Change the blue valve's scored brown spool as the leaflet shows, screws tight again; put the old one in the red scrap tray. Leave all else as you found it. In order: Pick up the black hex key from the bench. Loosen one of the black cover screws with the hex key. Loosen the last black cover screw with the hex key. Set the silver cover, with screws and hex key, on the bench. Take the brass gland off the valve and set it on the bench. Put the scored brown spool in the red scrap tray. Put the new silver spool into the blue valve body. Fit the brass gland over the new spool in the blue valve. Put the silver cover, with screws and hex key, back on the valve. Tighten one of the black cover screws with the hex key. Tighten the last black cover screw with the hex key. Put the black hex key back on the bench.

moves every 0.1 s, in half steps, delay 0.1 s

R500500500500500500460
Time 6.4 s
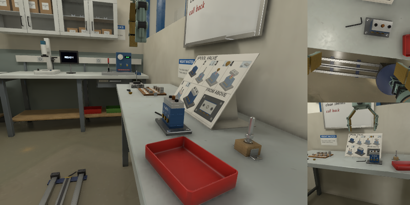C514 R482483406500600500524500403176e438336315

R504504504500492500460
R508512508500480500460
R518526514500462500500
R526538520500444500500
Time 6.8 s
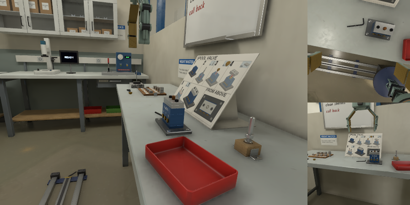C514 R484485407500600500539500408176e440338318

R530546523500432500500
R532548525502426500500
R532548525502424498460
R534548523502424498460
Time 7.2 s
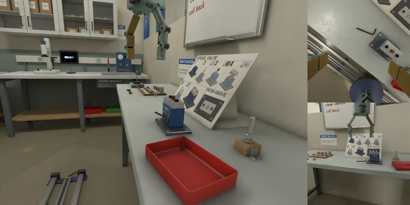C514 R490495412499600499581500441139e446345326

R534546525502426498460
R534548525504426498460
R532548527504424498460
R532548527502424498460
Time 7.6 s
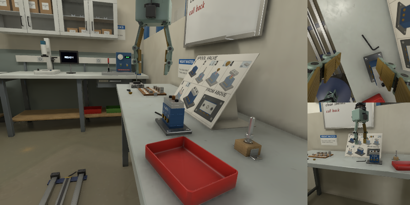C514 R498505418499600499600501494081e453352334

R534548525502424498460
R534550525502424500460
R528560520502436500465
R520578516502456498500
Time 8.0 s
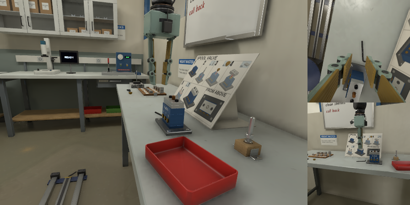C514 R505517423499600499588502547023e459362341

R508576508504476498500
R502558502
R500532498502500498500
hold
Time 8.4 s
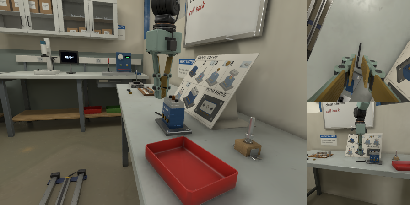C514 R506530424499600500583501556017e462368346

hold
hold
R500504500
R500520500500502500500
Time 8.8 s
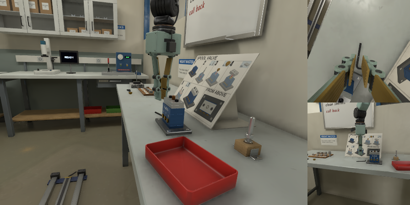C514 R506530424500600500583500556017e462368346

R498538502
R498560502500504500500
R498570502500504500495
R500558502
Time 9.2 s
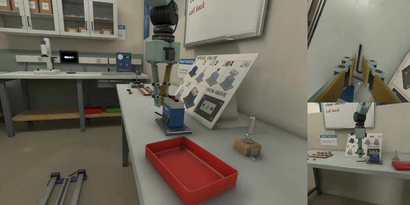C514 R506541424500600499584501554017e465374351

R500538500
R500522498
R500518498
hold
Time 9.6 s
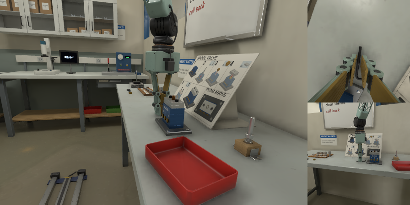C514 R506547424500600500585501553012e466378353

R500504500
hold
R500504500500500500494
R500504500500500500494
R500504500500500500494
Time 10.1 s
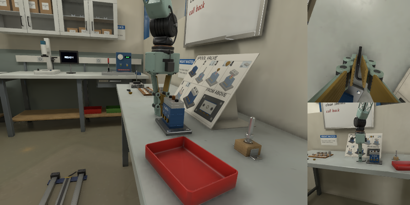C514 R506548424500600500585500553007e466378353

hold
hold
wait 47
R498484500
R498464500
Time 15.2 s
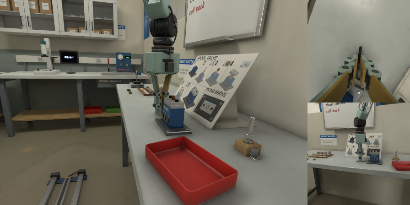C514 R506547424500600500585500553005e466377353

R500444498498496500500
R502438494492490500500
R500432482482476500500
R500426472472460498500
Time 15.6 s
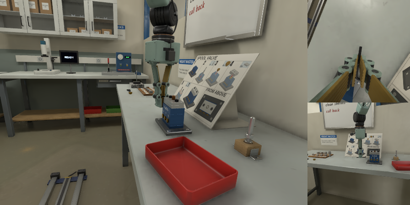C514 R505534422500600495579503561005e463371349

R499426466460446499500
R499434464452438499500
R501448466448436499500
R501454468446436499500
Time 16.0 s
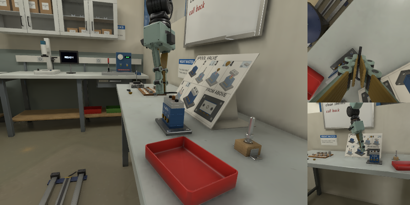C514 R505520415509594468548524585005e456373354

R502460472446436497500
R500466472444438497500
R500466470444438495500
R502472472442438495500
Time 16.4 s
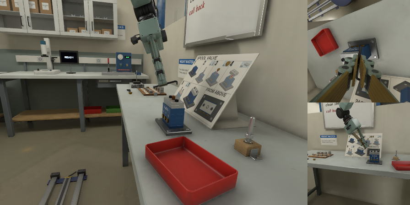C514 R506512409529578445508556583005e447380363

R500472472440440493500
R500478474440440491500
R500482472440442491500
R500484472440442489500
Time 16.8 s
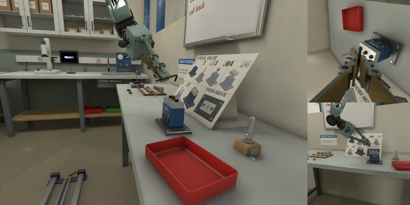C514 R506507403558551437480584551005e435385370

R502486472440444489500
R500488472440444487500
R499496468440444485500
R497504464442448483500
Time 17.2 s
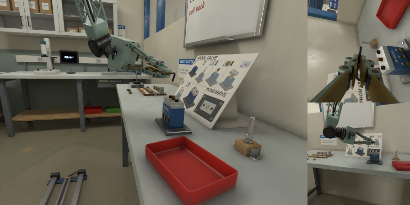C514 R506504396585521452477597501005e424387374

R497516464448456483500
R499524468458464485500
R500532480474480490500
R500534492
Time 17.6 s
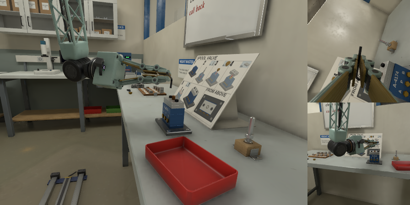C514 R506509390597500475492594467005e420395380

R502524500
hold
R500500500
hold
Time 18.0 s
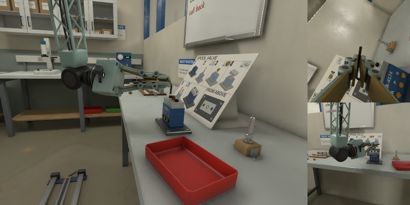C514 R506512390596500473491594467005e421398382

hold
R502506500
R502510500
R502510502
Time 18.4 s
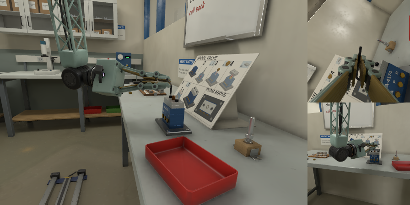C514 R506513390596500473491594467005e421399382

hold
R502504502
hold
R500506500506500500500
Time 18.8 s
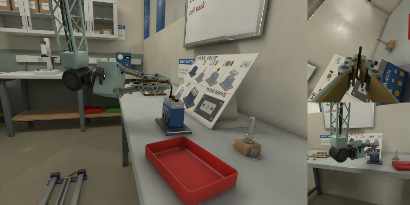C514 R506514390596500473491594468005e421400382

R500508498512500498500
R498512494522500494500
R498516490530500492500
R498518490534500491500
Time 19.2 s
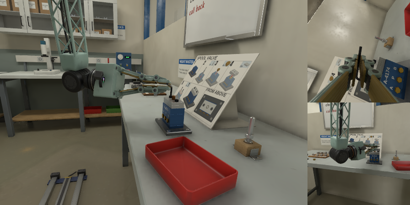C514 R506516389596499473496598482006e421402383

R498516492532500493500
R498512494522500496500
R498508498514500498500
R498506500
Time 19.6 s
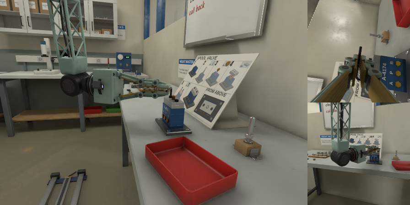C514 R506519387596499474501600499006e421404384

hold
hold
R500500500500500502500
hold
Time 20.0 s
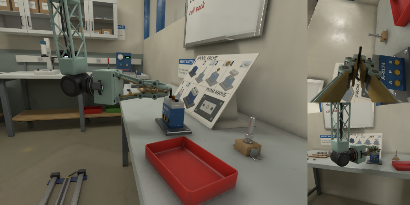C514 R505519387596500473500600500006e421404384

hold
R500502502500500500511
hold
hold
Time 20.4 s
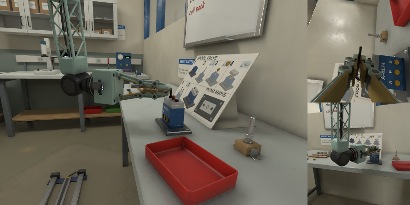C514 R506519387596500473500600500017e421404384

hold
hold
hold
hold
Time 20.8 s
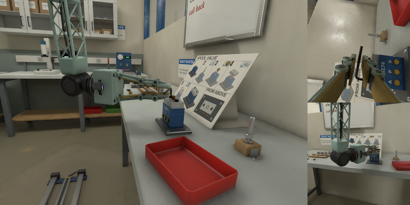C514 R506519387596500473500600500017e421404384

R480498506500502502500
R464496513502508508500
R466490517508528522500
R482488518513548540483
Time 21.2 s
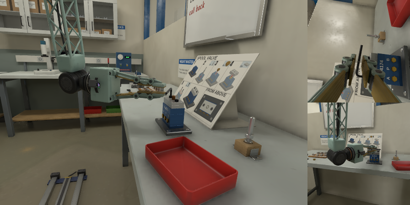C514 R500518389593507465494600503017e417400383

R490484522519556552500
R488484522527556554500
R490488520535552553500
R490490518541548553500
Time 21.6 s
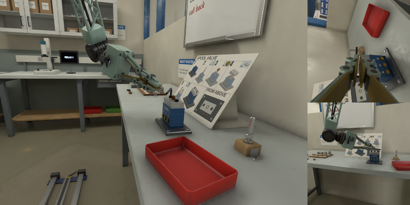C514 R497515394564545438464589528000e429386373

R490490514547544551500
R494492512553542547500
R500496504561540541500
R504502498567538535500
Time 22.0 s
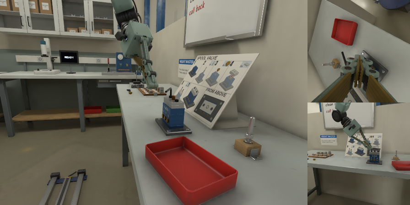C514 R496514396525581447455558568000e444369356

R504506490573538531500
R506510490572536527500
R510510482562532517500
R516512474548528509500
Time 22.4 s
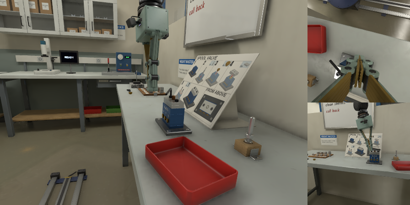C514 R497517394502599488469513594000e454351331

R525508460528520504500
R537502451512516502500
R549498455502514502500
R563500465500514502500
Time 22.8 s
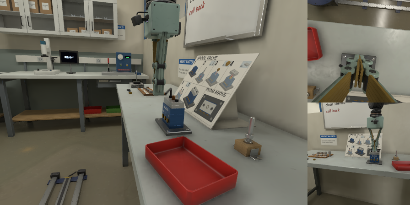C514 R506518384500600501483499599000e459345320

R584502487498516500500
R596502510498520500500
R589500549498522498500
R565500579498522498500
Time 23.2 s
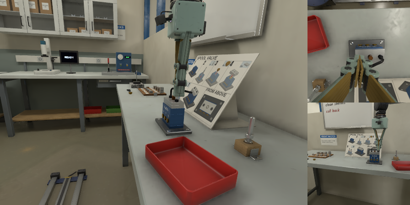C514 R523518387498600500496499600000e470352321

R526500602500522496500
R490504606500524496500
R448500591502524496500
R419502567502526496500
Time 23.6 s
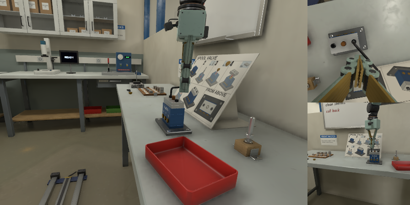C514 R523518407498600499513502599000e470360333

R400498524504526496500
R398498486504526498500
R419498439502526500500
R451498411502524502500
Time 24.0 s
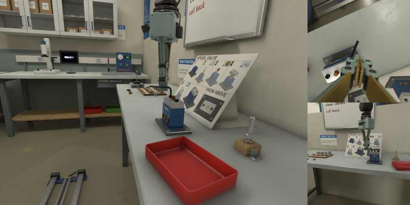C514 R503518406501600500533500595000e458353332

R496500398500524504500
R538498403500526504500
R579502435498526504500
R598500470496526504500
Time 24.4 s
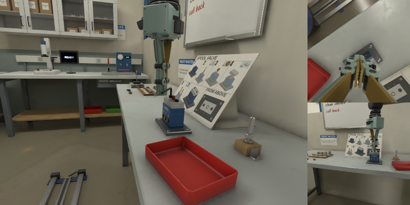C514 R509518387501600502550498587000e461347320

R598502520496526502500
R583502559496526500500
R547500589498526498500
R508502604498526496500
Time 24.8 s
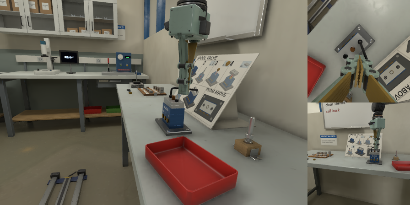C514 R526518397498600500566501575000e471356326

R460502595500524496500
R423502571502524496500
R402500528504526496500
R398496486504526498500
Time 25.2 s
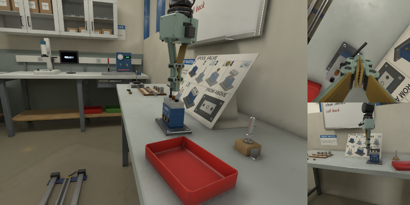C514 R510518411500600499580500560000e463359335

R419498441502526500500
R451498413502526502500
R494500400500524504500
R536498403498524504500
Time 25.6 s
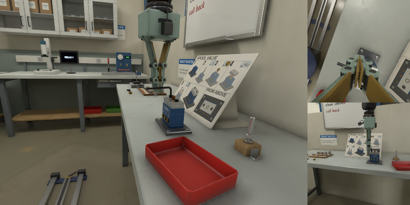C514 R502518395501600501589498545000e457348325

R577502433498526504500
R597500468498526502500
R600502516496526502500
R585502557496526500500
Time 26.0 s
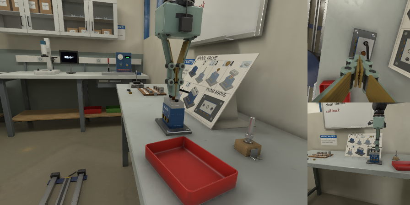C514 R522518389499600501597501525000e467350321

R551502589498526498500
R510502602498524496500
R462500595500524496500
R427502573502526496500
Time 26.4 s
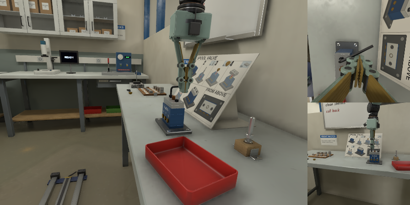C514 R523518407498600499600502509000e470360333

R404498530504526496500
R400498490502526498500
R417498443502524500500
R447498415502524502500
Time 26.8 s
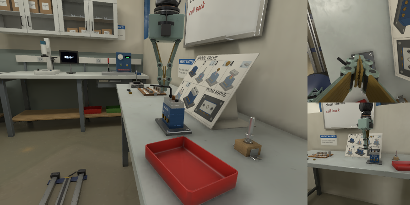C514 R502518404501600500599499487000e458353332

R492498398502526504500
R534500403500526504500
R575502431498526504500
R595500466496526502500
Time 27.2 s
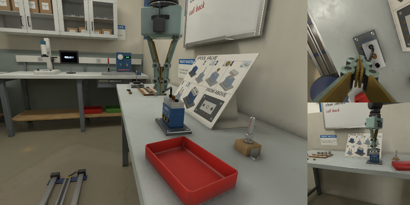C514 R508518387501600502595500470000e461347321

R600502514496526502500
R589502553496524500500
R553502585498524498500
R512502602498526498500
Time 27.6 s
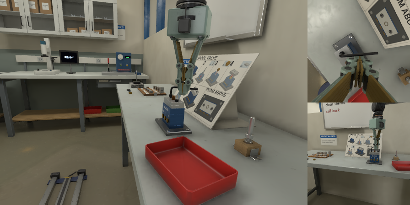C514 R526518396498600500588502453000e471356326

R466500597500526496500
R431502575502526496500
R405498534504524496500
R398498494502524498500
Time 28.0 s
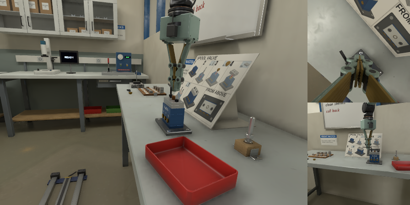C514 R513518411500600499577500437000e464359335

R415498447502524500500
R443498421502524502500
R473498422502520502500
R493500446500512502500
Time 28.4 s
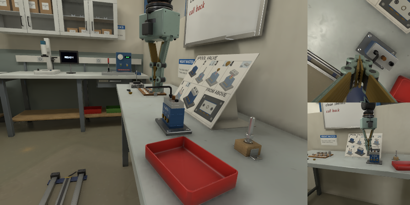C514 R500518398501600501565500424000e456349327

R502502474498506504500
hold
R502500500
hold
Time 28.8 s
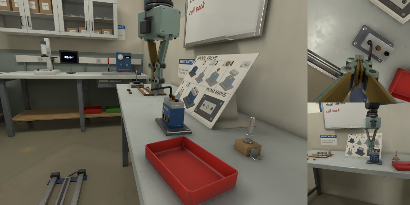C514 R500518395500600501563501422000e457348325

R502496498
R502478498
R504460500
R520456504502500496500
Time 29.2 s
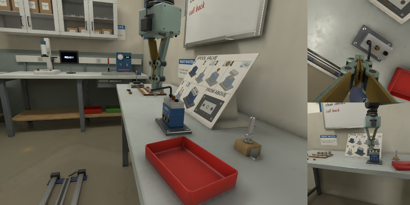C514 R501513395500600501563501423000e456346323

R540468507504500494524
R548484509504500494500
R546496509504500494500
R526502506
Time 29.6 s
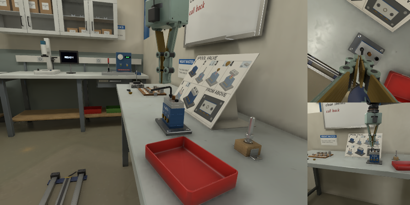C514 R510509396504600503563500423016e457345321

R510502502
hold
hold
hold
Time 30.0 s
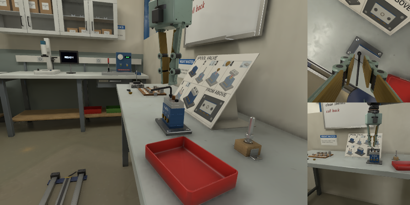C514 R511509397505600504563500423024e458346321

hold
R500512500500494500500
R502526500500492500500
R502532500500494500500
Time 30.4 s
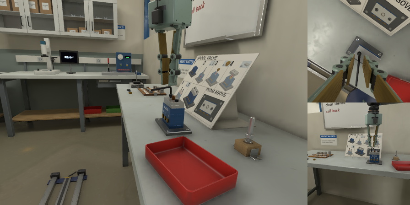C514 R511513397504600504566500425024e459347322

R502528500
R500516500
hold
hold
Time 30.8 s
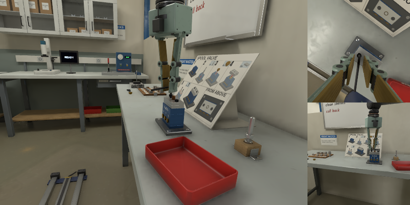C514 R511516397504600504566500425024e460349324

R500498500500500500476
hold
hold
hold
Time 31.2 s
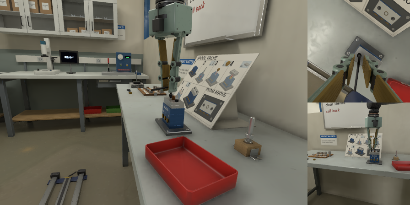C514 R511515397504600504566500425011e460349324

hold
hold
hold
hold
R502500500498486502500
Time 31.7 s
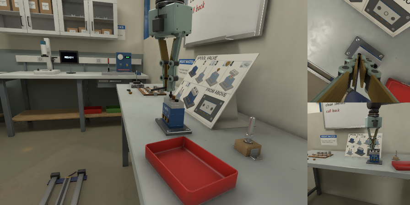C514 R511516397504600504567500425004e460349324

R504500500496470504500
R506498500494450506500
R506498500494434504500
R506500498498424500500
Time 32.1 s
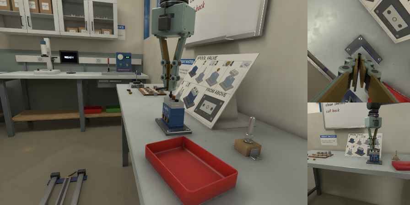C514 R512515396499600500588501453004e463351325

R506500498502420498500
R506500498502418498500
R506500500498420498500
R506500502498422500500
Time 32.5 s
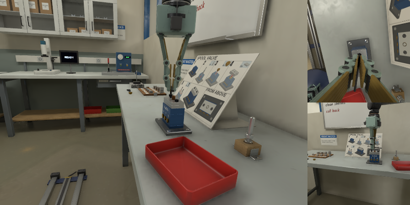C514 R514515396500600500599500511004e463351325

R506500504500428500500
R506500502500446500500
R502500500500464500500
R500500500500482500500
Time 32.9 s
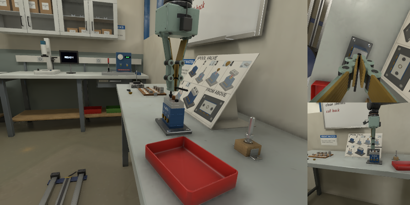C514 R515515397500600500586500551004e464352325

R500500500
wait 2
R500496500
R500492500
R500486500
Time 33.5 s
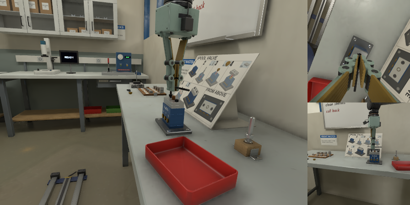C514 R515514397500600500585500553004e464351325

R500482498500498498500
R504480486494494494500
R506484472486488490500
R507492458472480478500
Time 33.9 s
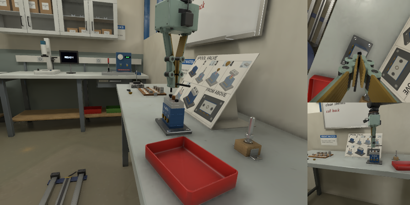C514 R515511395502600498583499555004e461349324

R507500450459472469500
R507510460464476471500
R506522478476484480500
R504520490488492490500
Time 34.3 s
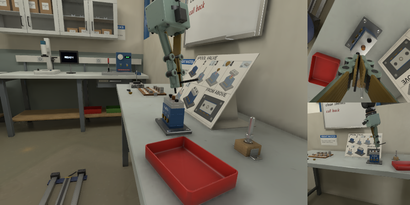C514 R517512386521595478573500568004e455351331

hold
hold
hold
R498506498
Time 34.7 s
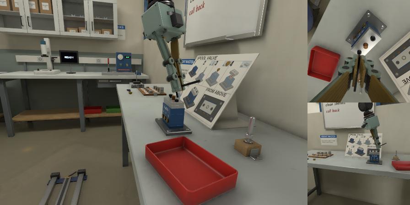C514 R517514385524594476571500570004e455352332

R500508498
R500508500
R498506500
R498504502
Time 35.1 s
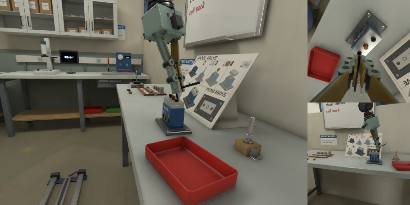C514 R517515385524594476571500570004e455353333

R498504502
R498504500504500504500
R500504498510500510500
R506504492518500518500
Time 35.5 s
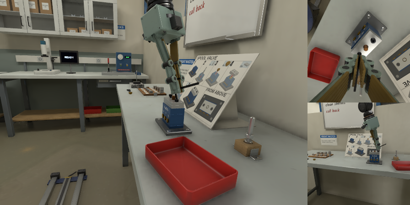C514 R516515385523595477571500570004e456352331

R508504490522502524500
R510506490520502524500
R510506490516500520500
R508506494508500512500
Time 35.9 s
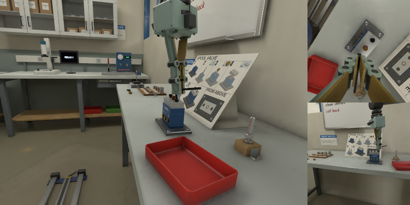C514 R518516384505600497572499570005e465348319

R504504496502500506500
R502502498498500500500
hold
hold
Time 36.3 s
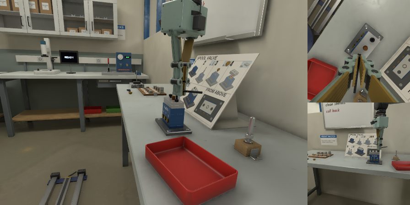C514 R519516383500600500571500570004e466348318

R500502500
R498504502498500500516
hold
hold
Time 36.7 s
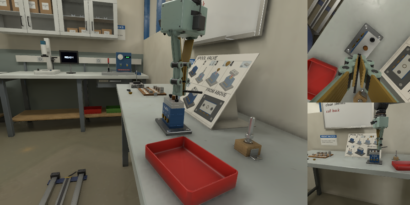C514 R518517383500600500571500570011e466348319

hold
R500496500
R500482500
R500466500
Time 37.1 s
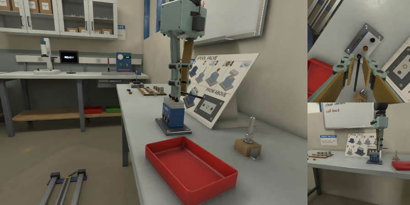C514 R518516383500600500571500570022e466348318

R500458500
R500462500
R500478500
hold
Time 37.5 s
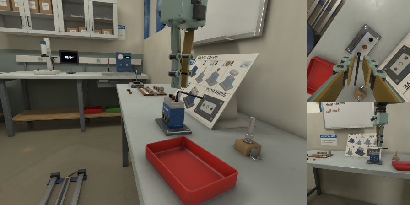C514 R518508383500600500571500570022e463345315

hold
hold
R492500478500500500478
R485502454
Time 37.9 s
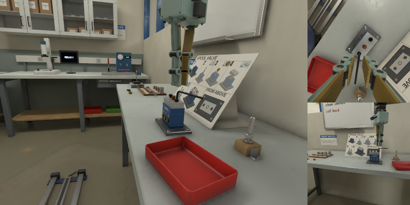C514 R518508383500600500571500570022e463344314

R477504432
R475516428
R483540448
R498556476
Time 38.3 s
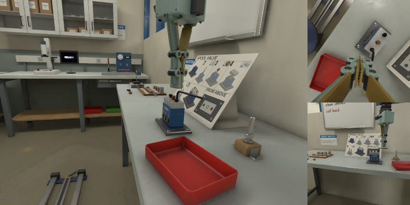C514 R513511369500600501571499570000e461340308

R526544496498502502500
R550514501
R562498509
R564500525500502500500
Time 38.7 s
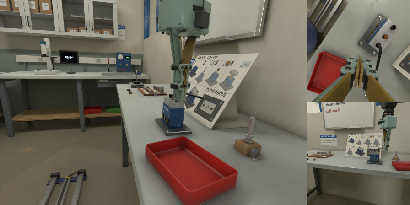C514 R522518369499600500572500569000e469345311

R563502551
R555500575500504498500
R526502596
R490500602500504496500
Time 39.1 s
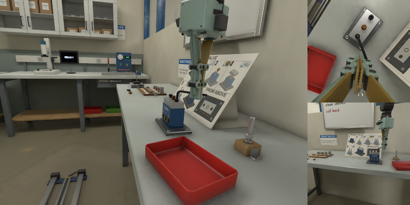C514 R532518380498600500574502568000e475353319

R448500591
R417502567502504496500
R398500526504504498500
R394498490504504498500
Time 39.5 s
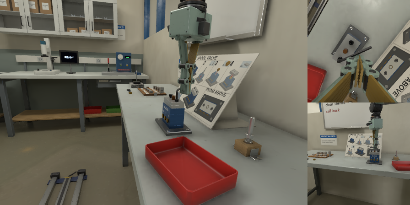C514 R520518397500600498575501566000e466354327

R411498447504504500500
R439498415502504502500
R488500398
R530498401500504504500
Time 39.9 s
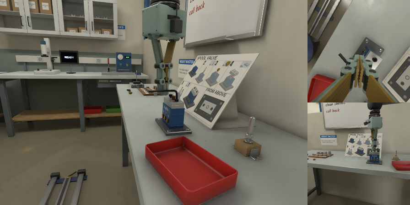C514 R504518385502600501577498564000e458344318

R571500425498504504500
R595500458496504504500
R600502508496504502500
R591502550496504500500
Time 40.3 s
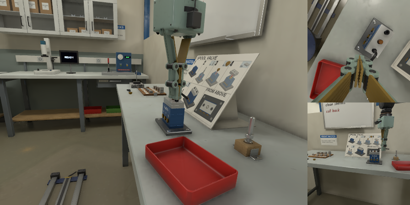C514 R520518372500600501579499561000e469346313

R553502585498504498500
R518502602498504498500
R468500597500504496500
R431500575502504496500
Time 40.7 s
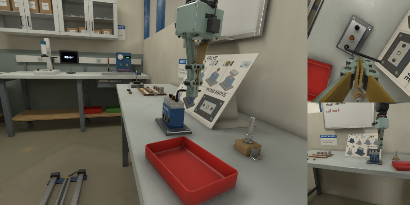C514 R528518390498600499581502559000e472355324

R403500534504504496500
R398500492504504498500
R413498445502504500500
R443498415502504502500
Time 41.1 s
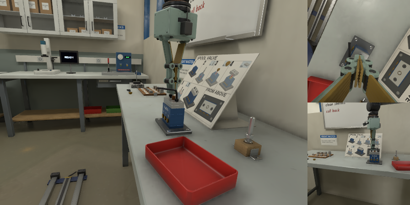C514 R509518394501600500582499557000e460349324

R490500400500504504500
R534500401500504504500
R575500429498504504500
R595498462496504502500
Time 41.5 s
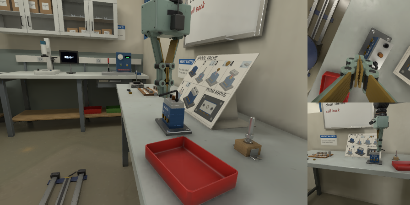C514 R509518375501600502584498554000e463343313

R600502512496504502500
R589502555496504500500
R553502587498504498500
R512502602498504496500
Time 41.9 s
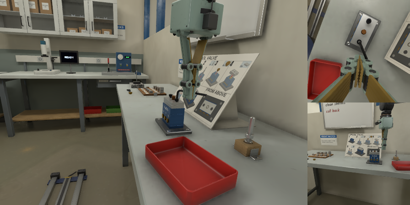C514 R528518379498600500586501552000e473352318

R464500595500504496500
R429500575502504496500
R405500532502504496500
R398500490504504498500
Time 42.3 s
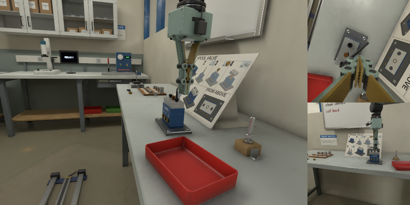C514 R517518397500600499587501549000e466354327

R415500443504504500500
R447496411502504502500
R494498398500504504500
R536500403500504504500
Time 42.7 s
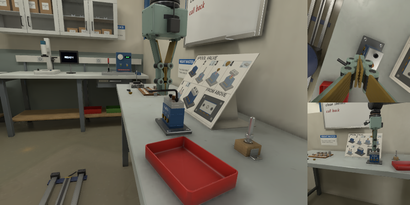C514 R504518384502600501589498546000e459344318

R577502431498504504500
R597500466496506504500
R602502516
R589502557496504500500
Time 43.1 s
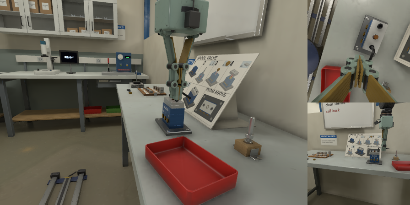C514 R520518372499600501590500543000e469347313

R549502587498504498500
R510502602500504496500
R462498595500504494500
R427500571502504496500
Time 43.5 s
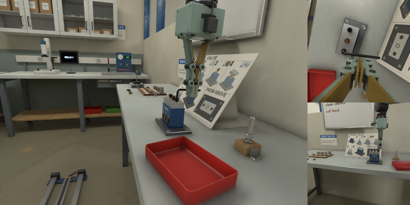C514 R526518393499600499591502540000e471355325

R404500530502504498500
R400500486504504498500
R419498441504504500500
R449496411502504502500
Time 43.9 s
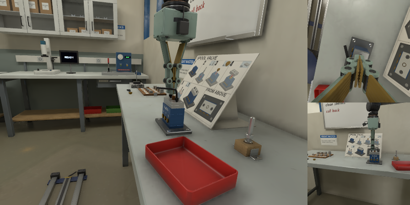C514 R508518394501600500593499538000e459348324

R500500400500504504500
R538500405498504504500
R579500433498504504500
R600500470498504502500
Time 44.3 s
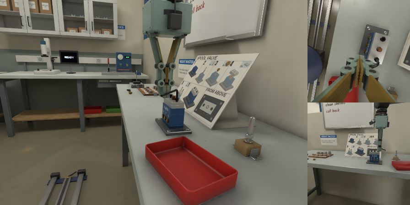C514 R510518374501600501594499535000e463343313

R602502518496504502500
R585502559496504500500
R548502591496504498500
R508502604498504496500
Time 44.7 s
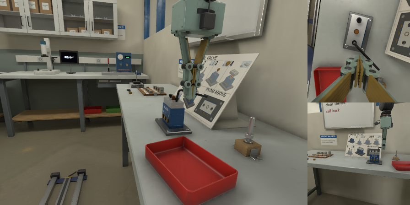C514 R529518380498600500595502532000e473352319

R460500593500504496500
R425500569502504496500
R402498526504504496500
R400500484504504498500
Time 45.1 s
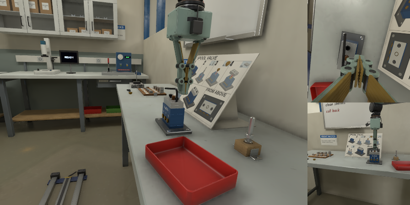C514 R518518397500600499596501529000e465353327

R421498437504504500500
R453498411502504502500
R500500400500504504500
R536500405498504504500
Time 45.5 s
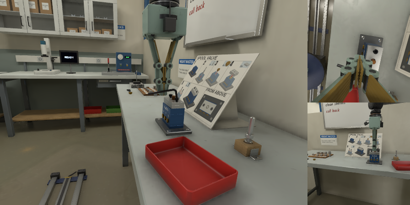C514 R504518383502600501596498527000e458344317

R551500433
R545500463498502504500
R528502488
hold
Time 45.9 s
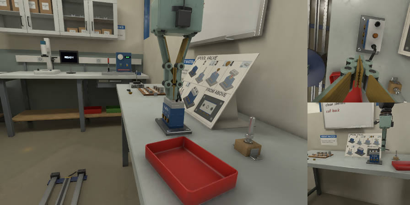C514 R513518371500600502597500525000e464343312

R500498500
R500498500498500498500
R502500500
hold
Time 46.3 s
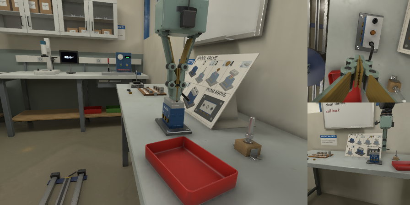C514 R514518371500600500597500525000e464343312

hold
hold
R500478500
R500458502
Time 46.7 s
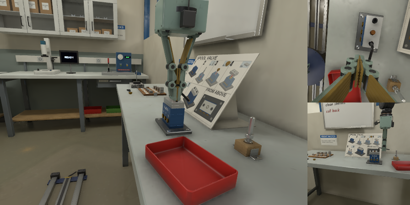C514 R514516371500600500597500525000e463343312

R500450516
R503462538500500500540
R503482568498500500540
R505500588498500500540
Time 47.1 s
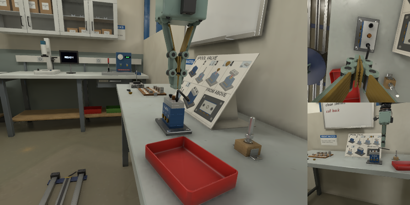C514 R514508377500600500597500525000e461342312

R505512582500500500540
R503508554502500500540
R500502526504500500531
hold
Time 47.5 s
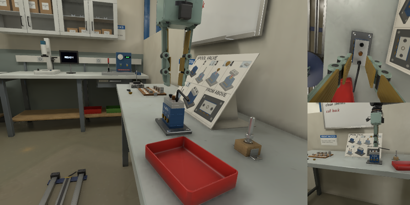C514 R515509391500600499597500525052e462347320

hold
hold
R502520500
R502540500
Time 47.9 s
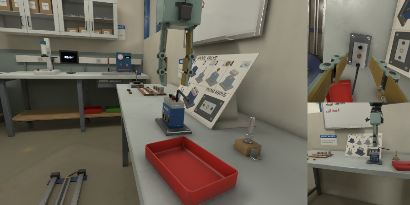C514 R515511391500600500597500525061e463348321

R500560502
R500564500
R500554500
R500536500
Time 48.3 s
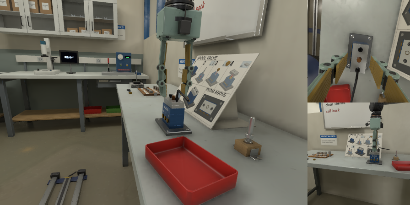C514 R515522392500600500597500525061e467353326

R500516500
hold
hold
R498500500500500500460
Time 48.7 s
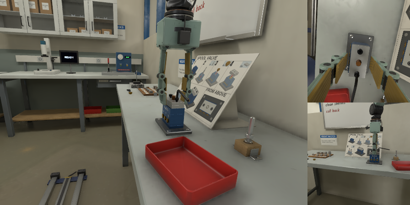C514 R515525392500600500597500525061e467354327

R498500500500500500460
R500500500500500500460
R500500500500500500460
R500500500500500500490
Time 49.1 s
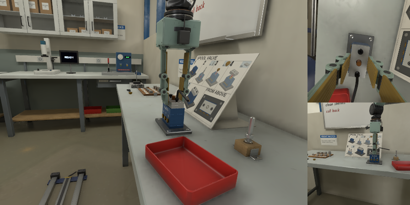C514 R515525392500600500597500525043e467354327

R500500500500500500490
R500500500500500500490
hold
hold
hold
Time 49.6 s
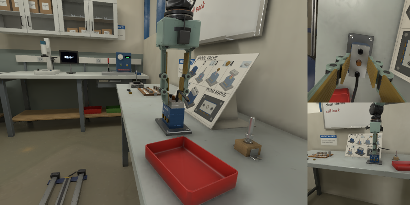C514 R515525392500600500597500525043e467354327

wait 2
R500480500
R500458500
R500430500
R496420504
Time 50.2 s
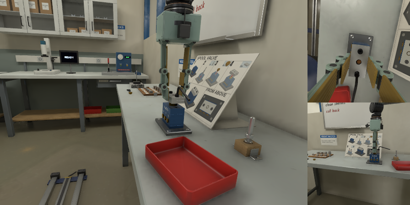C514 R515517392500600501597499525043e464350323

R470438526
R443474551
R431518563
R431542561
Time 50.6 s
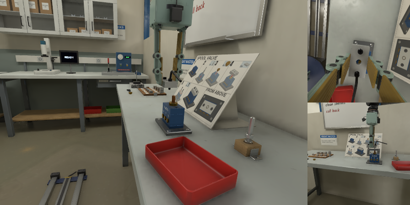C514 R505511400501600500597500525043e457349326

R439562555
R445574549
R449582543
R453584539
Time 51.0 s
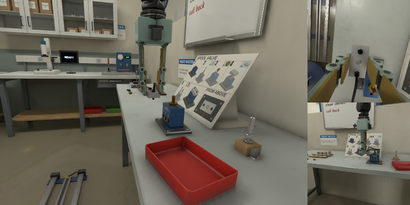C514 R493526411500600499597500525043e454357338

R459580535
R467570531
R478552518
R490538508
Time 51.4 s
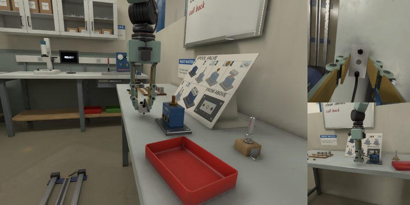C514 R486541418500600499597500525043e453366349

R498528500
R500524500
R500514498
hold
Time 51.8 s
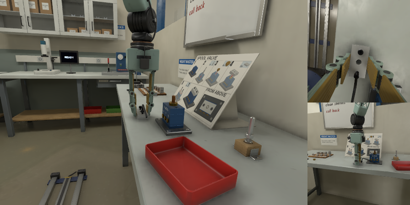C514 R486546418500600500597500525043e454369351

R502500500
hold
hold
hold
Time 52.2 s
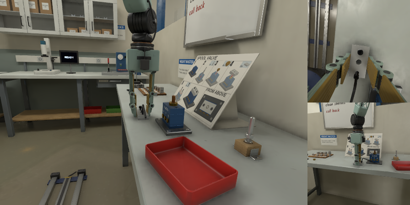C514 R486546418500600500597500525043e455369351

R500500500500500500518
hold
hold
hold
hold
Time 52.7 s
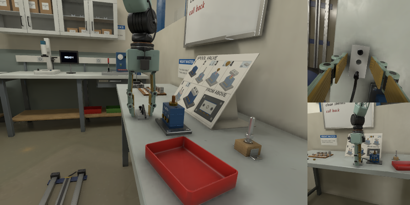C514 R486546418500600500597500525061e455369351

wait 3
R500478500
R500454500
R500422500
R504406496498500500482
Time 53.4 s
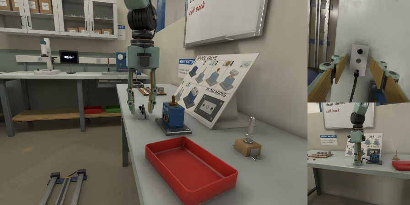C514 R486539418500600501597500525061e453364347

R520402482
R537414465
R559438449
R571456437
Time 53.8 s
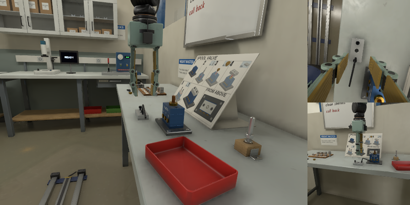C514 R491520413500600501597499525044e453353335

R581472431
R581480429
R575492433
R565510443
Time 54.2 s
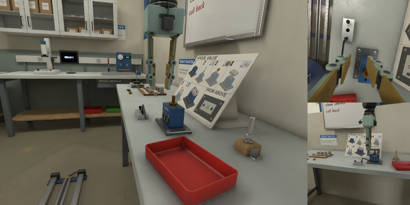C514 R508514398499600501597500525043e461349324

R541538463
R518560484
R504556498
R500540500
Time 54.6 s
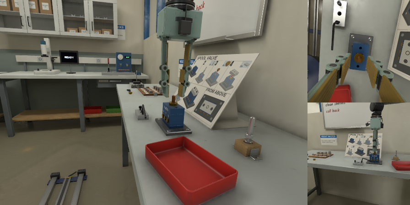C514 R515522392499600500597501525043e467354326

R500520500
hold
hold
R498500500500500500460
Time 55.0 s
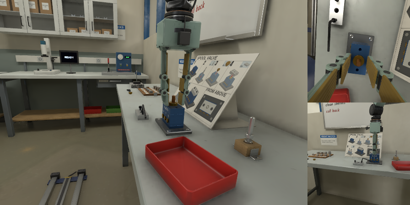C514 R515526392500600500597500525043e468355327

R498500500500500500460
R500500500500500500460
R500500500500500500467
hold
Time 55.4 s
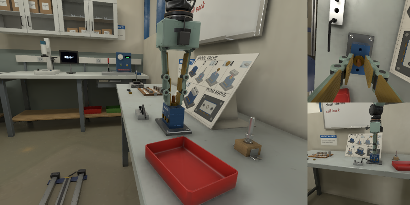C514 R515526392500600500597500525029e468355327

hold
hold
hold
R500480500
R500456500
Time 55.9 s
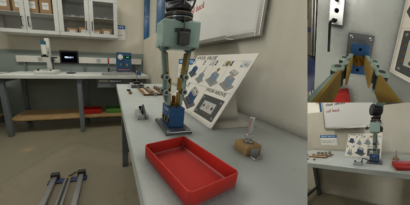C514 R515525392500600500597500525028e467354327

R500430500
R500422504
R496448526
R491486550
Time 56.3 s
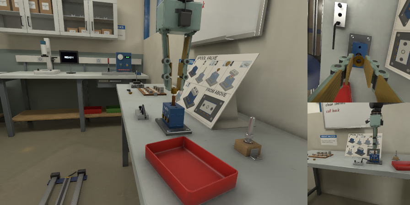C514 R515510393500600501597500525028e462348322

R489532574
R487556580
R487574578
R487582570
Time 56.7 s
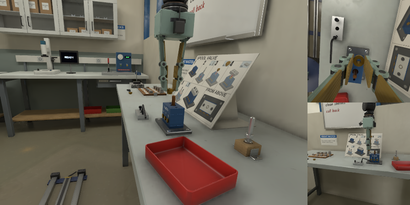C514 R512520409499600498597501525028e464359336

R489586564
R491584558
R493572546
R495556534
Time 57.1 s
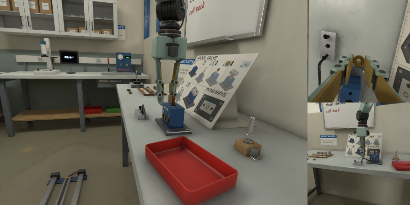C514 R510537421499600498597501525028e467373348

R498540518
R498530504
R500516498
hold
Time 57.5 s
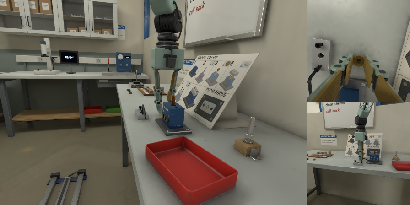C514 R510544424500600500597500525028e468377351

hold
hold
R500500500500500500515
hold
hold
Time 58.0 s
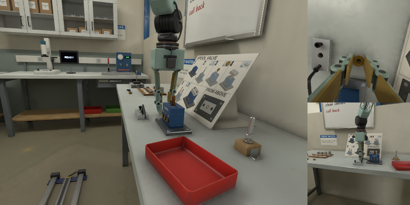C514 R510544424500600500597500525028e468377351

hold
hold
hold
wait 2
R500480500
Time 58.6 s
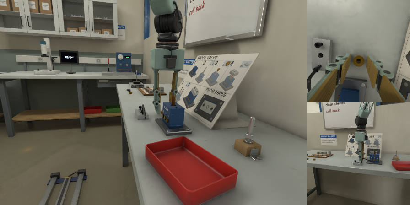C514 R510544424500600500597500525044e468377351

R502456496
R504428480
R505416464500500500482
R507410450
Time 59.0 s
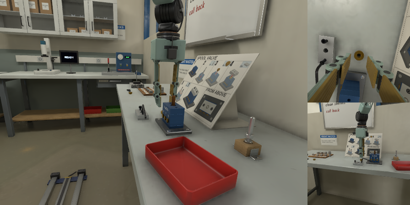C514 R511531420500600501597500525044e465367344

R509416438
R513430424
R515444414
R515468412
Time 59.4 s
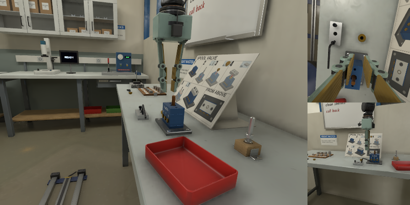C514 R513515404501600502597499525026e463353329

R515492416
R511524442
R506546472
R500550494
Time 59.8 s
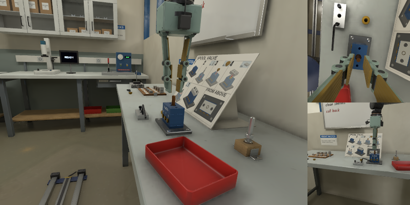C514 R515518392500600502597500525026e465351323

R500536498
R500518500
hold
hold
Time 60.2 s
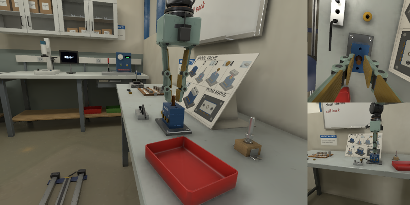C514 R515523392500600500597500525026e467354326

R498498500500502500474
R500500500
R500500500500500500500
hold
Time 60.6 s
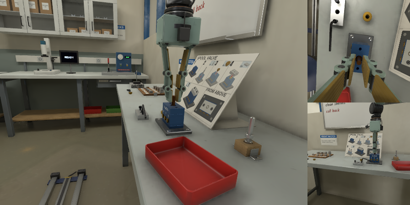C514 R515523392500600500597500524011e467353326

hold
hold
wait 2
R500480500
R500456500
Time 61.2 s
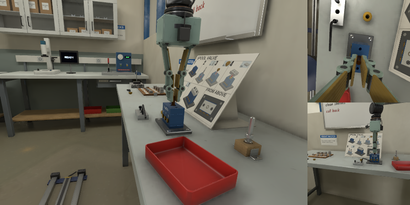C514 R515522392500600500597500525010e466353325

R500424500
R500412500
R500424498
R500452490
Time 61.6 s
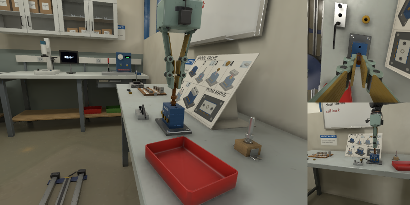C514 R515507392500600501597500524010e461345318

R499484454
R497504410
R496516386
R496522382
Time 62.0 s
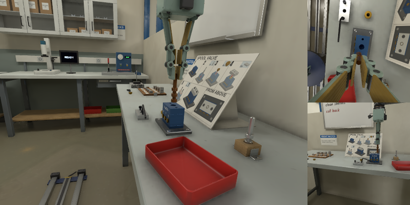C514 R515505376500600502597499525010e460339308

R496528386
R496530390
R494532390
R496532392
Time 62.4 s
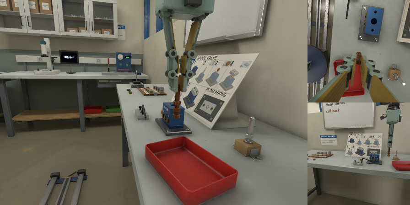C514 R514511355500600502597499524010e461335298

R496530404
R497524424
R497514458
hold
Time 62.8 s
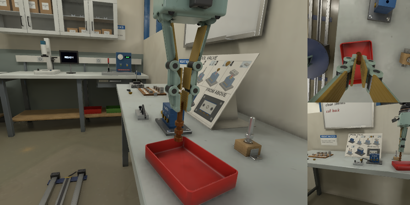C514 R513517336500600502597500524010e463334292

hold
hold
hold
hold
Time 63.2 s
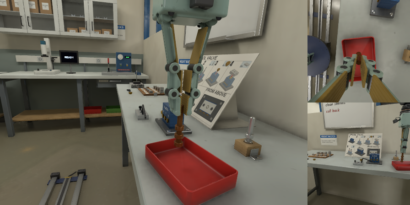C514 R513517336500600500597500525010e463334293

R502516498
R500532498
R500542500
R500538500
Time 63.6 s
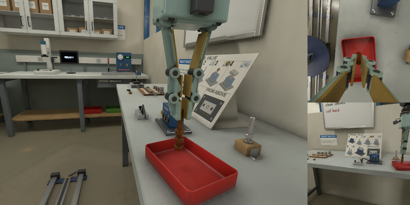C514 R513522336500600500597500524010e467337296

R500532500
R500524500
R500510500
hold
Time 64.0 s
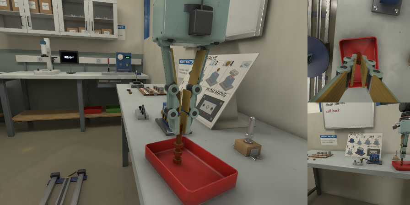C514 R513528336500600500597500524010e470340298

hold
R500500500500500500515
hold
hold
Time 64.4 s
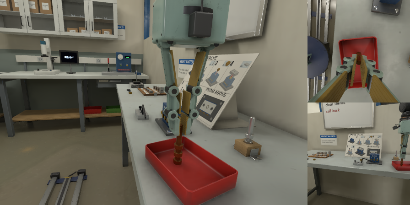C514 R513528336500600500597500524016e470340298

hold
hold
hold
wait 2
R500484500
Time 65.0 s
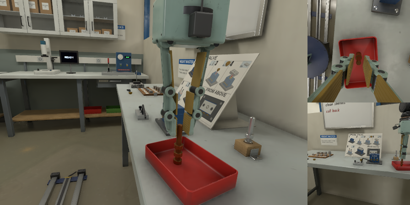C514 R513528336500600500597500525026e470340298

R504464502
R518448508
R540448513
R566468521
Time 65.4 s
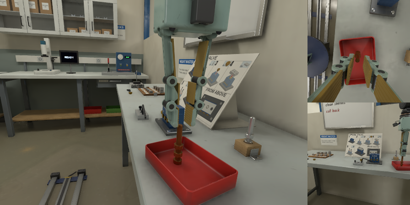C514 R515520337500600500597500525026e466336294

R584490529
R595506532
R595508530
R595508530
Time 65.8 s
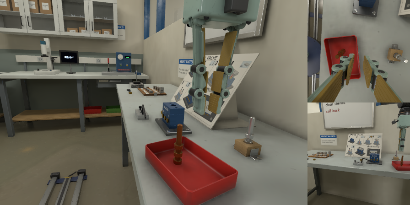C514 R535517343498600500597502525026e477342297

R597508530
R593508530
R586508529
R568508521
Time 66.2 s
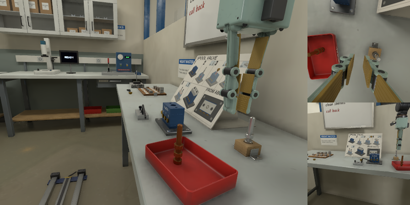C514 R553518349498600500597502525026e488351301

R546504513
R522502508
hold
hold
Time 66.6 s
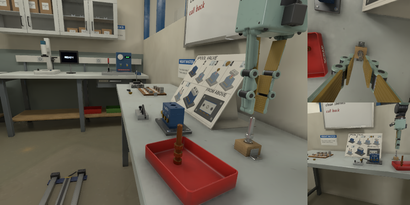C514 R561519351499600500597501524026e491354302

hold
R502518502
R504536504
R504544504
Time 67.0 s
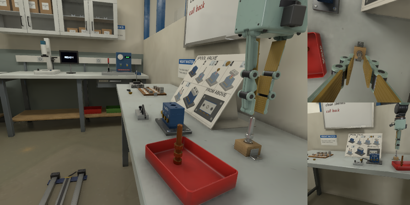C514 R561521351500600500597500525026e493356303

R500536502500500498500
R498518500
R498506500
hold
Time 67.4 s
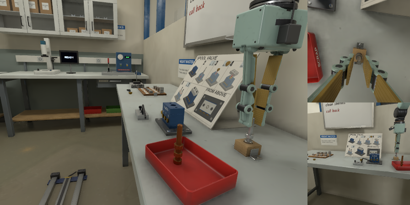C514 R561528352500600500597500525026e494358305

R502500500500500500474
hold
hold
hold
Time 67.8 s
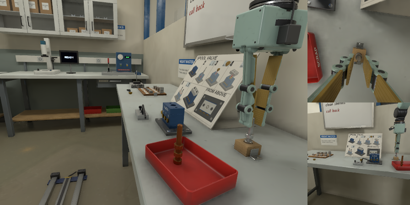C514 R562528352500600500597500525023e494358305

hold
hold
hold
hold
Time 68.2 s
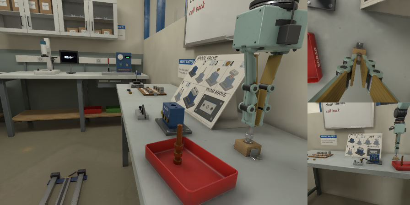C514 R562528352500600500597500525010e494358305

R500478500
R500454500
R498426500
R492418506
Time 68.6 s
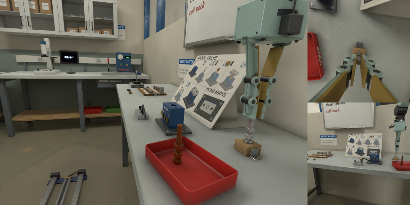C514 R562519352501600500597499525010e490354302

R462436529
R431462557
R413480571
R407480572
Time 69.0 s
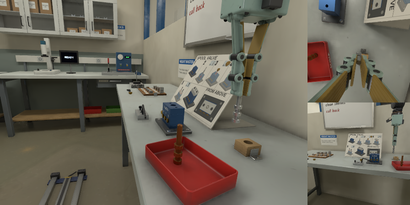C514 R547508364502600499597498524010e479348304

R409480572
R411478571
R411482571504500500500
R411488571504500496500
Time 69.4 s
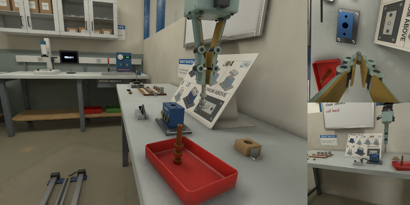C514 R530505377503600499597498524010e467344311

R411492569506500490500
R421498563506500486500
R445510541506500490500
R474520522504498496500
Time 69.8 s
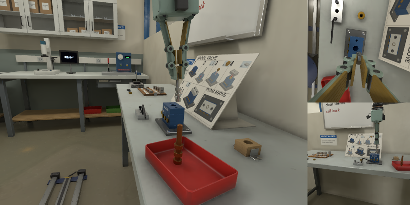C514 R513505391513599502596487524010e454341316

R494518506
hold
hold
hold
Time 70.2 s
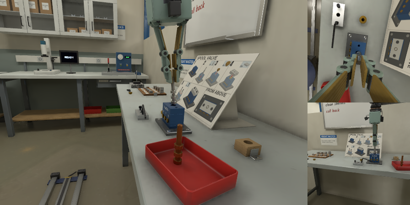C514 R513507391512599503596488525010e455342317

R500504500
R500510498
R500510498
R500506500
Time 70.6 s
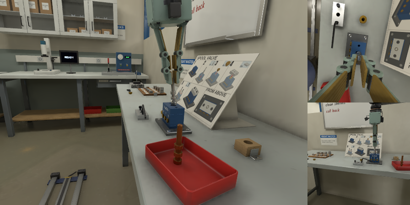C514 R513509391512599503596487525010e455343318

R498502500
R498504500
R498504498500500502500
R500504500498500508500
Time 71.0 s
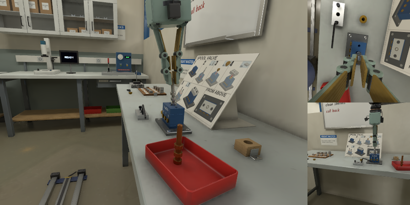C514 R513509391512599503596487525010e455343318

R506504500496502512500
R512504502496500516500
R512502504498500514500
R510502504498500508500
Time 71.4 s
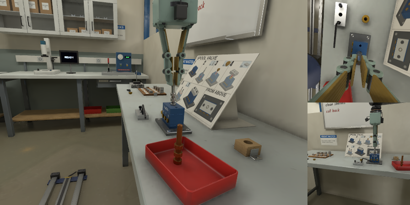C514 R515509391502600500597498525010e461346320

R504500502500500502500
hold
hold
hold
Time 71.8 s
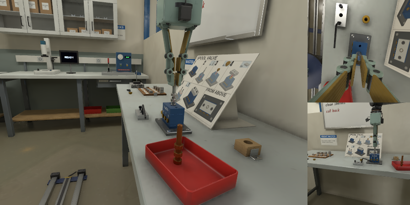C514 R515509391501600500597499525010e462347320

R500510500
R500522500
R500532500
R500532500
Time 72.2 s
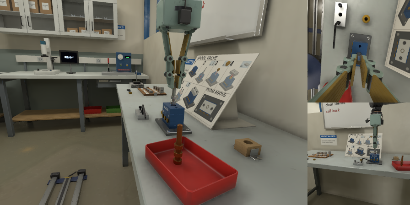C514 R515514391501600500597499525010e463349322

R500538500
R500540500
R500536502
R500526500
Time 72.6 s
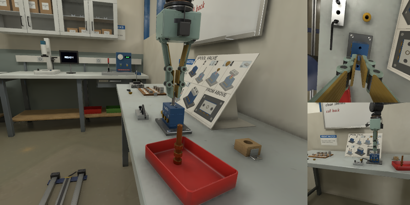C514 R515522391501600500597499525010e466352325

R500512500
hold
hold
R500500500500500500515
hold
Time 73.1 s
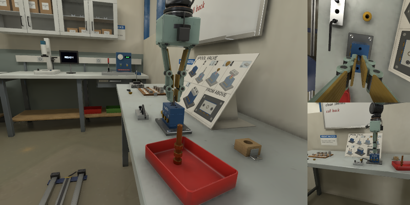C514 R515523392501600500597499525010e466353326

hold
hold
hold
hold
R500480500
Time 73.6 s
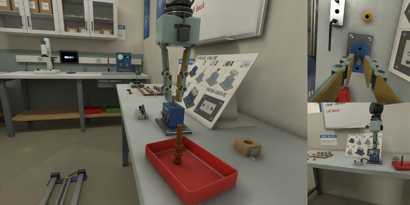C514 R515523392501600500597499525026e466353326

R500460502500500500518
R496446516
R493454538
R489484566
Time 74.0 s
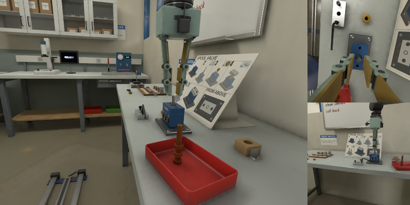C514 R515514395501600501597499525040e463350324

R485518586
R486550592
R485566584
R489576572502500500500
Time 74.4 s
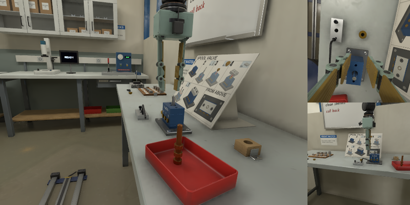C514 R512519411500600499597500525043e463361337

R491580560
R493564544
R494544530
R498522514
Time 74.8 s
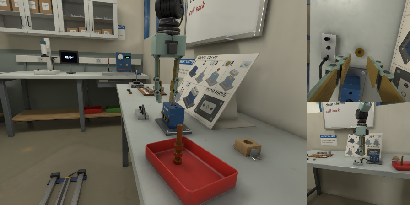C514 R510534423500600498597500525043e465372348

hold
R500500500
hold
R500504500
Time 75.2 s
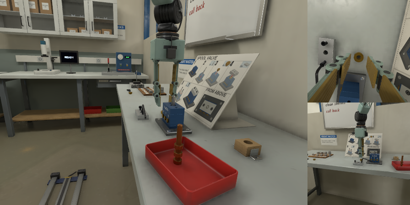C514 R510536424500600500597500525043e465372348

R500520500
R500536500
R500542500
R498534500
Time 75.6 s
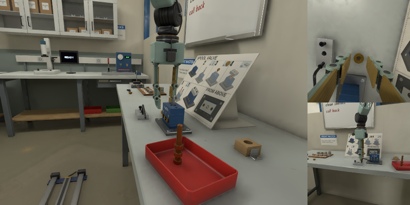C514 R510541424500600500597500525043e467375350

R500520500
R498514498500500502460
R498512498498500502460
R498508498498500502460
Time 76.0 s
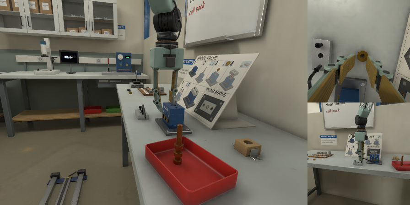C514 R510543424501600501597499524041e467376351

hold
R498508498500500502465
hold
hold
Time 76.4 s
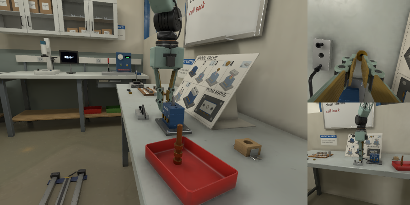C514 R510543424501600501597499524000e467376351

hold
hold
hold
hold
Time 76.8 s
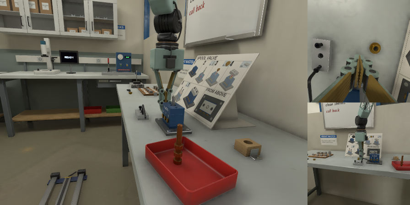C514 R510544424500600500597500524000e467376351

R500482500496498498540
R500464502490494494540
R496456512478490488540
R494466522468486483535
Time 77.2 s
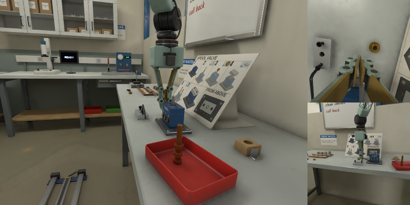C514 R510539424503600496596499527016e464376352

R493484530460482477500
R493494530458482475500
R493504532458482473500
R495506532460482473500
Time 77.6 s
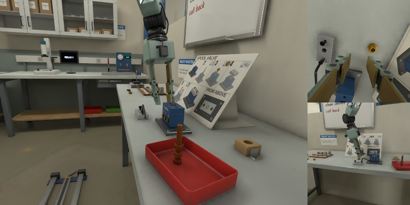C514 R508535431521592468591494541044e454390368

R496508530460480475500
R500514528458480475500
R502518526458480473500
R502520526458480473500
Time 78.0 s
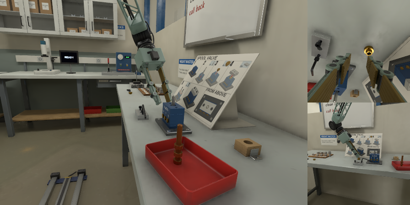C514 R508537436537578450584494553044e446414384

R504520526460480473500
R506522524460480473500
R502520520464482475500
R502516516472486480500
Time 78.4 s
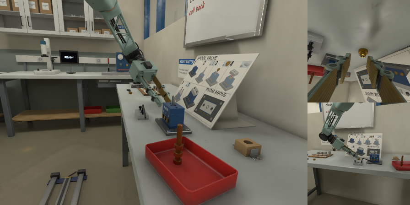C514 R509541441555555437576498565044e438441394

R502508508484490486500
hold
hold
hold
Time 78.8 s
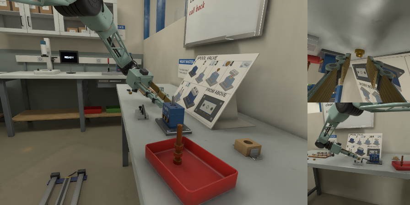C514 R510542443562544435572500569044e436448396

hold
hold
R508508494
R514514486
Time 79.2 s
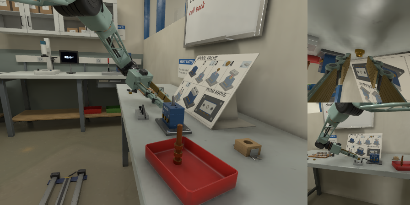C514 R510542443562544435572499569044e436448396

R520518482
R520516482
R516514484
R512512488
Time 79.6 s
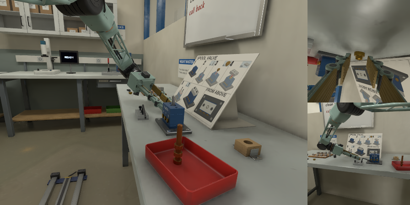C514 R514546438562544435572500569044e439447395

hold
hold
hold
R500502500500500500460
R500502500500500500460
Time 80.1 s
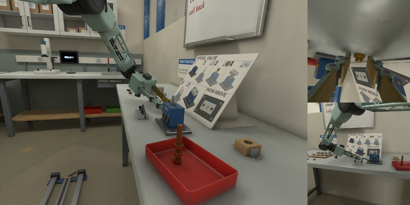C514 R515547438562544435572500569044e439447395

R500502500500500500460
R502500500500500500462
hold
R500500500
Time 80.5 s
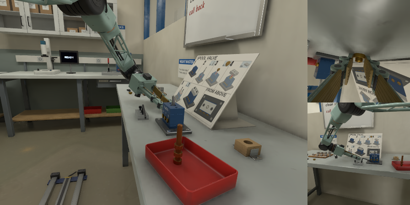C514 R515547438562544435572500569028e439447395

hold
hold
hold
R500482500506500506500
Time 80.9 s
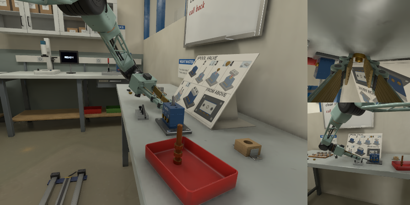C514 R515547438562544435572500569028e439447395

R502466498512500512500
R502460496522500522500
R504470496530500529500
R504478494535502535500
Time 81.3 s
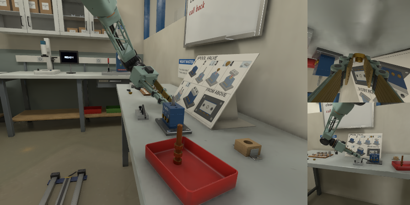C514 R515540437557558442571499570028e442427390

R504486494537502539500
R504490494539502541500
R504490496539502539500
R504492496539502539500
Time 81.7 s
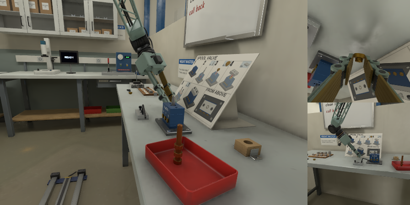C514 R516538436539583461572499570028e450402377

R504496496539502539500
R506500494539502539500
R504504496539500539500
R504508496539500539500
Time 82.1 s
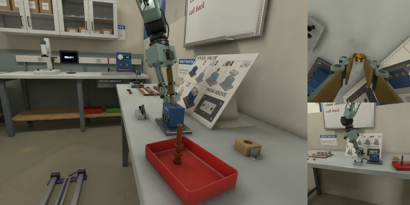C514 R516538435515598485572499569028e462386362

R506508496539500539500
R508510496537500539500
R506512496537500539500
R504514496537500537500
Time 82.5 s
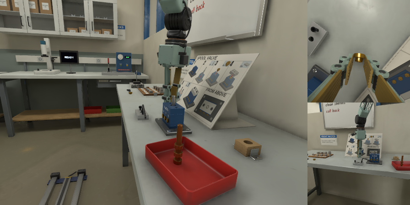C514 R517541434487598513572500569028e476381350

R506510496537500535500
R506514498530500529500
R504520498520500522500
R502522500510500512500
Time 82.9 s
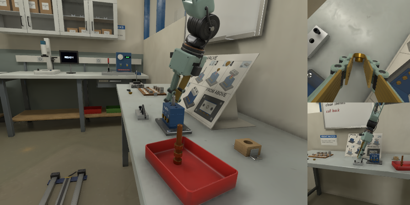C514 R518544433470590530572500569028e488384343

R502518500
R500510500502500500500
hold
R500502500
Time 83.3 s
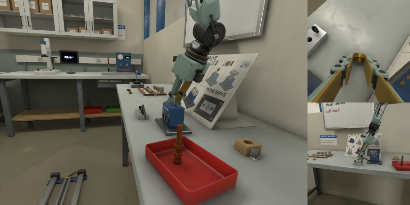C514 R518546433470590532572500569028e490386343

hold
R500502500500500500513
hold
hold
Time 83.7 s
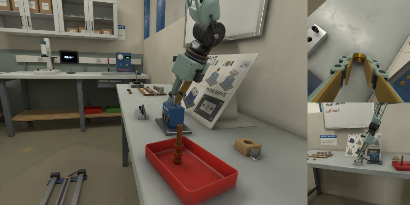C514 R518546433470590532572500569032e490386343

hold
hold
hold
hold
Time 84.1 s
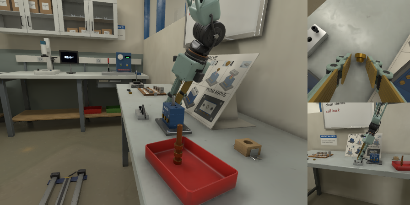C514 R518546433470590532572500569041e490386343

R498498502490500492500
R496494504480500482500
R488494512474500474500
R486496518472502470500
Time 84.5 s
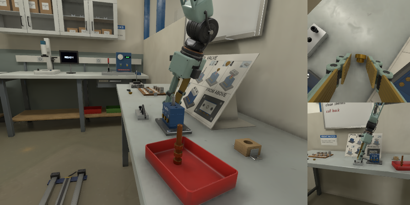C514 R517545434479595521572501569042e483384347

R484498522469502469500
R486498520467502467500
R488498516467502467500
R488500516467500467500
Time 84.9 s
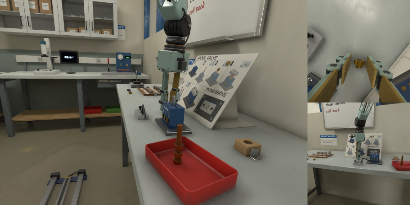C514 R514545438499600500573501568042e469386358

R490502514467500467500
R490502512467500469500
R492500510472500470500
R494500508476500474500
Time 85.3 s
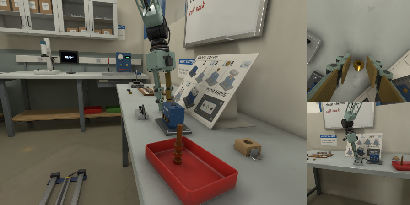C514 R512545440519596479573501568042e458396370

R496500506486500484500
hold
R502500498
hold
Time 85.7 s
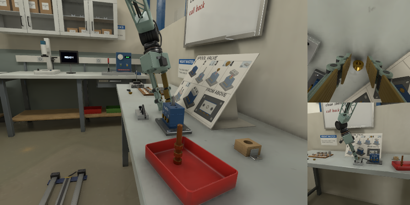C514 R512545441525593473573500568042e455399373

hold
hold
R500502500
R500506498500500500460
R502504498500500500460
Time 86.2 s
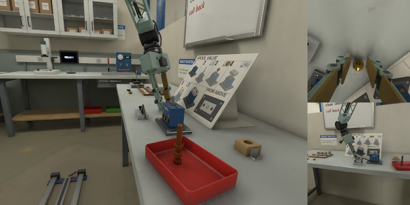C514 R512546441525593473573500568041e455400374

R502502500500500500460
R500500500500500500463
hold
hold
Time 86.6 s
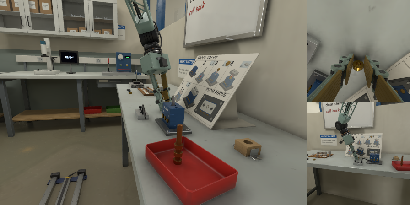C514 R512546441525593473573500568028e455400374

R500500500
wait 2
R500480500504500504500
R500458500508498508500
R500426496516498516500
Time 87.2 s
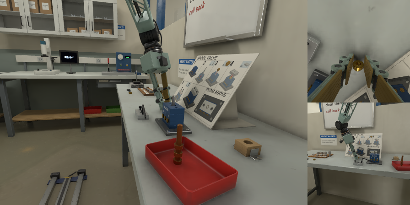C514 R512542441524594475573500569028e455396371

R500408492522500524500
R502400480529500532500
R503410468533500535500
R507426454533500539500
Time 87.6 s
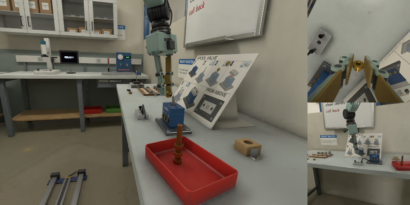C514 R512523437507600494572499569028e461375353

R507438444533500539500
R509448440535500539500
R509452438535498537500
R511460438533498537500
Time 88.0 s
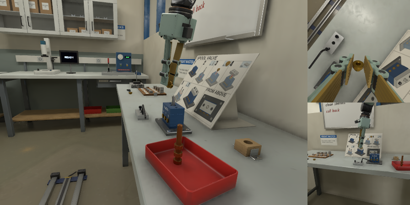C514 R513511425482596519572499570028e471360332

R509468438533498537500
R509478438533498537500
R509486436535498537500
R509498436535498537500
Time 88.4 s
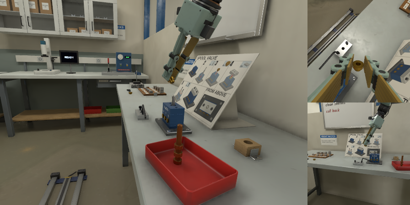C514 R515506409458579543571500570028e485358317

R509506436535498537500
R511512436533496537500
R511514438535496537500
R509516438533496535500
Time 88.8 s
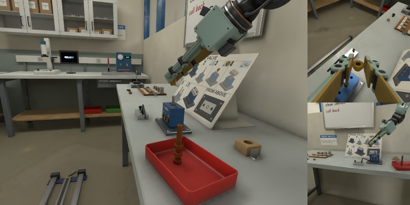C514 R517508398442558557570500571028e504368307

R509518444531498533500
R505526462520498524500
R504532482510498512500
R498522496
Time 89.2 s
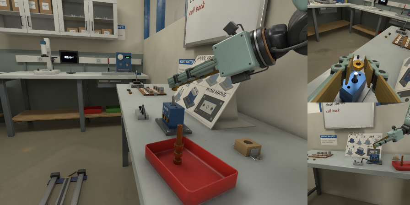C514 R518513389434538565570500572028e518381304

hold
hold
R502500500500500500500
hold
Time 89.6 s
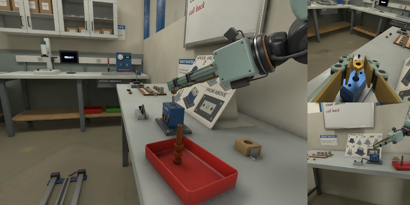C514 R518514389434538564570500572028e519382304

R500500500
hold
R500508500
R500514498
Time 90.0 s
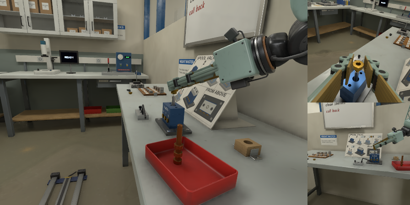C514 R518514389433538564569500572028e519383304

R500520500
R500520500
R502528500
R500534500
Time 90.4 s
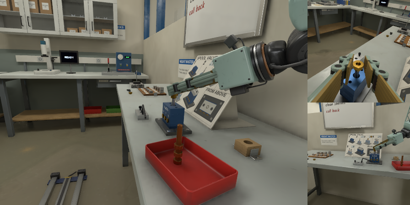C514 R518519389433537564569500572028e521386305

R500534500
R500528500
R500520498
R500516500
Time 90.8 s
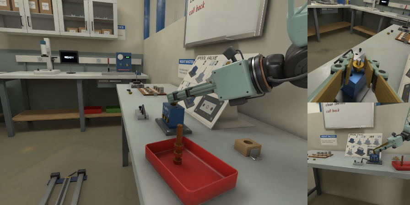C514 R518525389433537564569500572028e524391307

R500510500
hold
hold
R500502500500500498516
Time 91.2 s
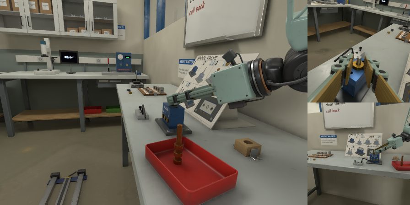C514 R518526389433537565569500572028e524392307

hold
R500500500
hold
hold
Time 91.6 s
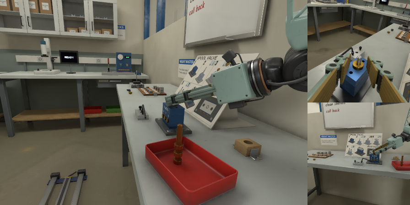C514 R518526389433538565569500572044e524391307

hold
R500480500496502498500
R498458500492504496518
R492440504486506492500
R488440512478510488500
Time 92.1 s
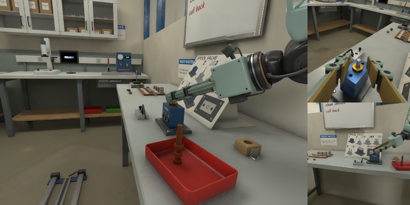C514 R518521389436541565571501570046e518382305

R474456522470514483500
R465476531462516477500
R461490537458518475500
R461492535458518473500
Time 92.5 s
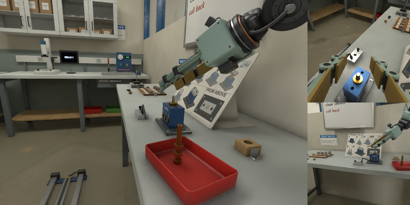C514 R511513395451566557580508560062e497361307

R461494535458518475500
R461498535460516475500
R463504535464516477500
R465508533466514479500
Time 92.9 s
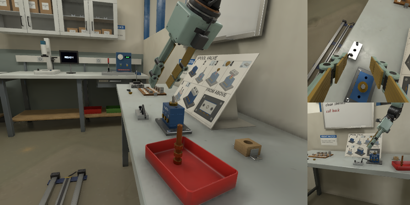C514 R504513402468585542587509548062e475350314

R465512533468514481500
R463520533470514481500
R461526533472512480500
R461528535472512482500
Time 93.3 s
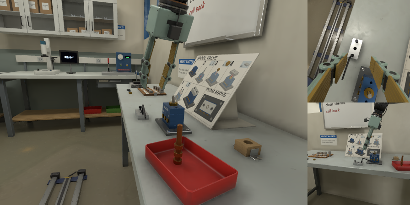C514 R495516409485596522593506536062e461349324

R459530535472514482500
R459530537472514482500
R466532529476510484500
R480538516484506490500
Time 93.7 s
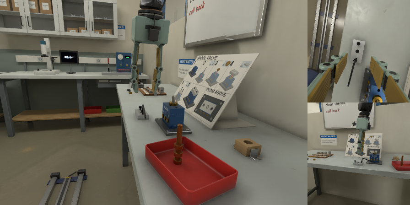C514 R487523417498600503596501527062e451356338

R492530504494504494500
R498514502500502498500
hold
hold
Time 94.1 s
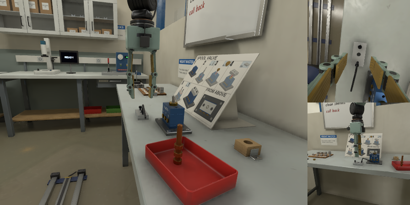C514 R486526418500600500597500525062e450358342

R500502500
R500514500
R500530500
R500552502
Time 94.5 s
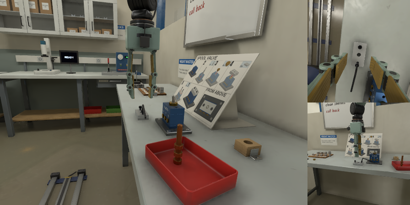C514 R486528418500600500597500525062e451360344

R500566502
R500564502
R500552500
R500536498
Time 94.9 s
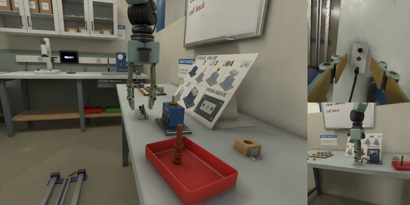C514 R486541418500600500597500525062e454367350

R500526498
R500512500
hold
R500500500
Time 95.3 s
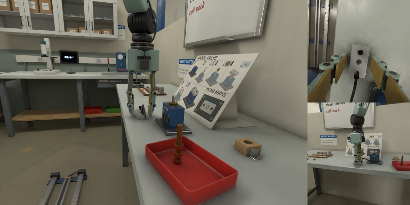C514 R486546418500600500597500525062e454369351

R500500500500500500460
R500500500500500500460
R500500500500500500460
hold
R500500500500500500460
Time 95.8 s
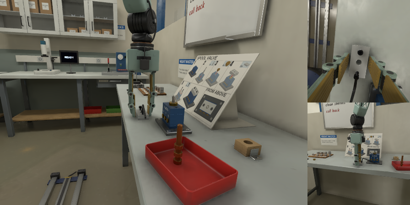C514 R486546418500600500597500525043e454369351

R500500500500500500460
R500500500500500500490
R500500500500500500490
R500500500500500500490
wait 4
R502482498
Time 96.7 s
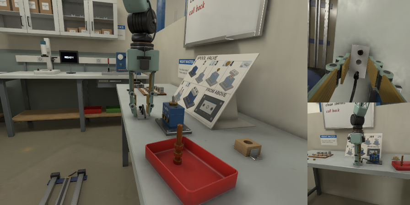C514 R486546418500600500597500525043e454369351

R506458496
R518430486
R530416474
R539410463
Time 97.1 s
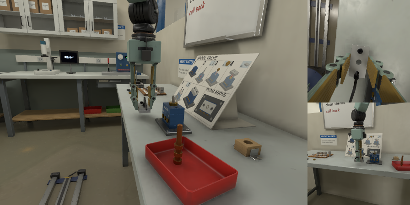C514 R490531414500600501597500525043e454361343

R545414459
R551420455
R555426453
R563436447
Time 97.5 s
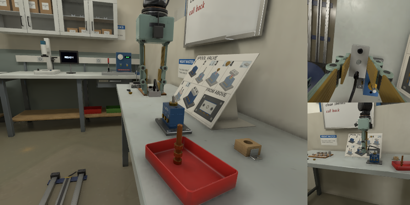C514 R500516405500600501597500525043e456351330

R569454441
R569478441
R559502447
R537522467
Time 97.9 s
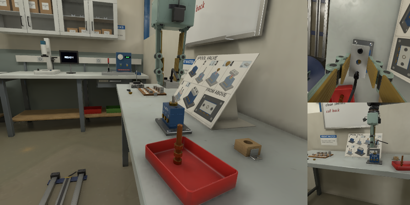C514 R514510393499600501597501525043e462348321

R514532488
R500524500
R498510502
hold
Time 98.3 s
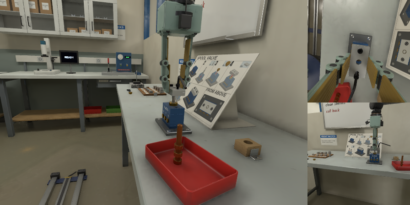C514 R515515392500600500597500525043e464350323

R500498500
R500500500
R500508500
R500518500
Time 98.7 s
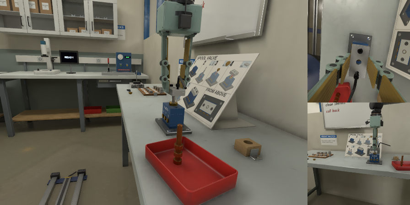C514 R515516392500600500597500525043e464350323

R500524498
R500524498
R500524500
R500524502
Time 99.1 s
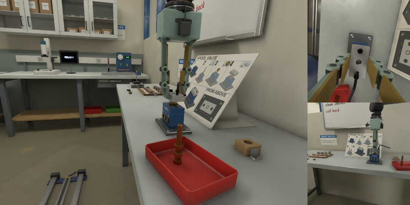C514 R515521391500600500597500525043e466352325

R500524500
R500520498
R500510498
hold
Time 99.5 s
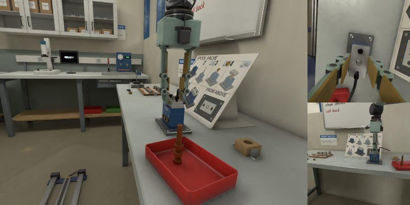C514 R515525391500600500597500525043e467354327

R500500500
hold
R500500500500500500518
hold
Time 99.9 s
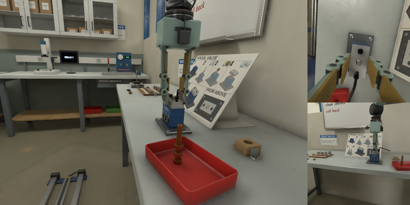C514 R515525391500600500597500525043e467354327

hold
hold
hold
hold
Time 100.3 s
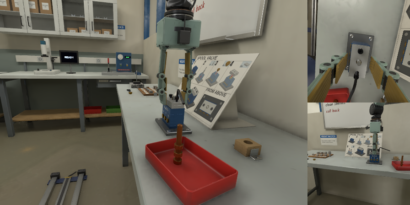C514 R515525391500600500597500525061e467354327

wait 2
R500478500
R500452500500500500462
R500426498
R502422492504502502500
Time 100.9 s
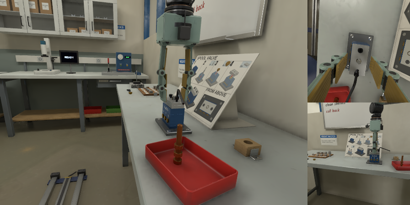C514 R515518391500600500597500525061e464350323

R509444466514504504500
R513476440524506506500
R517498438524508508500
R513502454518508506500
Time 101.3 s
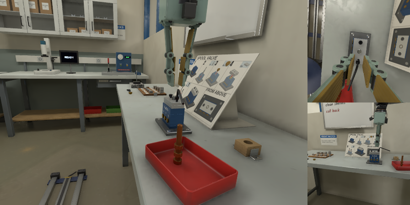C514 R517509383498599512598499521023e464341308

R508502476510504504500
hold
hold
hold
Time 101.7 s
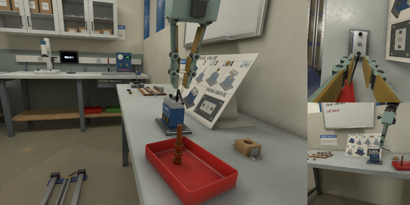C514 R518509378496598520598500519023e465340304

R496510502498514500500
R492520504498526500500
R492530506500522500500
R496530504500510500500
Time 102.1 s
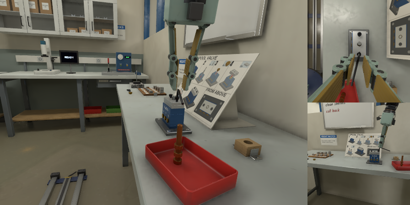C514 R517512379498598519600500507023e465341307

R500520502500504500500
hold
hold
R500500500500500500476
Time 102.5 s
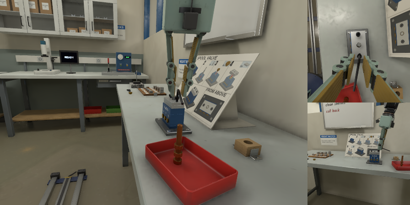C514 R517515380499598519600500504023e466342308

hold
hold
hold
hold
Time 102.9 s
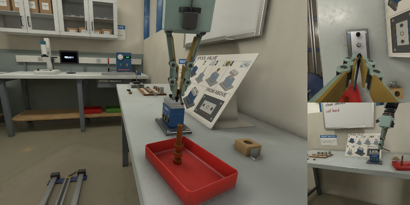C514 R517515380499598519600500504005e466342308

hold
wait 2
R500504500
R500506502498500500500
R498504508484498500500
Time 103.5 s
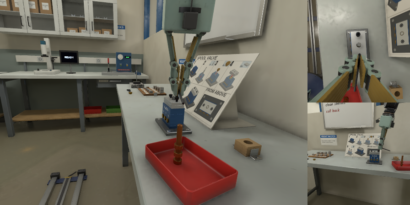C514 R517515380499598518600500504004e466342308

R498502514470498498500
R500500516464500497500
R502498514466500495500
R498498510470500496500
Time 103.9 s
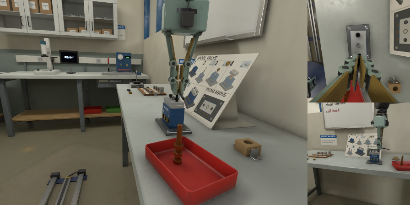C514 R517515383499600493600501504005e465349321

R498500508484500496500
R498502500510500500500
R500504492530504504500
R500500490526524502500
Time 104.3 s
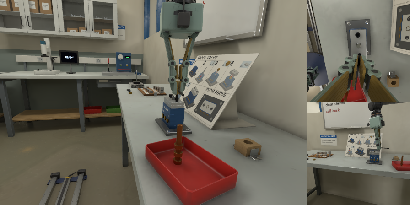C514 R517516383500600496600500504005e465348320

R498498496506546500500
R494498500490564500500
R492498500496574500500
R492500500502576498500
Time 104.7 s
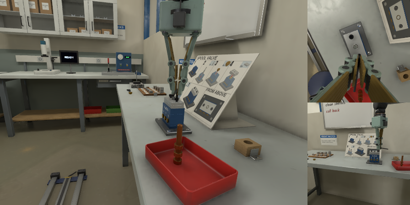C514 R516516383500600499592499461004e464347318

R494498500500570502500
R496498500496544504500
R496498500498516502500
hold
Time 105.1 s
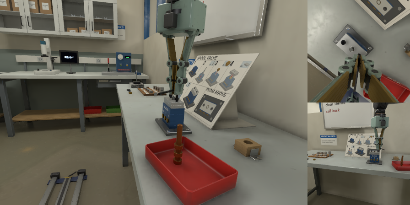C514 R516516383500600500574500433004e465347318

hold
R498498498
hold
R498502498
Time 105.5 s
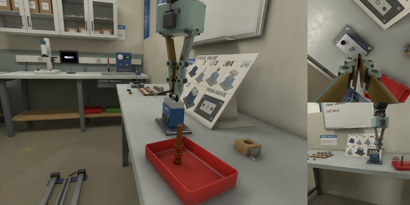C514 R516516383500600500574500433004e464347318

R498504498498500500516
hold
R498504498498500502500
hold
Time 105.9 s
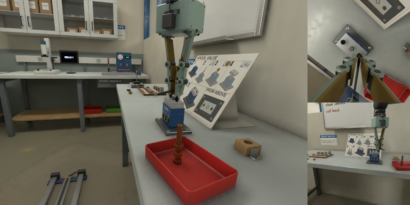C514 R515516383500600500574500433022e464347318

R500498500
R500486502
R500470500
R498462500
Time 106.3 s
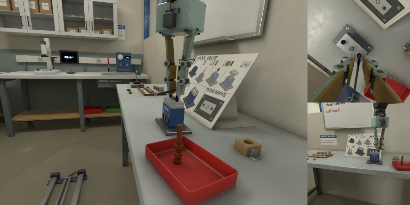C514 R516513383500600499574500433022e464346317

R500464500
R500478500
hold
hold
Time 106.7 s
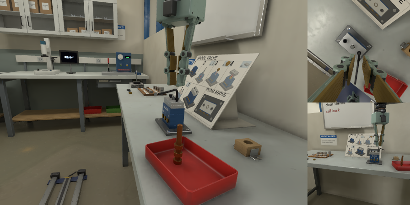C514 R515508383500600500574500433022e462344315

hold
R510500480500500500478
R519502460
R525516446
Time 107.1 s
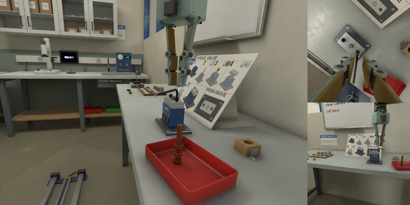C514 R518509377500600500574500433018e463343313

R523532448
R509546466500498498500
R488546484498496498500
R460528501498492498500
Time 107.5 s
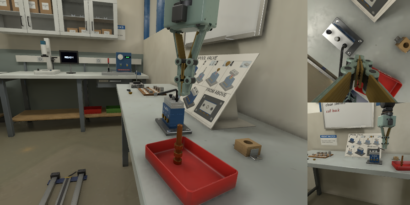C514 R519517371499600500575501434000e467345312

R444508511498488498500
R434496529500484500500
R439498555500480500500
R461502583500476502500
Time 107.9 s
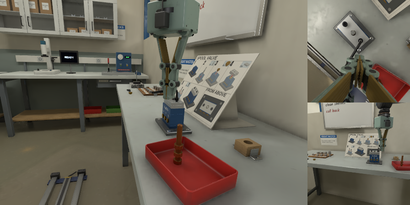C514 R507518377501600500582499443000e460344316

R490500600500474502500
R536502593500474502500
R569502573502474502500
R597502530502476502500
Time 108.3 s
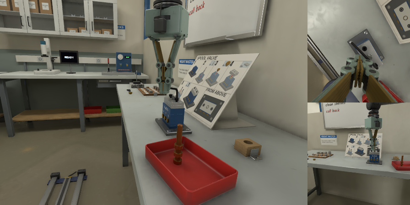C514 R514518397500600498592499462000e463352327

R606502490504476500500
R589500447504474500500
R559500413504474498500
R510500398504474498500
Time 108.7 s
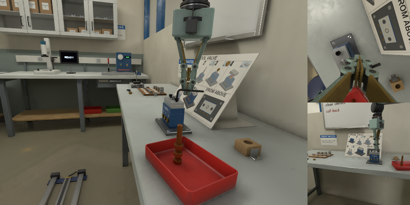C514 R529518387499600499597501478000e473354322

R468498401502474498500
R429498427498474498500
R403498464498476498500
R398498514496476498500
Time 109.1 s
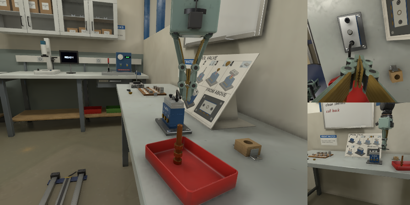C514 R514518372501600502600499499000e466344312

R413500553496474500500
R447502589496474502500
R488502602496474504500
R538500595498474504500
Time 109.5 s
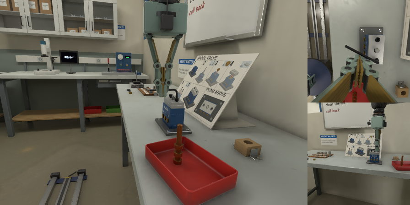C514 R505518388501600499599499516000e458347322

R575502573500474504500
R599500530504474502500
R604502490504474502500
R585500443504474500500
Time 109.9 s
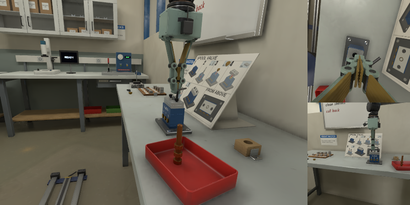C514 R523518395499600498594502535000e469355327

R557500413504476498500
R506498398504476496500
R464498403502474498500
R425500431498474498500
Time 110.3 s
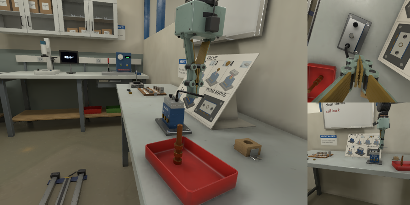C514 R526518376499600501585500552000e471348315

R403498470498474498500
R400498520496474500500
R415500557496476500500
R452502591496476502500
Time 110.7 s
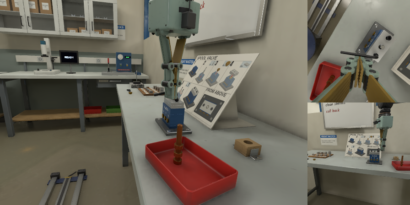C514 R507518378501600501574498567000e460343316

R492502602496474504500
R542502593498474504500
R575504571502474504500
R598500526504474502500
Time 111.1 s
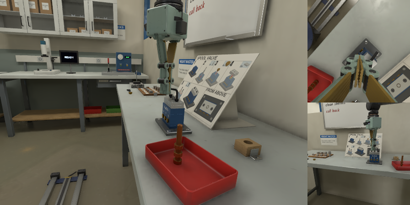C514 R515518397500600498558502582000e463352327

R606500484504474500500
R583500441504476500500
R553500411504476498500
R504498398504474498500
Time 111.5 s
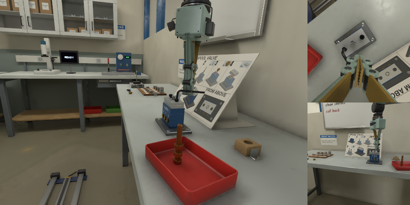C514 R529518386499600500543501590000e473354321

R460496405500474498500
R421498435498474496500
R402500474498474498500
R400500522496474500500
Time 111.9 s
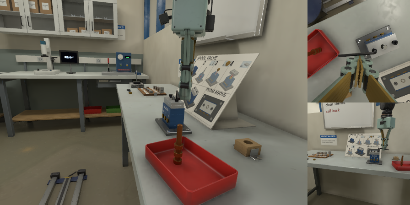C514 R516518372501600502525498597000e465344312

R419500561496474502500
R454502593496476502500
R496500604498476502500
R544502593498474504500
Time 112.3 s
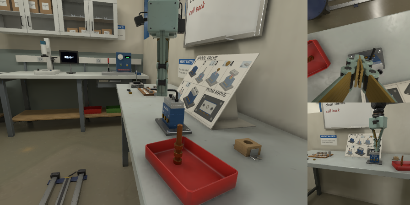C514 R505518389501600500506500600000e459347322

R579502569500474504500
R600502524504474502500
R602500480506474500500
R581500437504476498500
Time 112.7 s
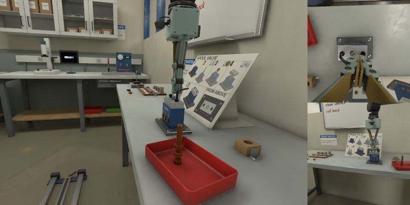C514 R526518393499600499484501599000e470355326

R548500409504476498500
R500498400502474498500
R458496407500474498500
R421500439498476498500
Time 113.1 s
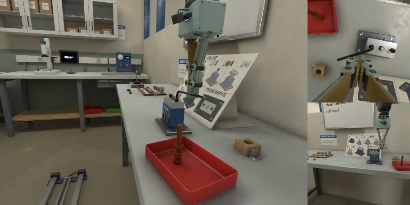C514 R524518374500600501466499594000e471348314

R400500472498482498500
R398500508496502500500
R412500529496526502500
R435502541496550504500
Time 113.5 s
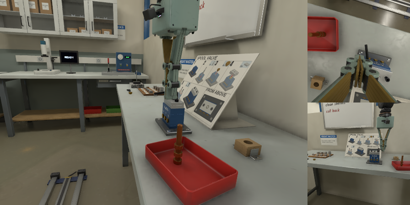C514 R506517375502600501474500597000e459342314

R449504547498568504500
R469508553500576504500
R483512556500578504500
R493512562500580504500
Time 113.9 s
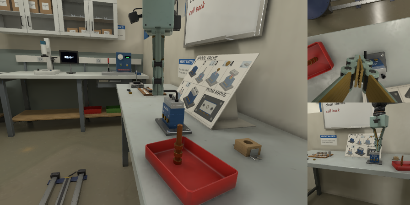C514 R501516382501600499522501598000e456343318

R501512564502580502500
R511512566504580502500
R521512566506582502500
R531512563506584500500
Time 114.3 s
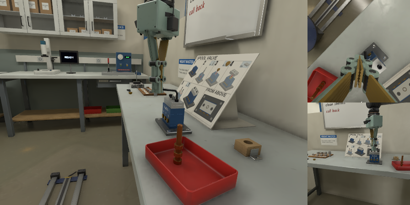C514 R502516392500600497578502563000e457348324

R541512559506584498500
R551512555506584498500
R559512547508584498500
R557512537506572498500
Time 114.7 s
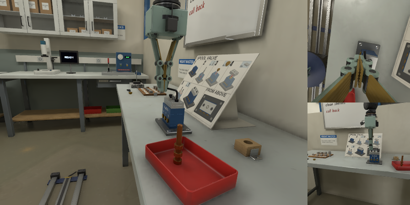C514 R508516399499600497599502515000e461352329

R550512529506552496500
R542514523506532496500
R534512517
R530514515504506494500
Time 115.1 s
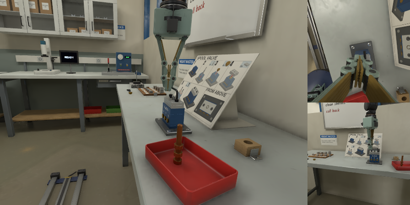C514 R511516400498600498600502491000e464354329

R528514514504504494500
hold
R530512513502506496500
R534514513502512496500
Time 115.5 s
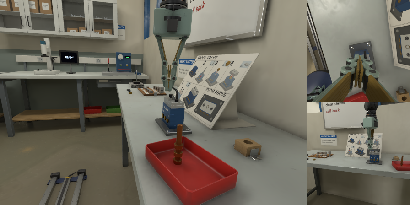C514 R511516401498600499599501489000e463354329

R536514513502516496500
R536514513502514496500
R536514511502512496500
hold
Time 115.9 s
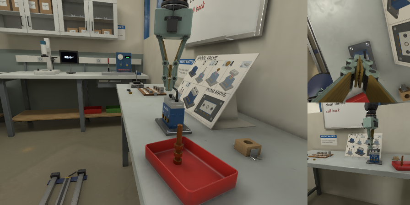C514 R512516401498600499598502482000e464354329

R534514511
hold
hold
R530514509502494494500
R520514508502480496500
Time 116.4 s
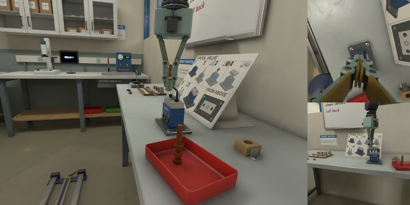C514 R512516401498600499598502483000e464354329

R508514506502464496500
R494512502500450496500
R490496498500456498500
R494468494498478500500
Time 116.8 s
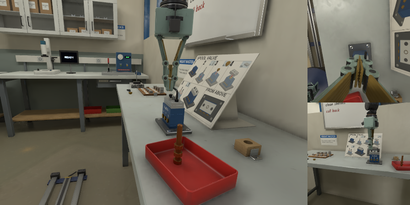C514 R511516400500600500599500515000e462352328

R512454474496496500500
R527472450492502500524
R535496441492504500500
R527502450492504500500
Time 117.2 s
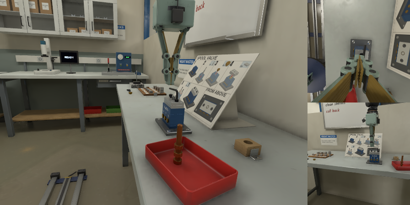C514 R514510393501600497599500516000e462349322

R515502470494504498500
hold
hold
hold
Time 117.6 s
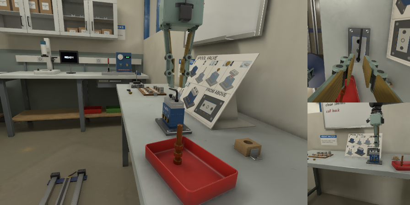C514 R517510388501600494599500514024e463348321

R500500500
hold
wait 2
R500502500
R500514500500494500500
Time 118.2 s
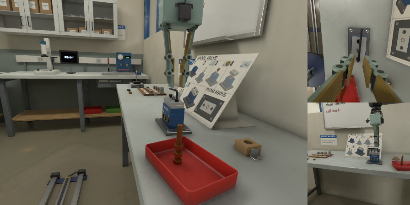C514 R517510388501600494599500514024e463348322

R500526498500490500500
R500532498
R500528498500498500500
R500516498
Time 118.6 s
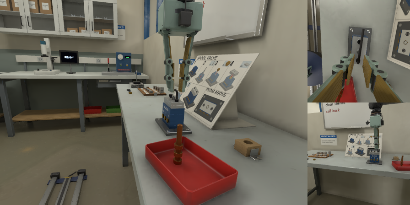C514 R517516388501600494598500519024e465351324

hold
hold
R500500500500500500476
hold
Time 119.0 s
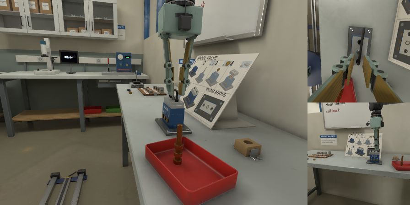C514 R517517387501600494598500519024e465351324

hold
hold
hold
hold
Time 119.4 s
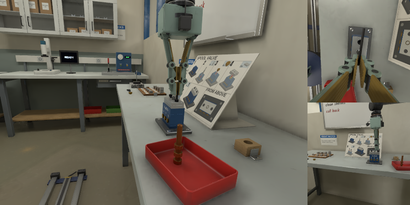C514 R517517387501600494598500519005e465351324

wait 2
R500496502
R500492502
R500484500
R500478502502500500500
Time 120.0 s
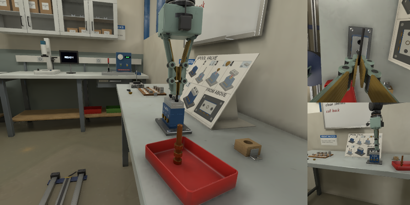C514 R517516388501600493598500519004e464351324

R498476506508502502500
R496478512516508502500
R494482516522530502500
R494490518526552500500
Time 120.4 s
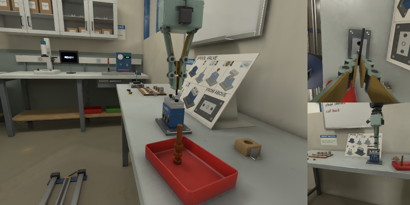C514 R516511389501600501599499514004e463346319

R496496522528564498500
R494498524530564496500
R492500524526558494500
R490500522522550492500
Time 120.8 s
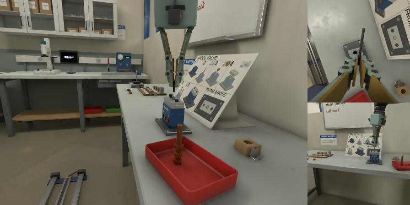C514 R515511394508598519595499468004e458342314

R492504520520540492500
R494510516514528494500
R496514510508516496500
R498510504504508500500
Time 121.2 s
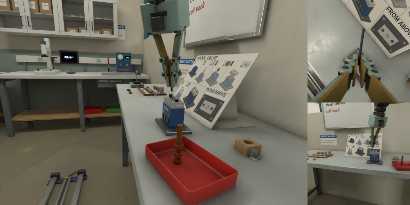C514 R514512398519594527583500444004e455341315

R500502500502502500500
R500498500
hold
hold
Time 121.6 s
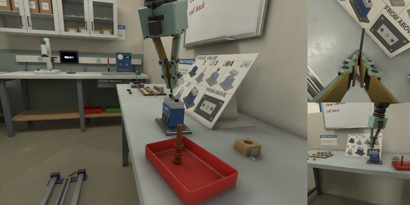C514 R513513398519594528582500443004e455341315

R500504500
R500506500
R500506500
R500504498
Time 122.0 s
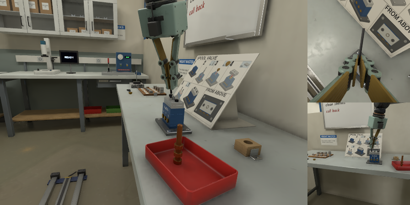C514 R513514398519594528582500443004e455341315

R498504498
R498504498498500500500
R500504498494500504500
R502504502488500508500
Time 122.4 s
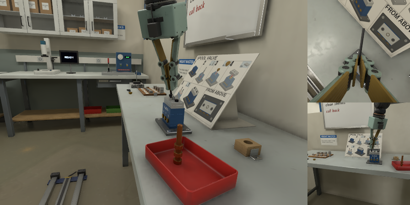C514 R513514398519595527582500443004e455342316

R504504508480500514500
R506504510474500518500
R506504510474500516500
R506506510478500514500
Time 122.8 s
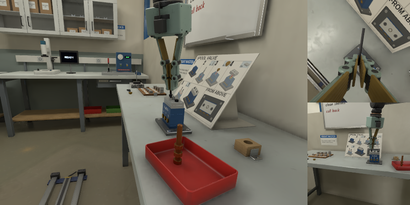C514 R514515400505600508582500443004e461348323

R504506508484500510500
R504506504492500506500
hold
R500500500502500498500
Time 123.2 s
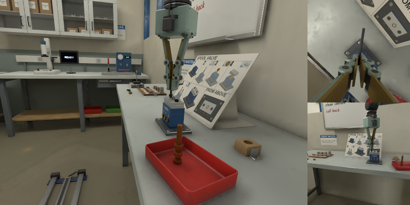C514 R515516400499600500582500443004e464353328

hold
hold
hold
R500502500502504500500
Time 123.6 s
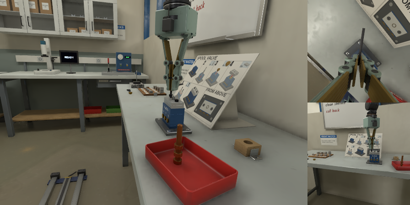C514 R515516400500600499582500443004e464353328

R502502500500524500500
R504502498500546500500
R504502498500566500500
R504502496500578498500
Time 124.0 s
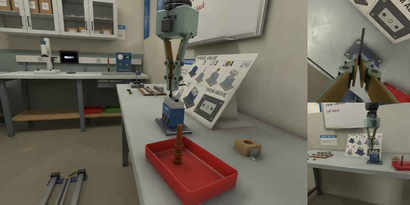C514 R515516400499600499566500425004e465353328

R504502496500576498500
R504502496500568500500
R502502496500542500500
hold
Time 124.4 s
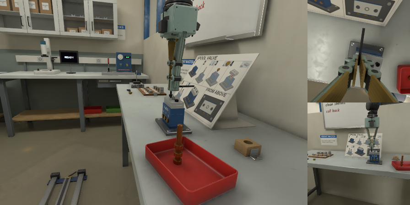C514 R516516399499600500518500402004e465353327

hold
hold
R502502500500500500516
hold
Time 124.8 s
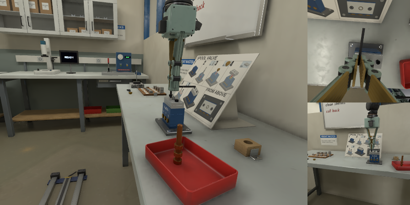C514 R516516399499600500517500402004e465353327

hold
hold
hold
hold
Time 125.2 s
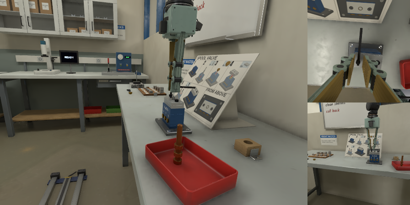C514 R516516399499600499517500402022e465353327

R500492500
R500478500
R500466500
R500464500
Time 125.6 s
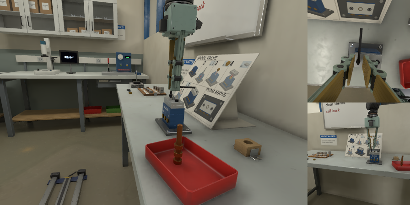C514 R516513399500600500517500402022e464351326

R500474500
R500486500
hold
hold
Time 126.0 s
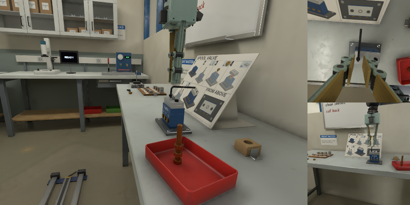C514 R516508399500600500517500402022e463350324

R504502524500500500478
R509504546
R513520560
R513536556
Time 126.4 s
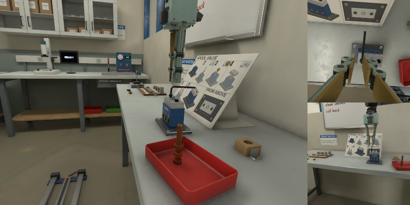C514 R517509405500600499517499402009e464355329

R517546532502498498500
R520546502502494498500
R532526471504490500500
R539510453504484500500
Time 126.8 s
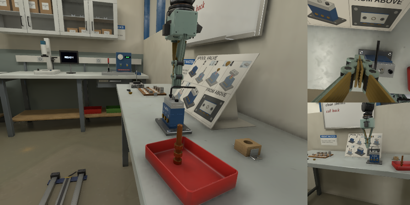C514 R521518410500600498520499402000e469361334

R531496431502480500500
R511496418500478498500
R477500410500474498500
R441498417500472500500
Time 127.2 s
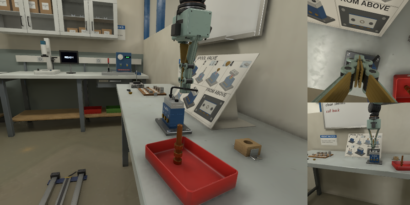C514 R526518395500600500535500406000e470354324

R409498454498470500500
R396500496496470500500
R405500546494470500500
R431500581496470502500
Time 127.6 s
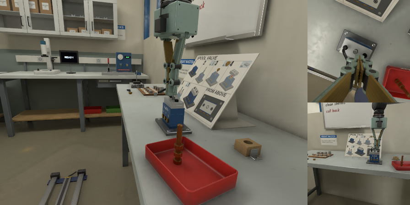C514 R507518388501600501555500416000e458347322

R478502602496470504500
R522502602498472504500
R567504579500472502500
R595502546504470502500
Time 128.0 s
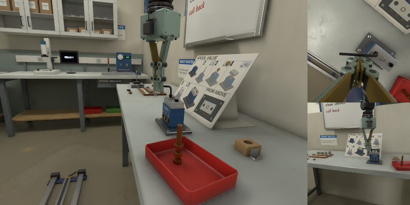C514 R505518408500600498571498430000e460356334

R604500496504470502500
R595500452504472500500
R561500417504472498500
R520500398504470498500
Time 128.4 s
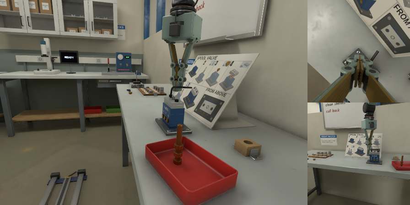C514 R524518404499600499585500447000e471358330

R468498403502470498500
R431498423500472498500
R401498468498472498500
R396500512496470500500
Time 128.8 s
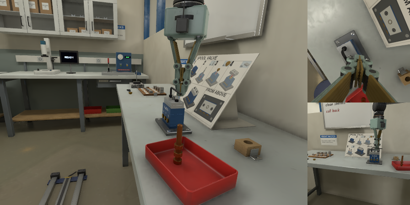C514 R516518386500600502594501467000e464348320

R415500557494470500500
R445500589496470502500
R494502602498472502500
R538502597500472502500
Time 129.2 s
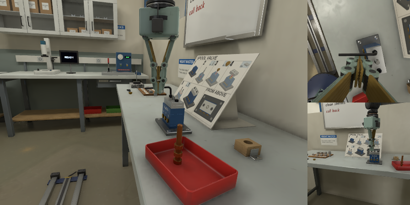C514 R501518399501600500599499489000e457351330

R579502569500470504500
R601502530502470502500
R604502478504470502500
R585500437504472500500
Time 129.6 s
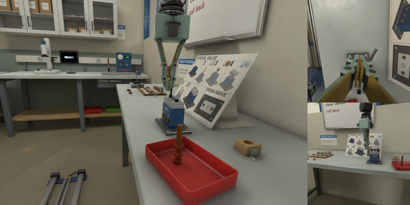C514 R517518410499600498599501511000e468360334

R546498409504472498500
R502498398504472498500
R452498409502472496500
R419498435498470498500
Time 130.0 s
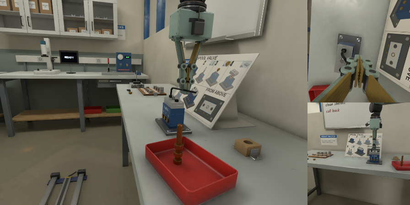C514 R524518391499600501595500532000e469352322

R398498484496470498500
R400500528496470500500
R423502571496470502500
R458502599496472502500
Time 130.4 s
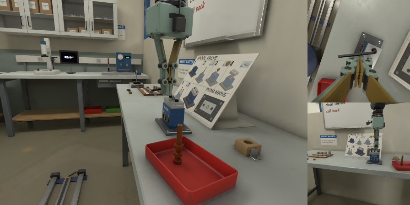C514 R502517393501600501584498555000e457347324

R510502604496472502500
R552502591500470504500
R589502555502470504500
R604502514504472502500
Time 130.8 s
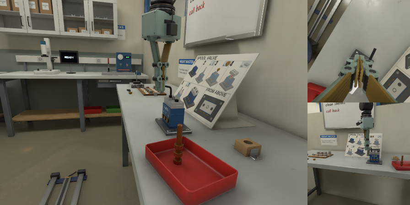C514 R511518410500600498570502572000e462358335

R597500464504472500500
R575500427504472498500
R530498401504470498500
R484498396502470498500
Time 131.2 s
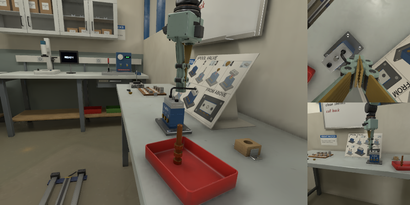C514 R526518401499600499555501583000e471357327

R439498417500472498500
R409498452498472498500
R398500500496470498500
R405500544496470500500
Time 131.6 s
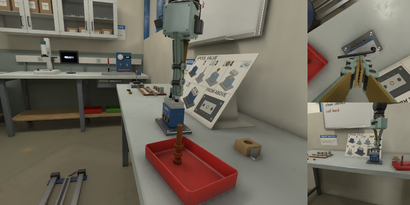C514 R512518386501600502536498593000e461347321

R435502583496470502500
R474500602496470502500
R526502600498472504500
R565502581500472504500
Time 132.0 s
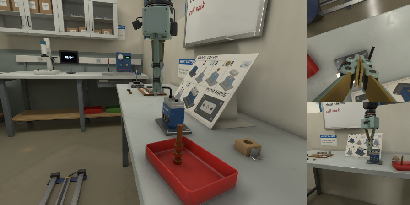C514 R502518403501600499514501599000e458353332

R597502540504472502500
R604502500504474502500
R591500464504492500500
R571502447504514498500
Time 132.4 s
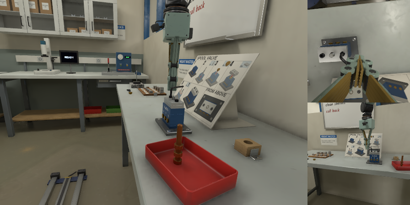C514 R521518409499600498495502600000e469361333

R545500441504546496500
R533500439500572496500
R521504436498584498500
R509506434498584500500
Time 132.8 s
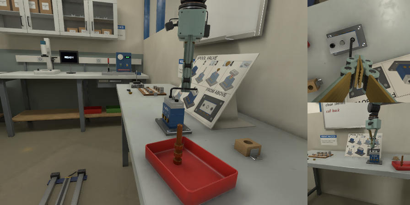C514 R528517400500600501533499595000e472357326

R493508432496584500500
R479512440496586500500
R467510451496584500500
R461506461498582500500
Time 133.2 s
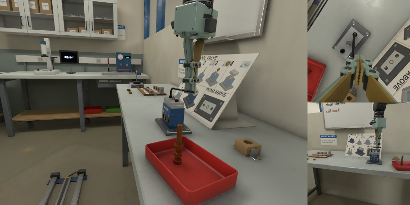C514 R528517388500600502582499557000e471351320

R447510461496582502500
R441512467496584502500
R438512475494582504500
R434512483496580506500
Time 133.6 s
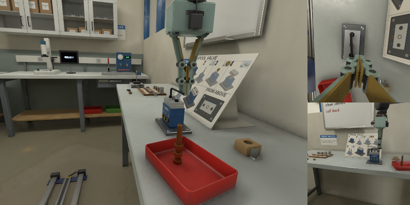C514 R519516382502600502600498494000e465347317

R434512493496580506500
R432512503496578506500
R436512511498572506500
R446512515498556506500
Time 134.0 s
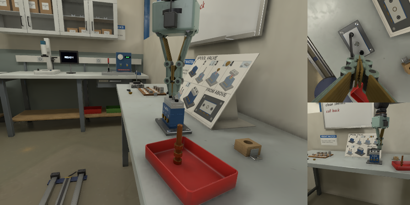C514 R511516381502600500586498449000e460345317

R458512515500538506500
R468514513500520506500
hold
hold
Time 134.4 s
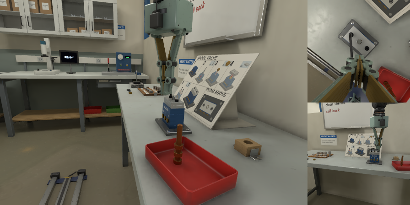C514 R508516382502600499573498432000e459345318

hold
R474514510502510504500
R472514512502514504500
R470514514502516504500
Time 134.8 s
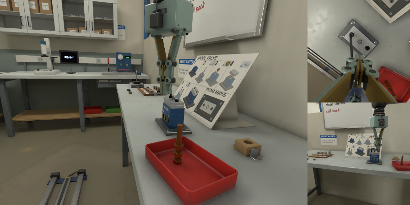C514 R507516382501600499571498430000e459345318

R470514514502514502500
R474514514502510502500
hold
hold
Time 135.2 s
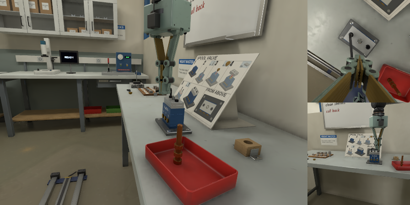C514 R507516382502600499567498426000e458345319

R472514514502510504500
R470514516502516504500
R468514519502516502500
R468514521502514502500
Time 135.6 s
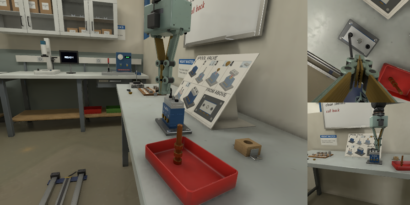C514 R506516382501600499563498423000e458345319

R468514521502512504500
R498500502500498500500 B500500500
R498500504500498500500
R494502504
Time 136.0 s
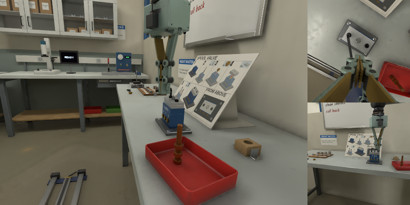C514 R507516382503600497563496423000e458345319

hold
hold
R496504506502488502500
R500506504502472504500
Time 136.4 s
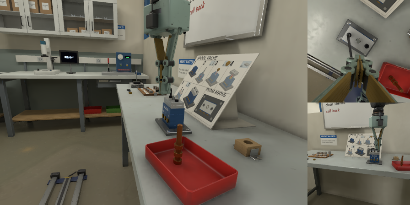C514 R507516382503600498563497422000e458345319

R504510502504456506500
R508508500504448506500
R506482500500464502500
R502450506496488498500
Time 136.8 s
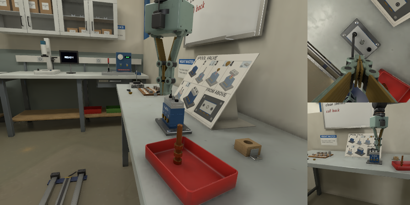C514 R508516382499600500584501446000e460345317

R492444520482508492500
R491462534468518489518
R491480546456526483500
R489480548452530479500
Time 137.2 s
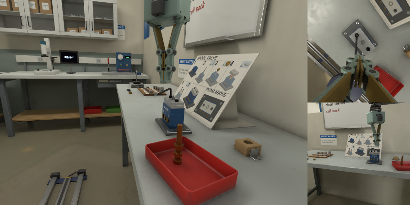C514 R507507387504599485580488442001e455348326

R489486546456526479500
R491494536464520485500
R494496518478512490500
R498500508490504494500
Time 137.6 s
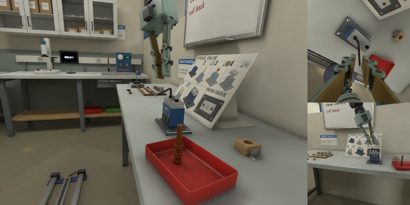C514 R505503395510590457567462436018e453362344

hold
hold
hold
hold
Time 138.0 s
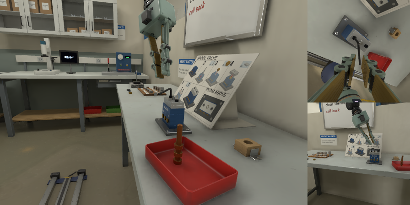C514 R505503396512588455566459437018e453363346

hold
R494506498490496492500
R484512496476492480500
R472520500459486465500
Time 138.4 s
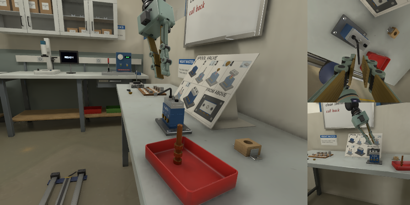C514 R503504395517584449565451441018e450366350

R468524499449482453500
R468530501449476443500
R476532498455472437500
R482534498463470433500
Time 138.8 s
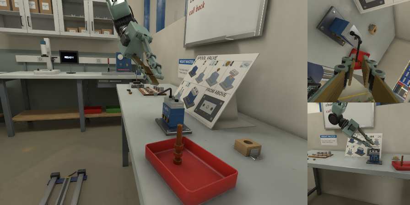C514 R497510395552551431546416472018e434384371

R492538498471466432500
R502538492479464434500
R510534486485462442500
R518524484491472462500
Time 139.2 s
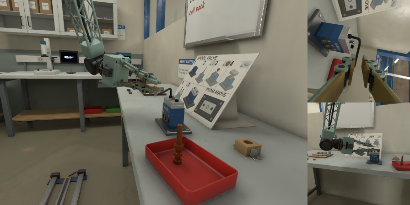C514 R498518393582509443507400493018e421406385

R520512484496484480500
R524504484500494492500
R522504486500498498482
R514500492
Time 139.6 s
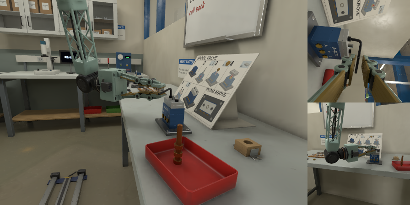C514 R502520389586500449497400495017e423411387

hold
R500500500
hold
hold
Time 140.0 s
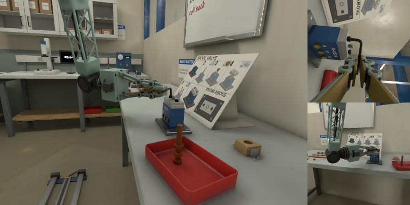C514 R503519389586500449498400495005e424410387

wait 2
R500480500
R500460504502504502500
R502446518520516508500
R505444536538530513500
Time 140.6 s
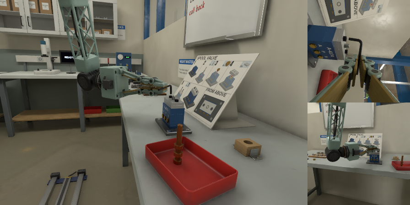C514 R503513391584504446499400490005e424403384

R505452542550542517500
R505468542558546515500
R505484540560548511500
R505496536560550511500
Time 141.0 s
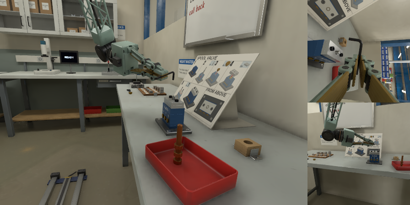C514 R503505398564534431500410457005e433391375

R507504534562552509500
R505510532562552509500
R503518534562554507500
R503526534562554507500
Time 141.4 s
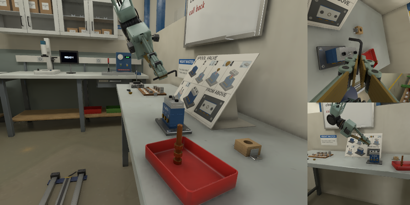C514 R504506406535566434482436426005e445384367

R505532534560556505500
R503540534560558505500
R505548536562558503500
R505556538560558503500
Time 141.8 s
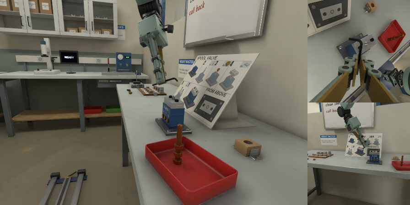C514 R504514413511590457449468420005e455375356

R503572542558558503500
R505588542554554503500
R505590534542542501500
R504582522530528500500
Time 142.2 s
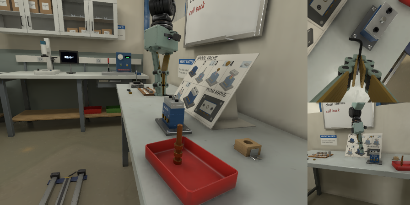C514 R505530422500599490421494440005e462372350

R502576512516514500500
R500566502
R500546500502502500500
R500528498
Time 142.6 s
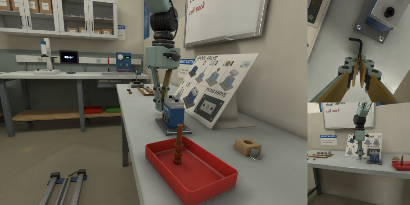C514 R506546424499600500415499447005e466377353

hold
hold
R498500500
hold
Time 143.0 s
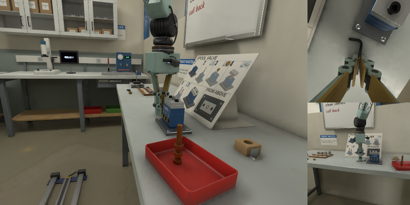C514 R506547424500600500415500447005e466378353

hold
hold
R500500500500500500510
hold
hold
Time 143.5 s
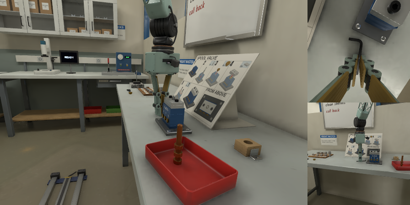C514 R506547424500600500415500447011e466378353

R502500500
hold
R500500500
hold
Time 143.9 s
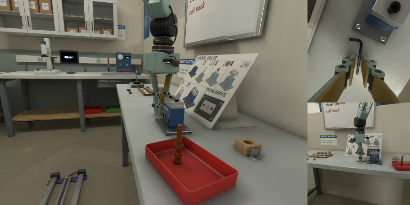C514 R506547424500600500415500447016e466378353

hold
hold
R500482500
R500462498500500500540
R494438488500500500540
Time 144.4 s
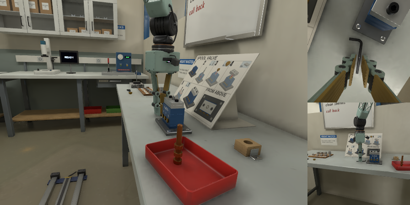C514 R506544424500600500415500447016e465375351

R488424478500500500540
R484412472500500500538
R484406470
R483408468
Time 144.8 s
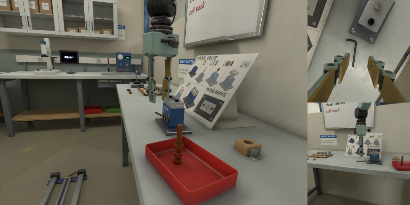C514 R503526419501600501415501447060e459362341

R483412468
R488430476
R492454486
R496480494
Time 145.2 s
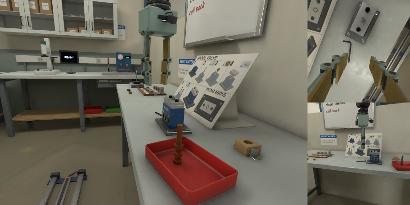C514 R500510413501600501415501447060e454352332

hold
R500500500
hold
hold
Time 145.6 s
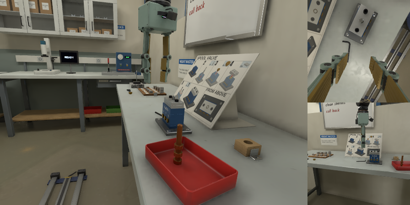C514 R500510413500600500415500447060e454352332

hold
hold
hold
hold
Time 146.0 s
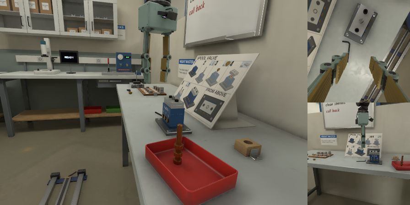C514 R500510413500600500415500447060e454352332

hold
hold
hold
hold
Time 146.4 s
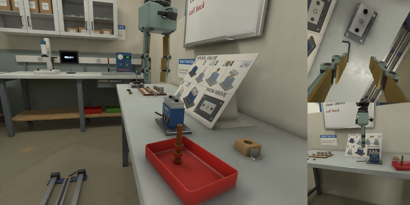C514 R500510413500600500415500447060e454352332

done
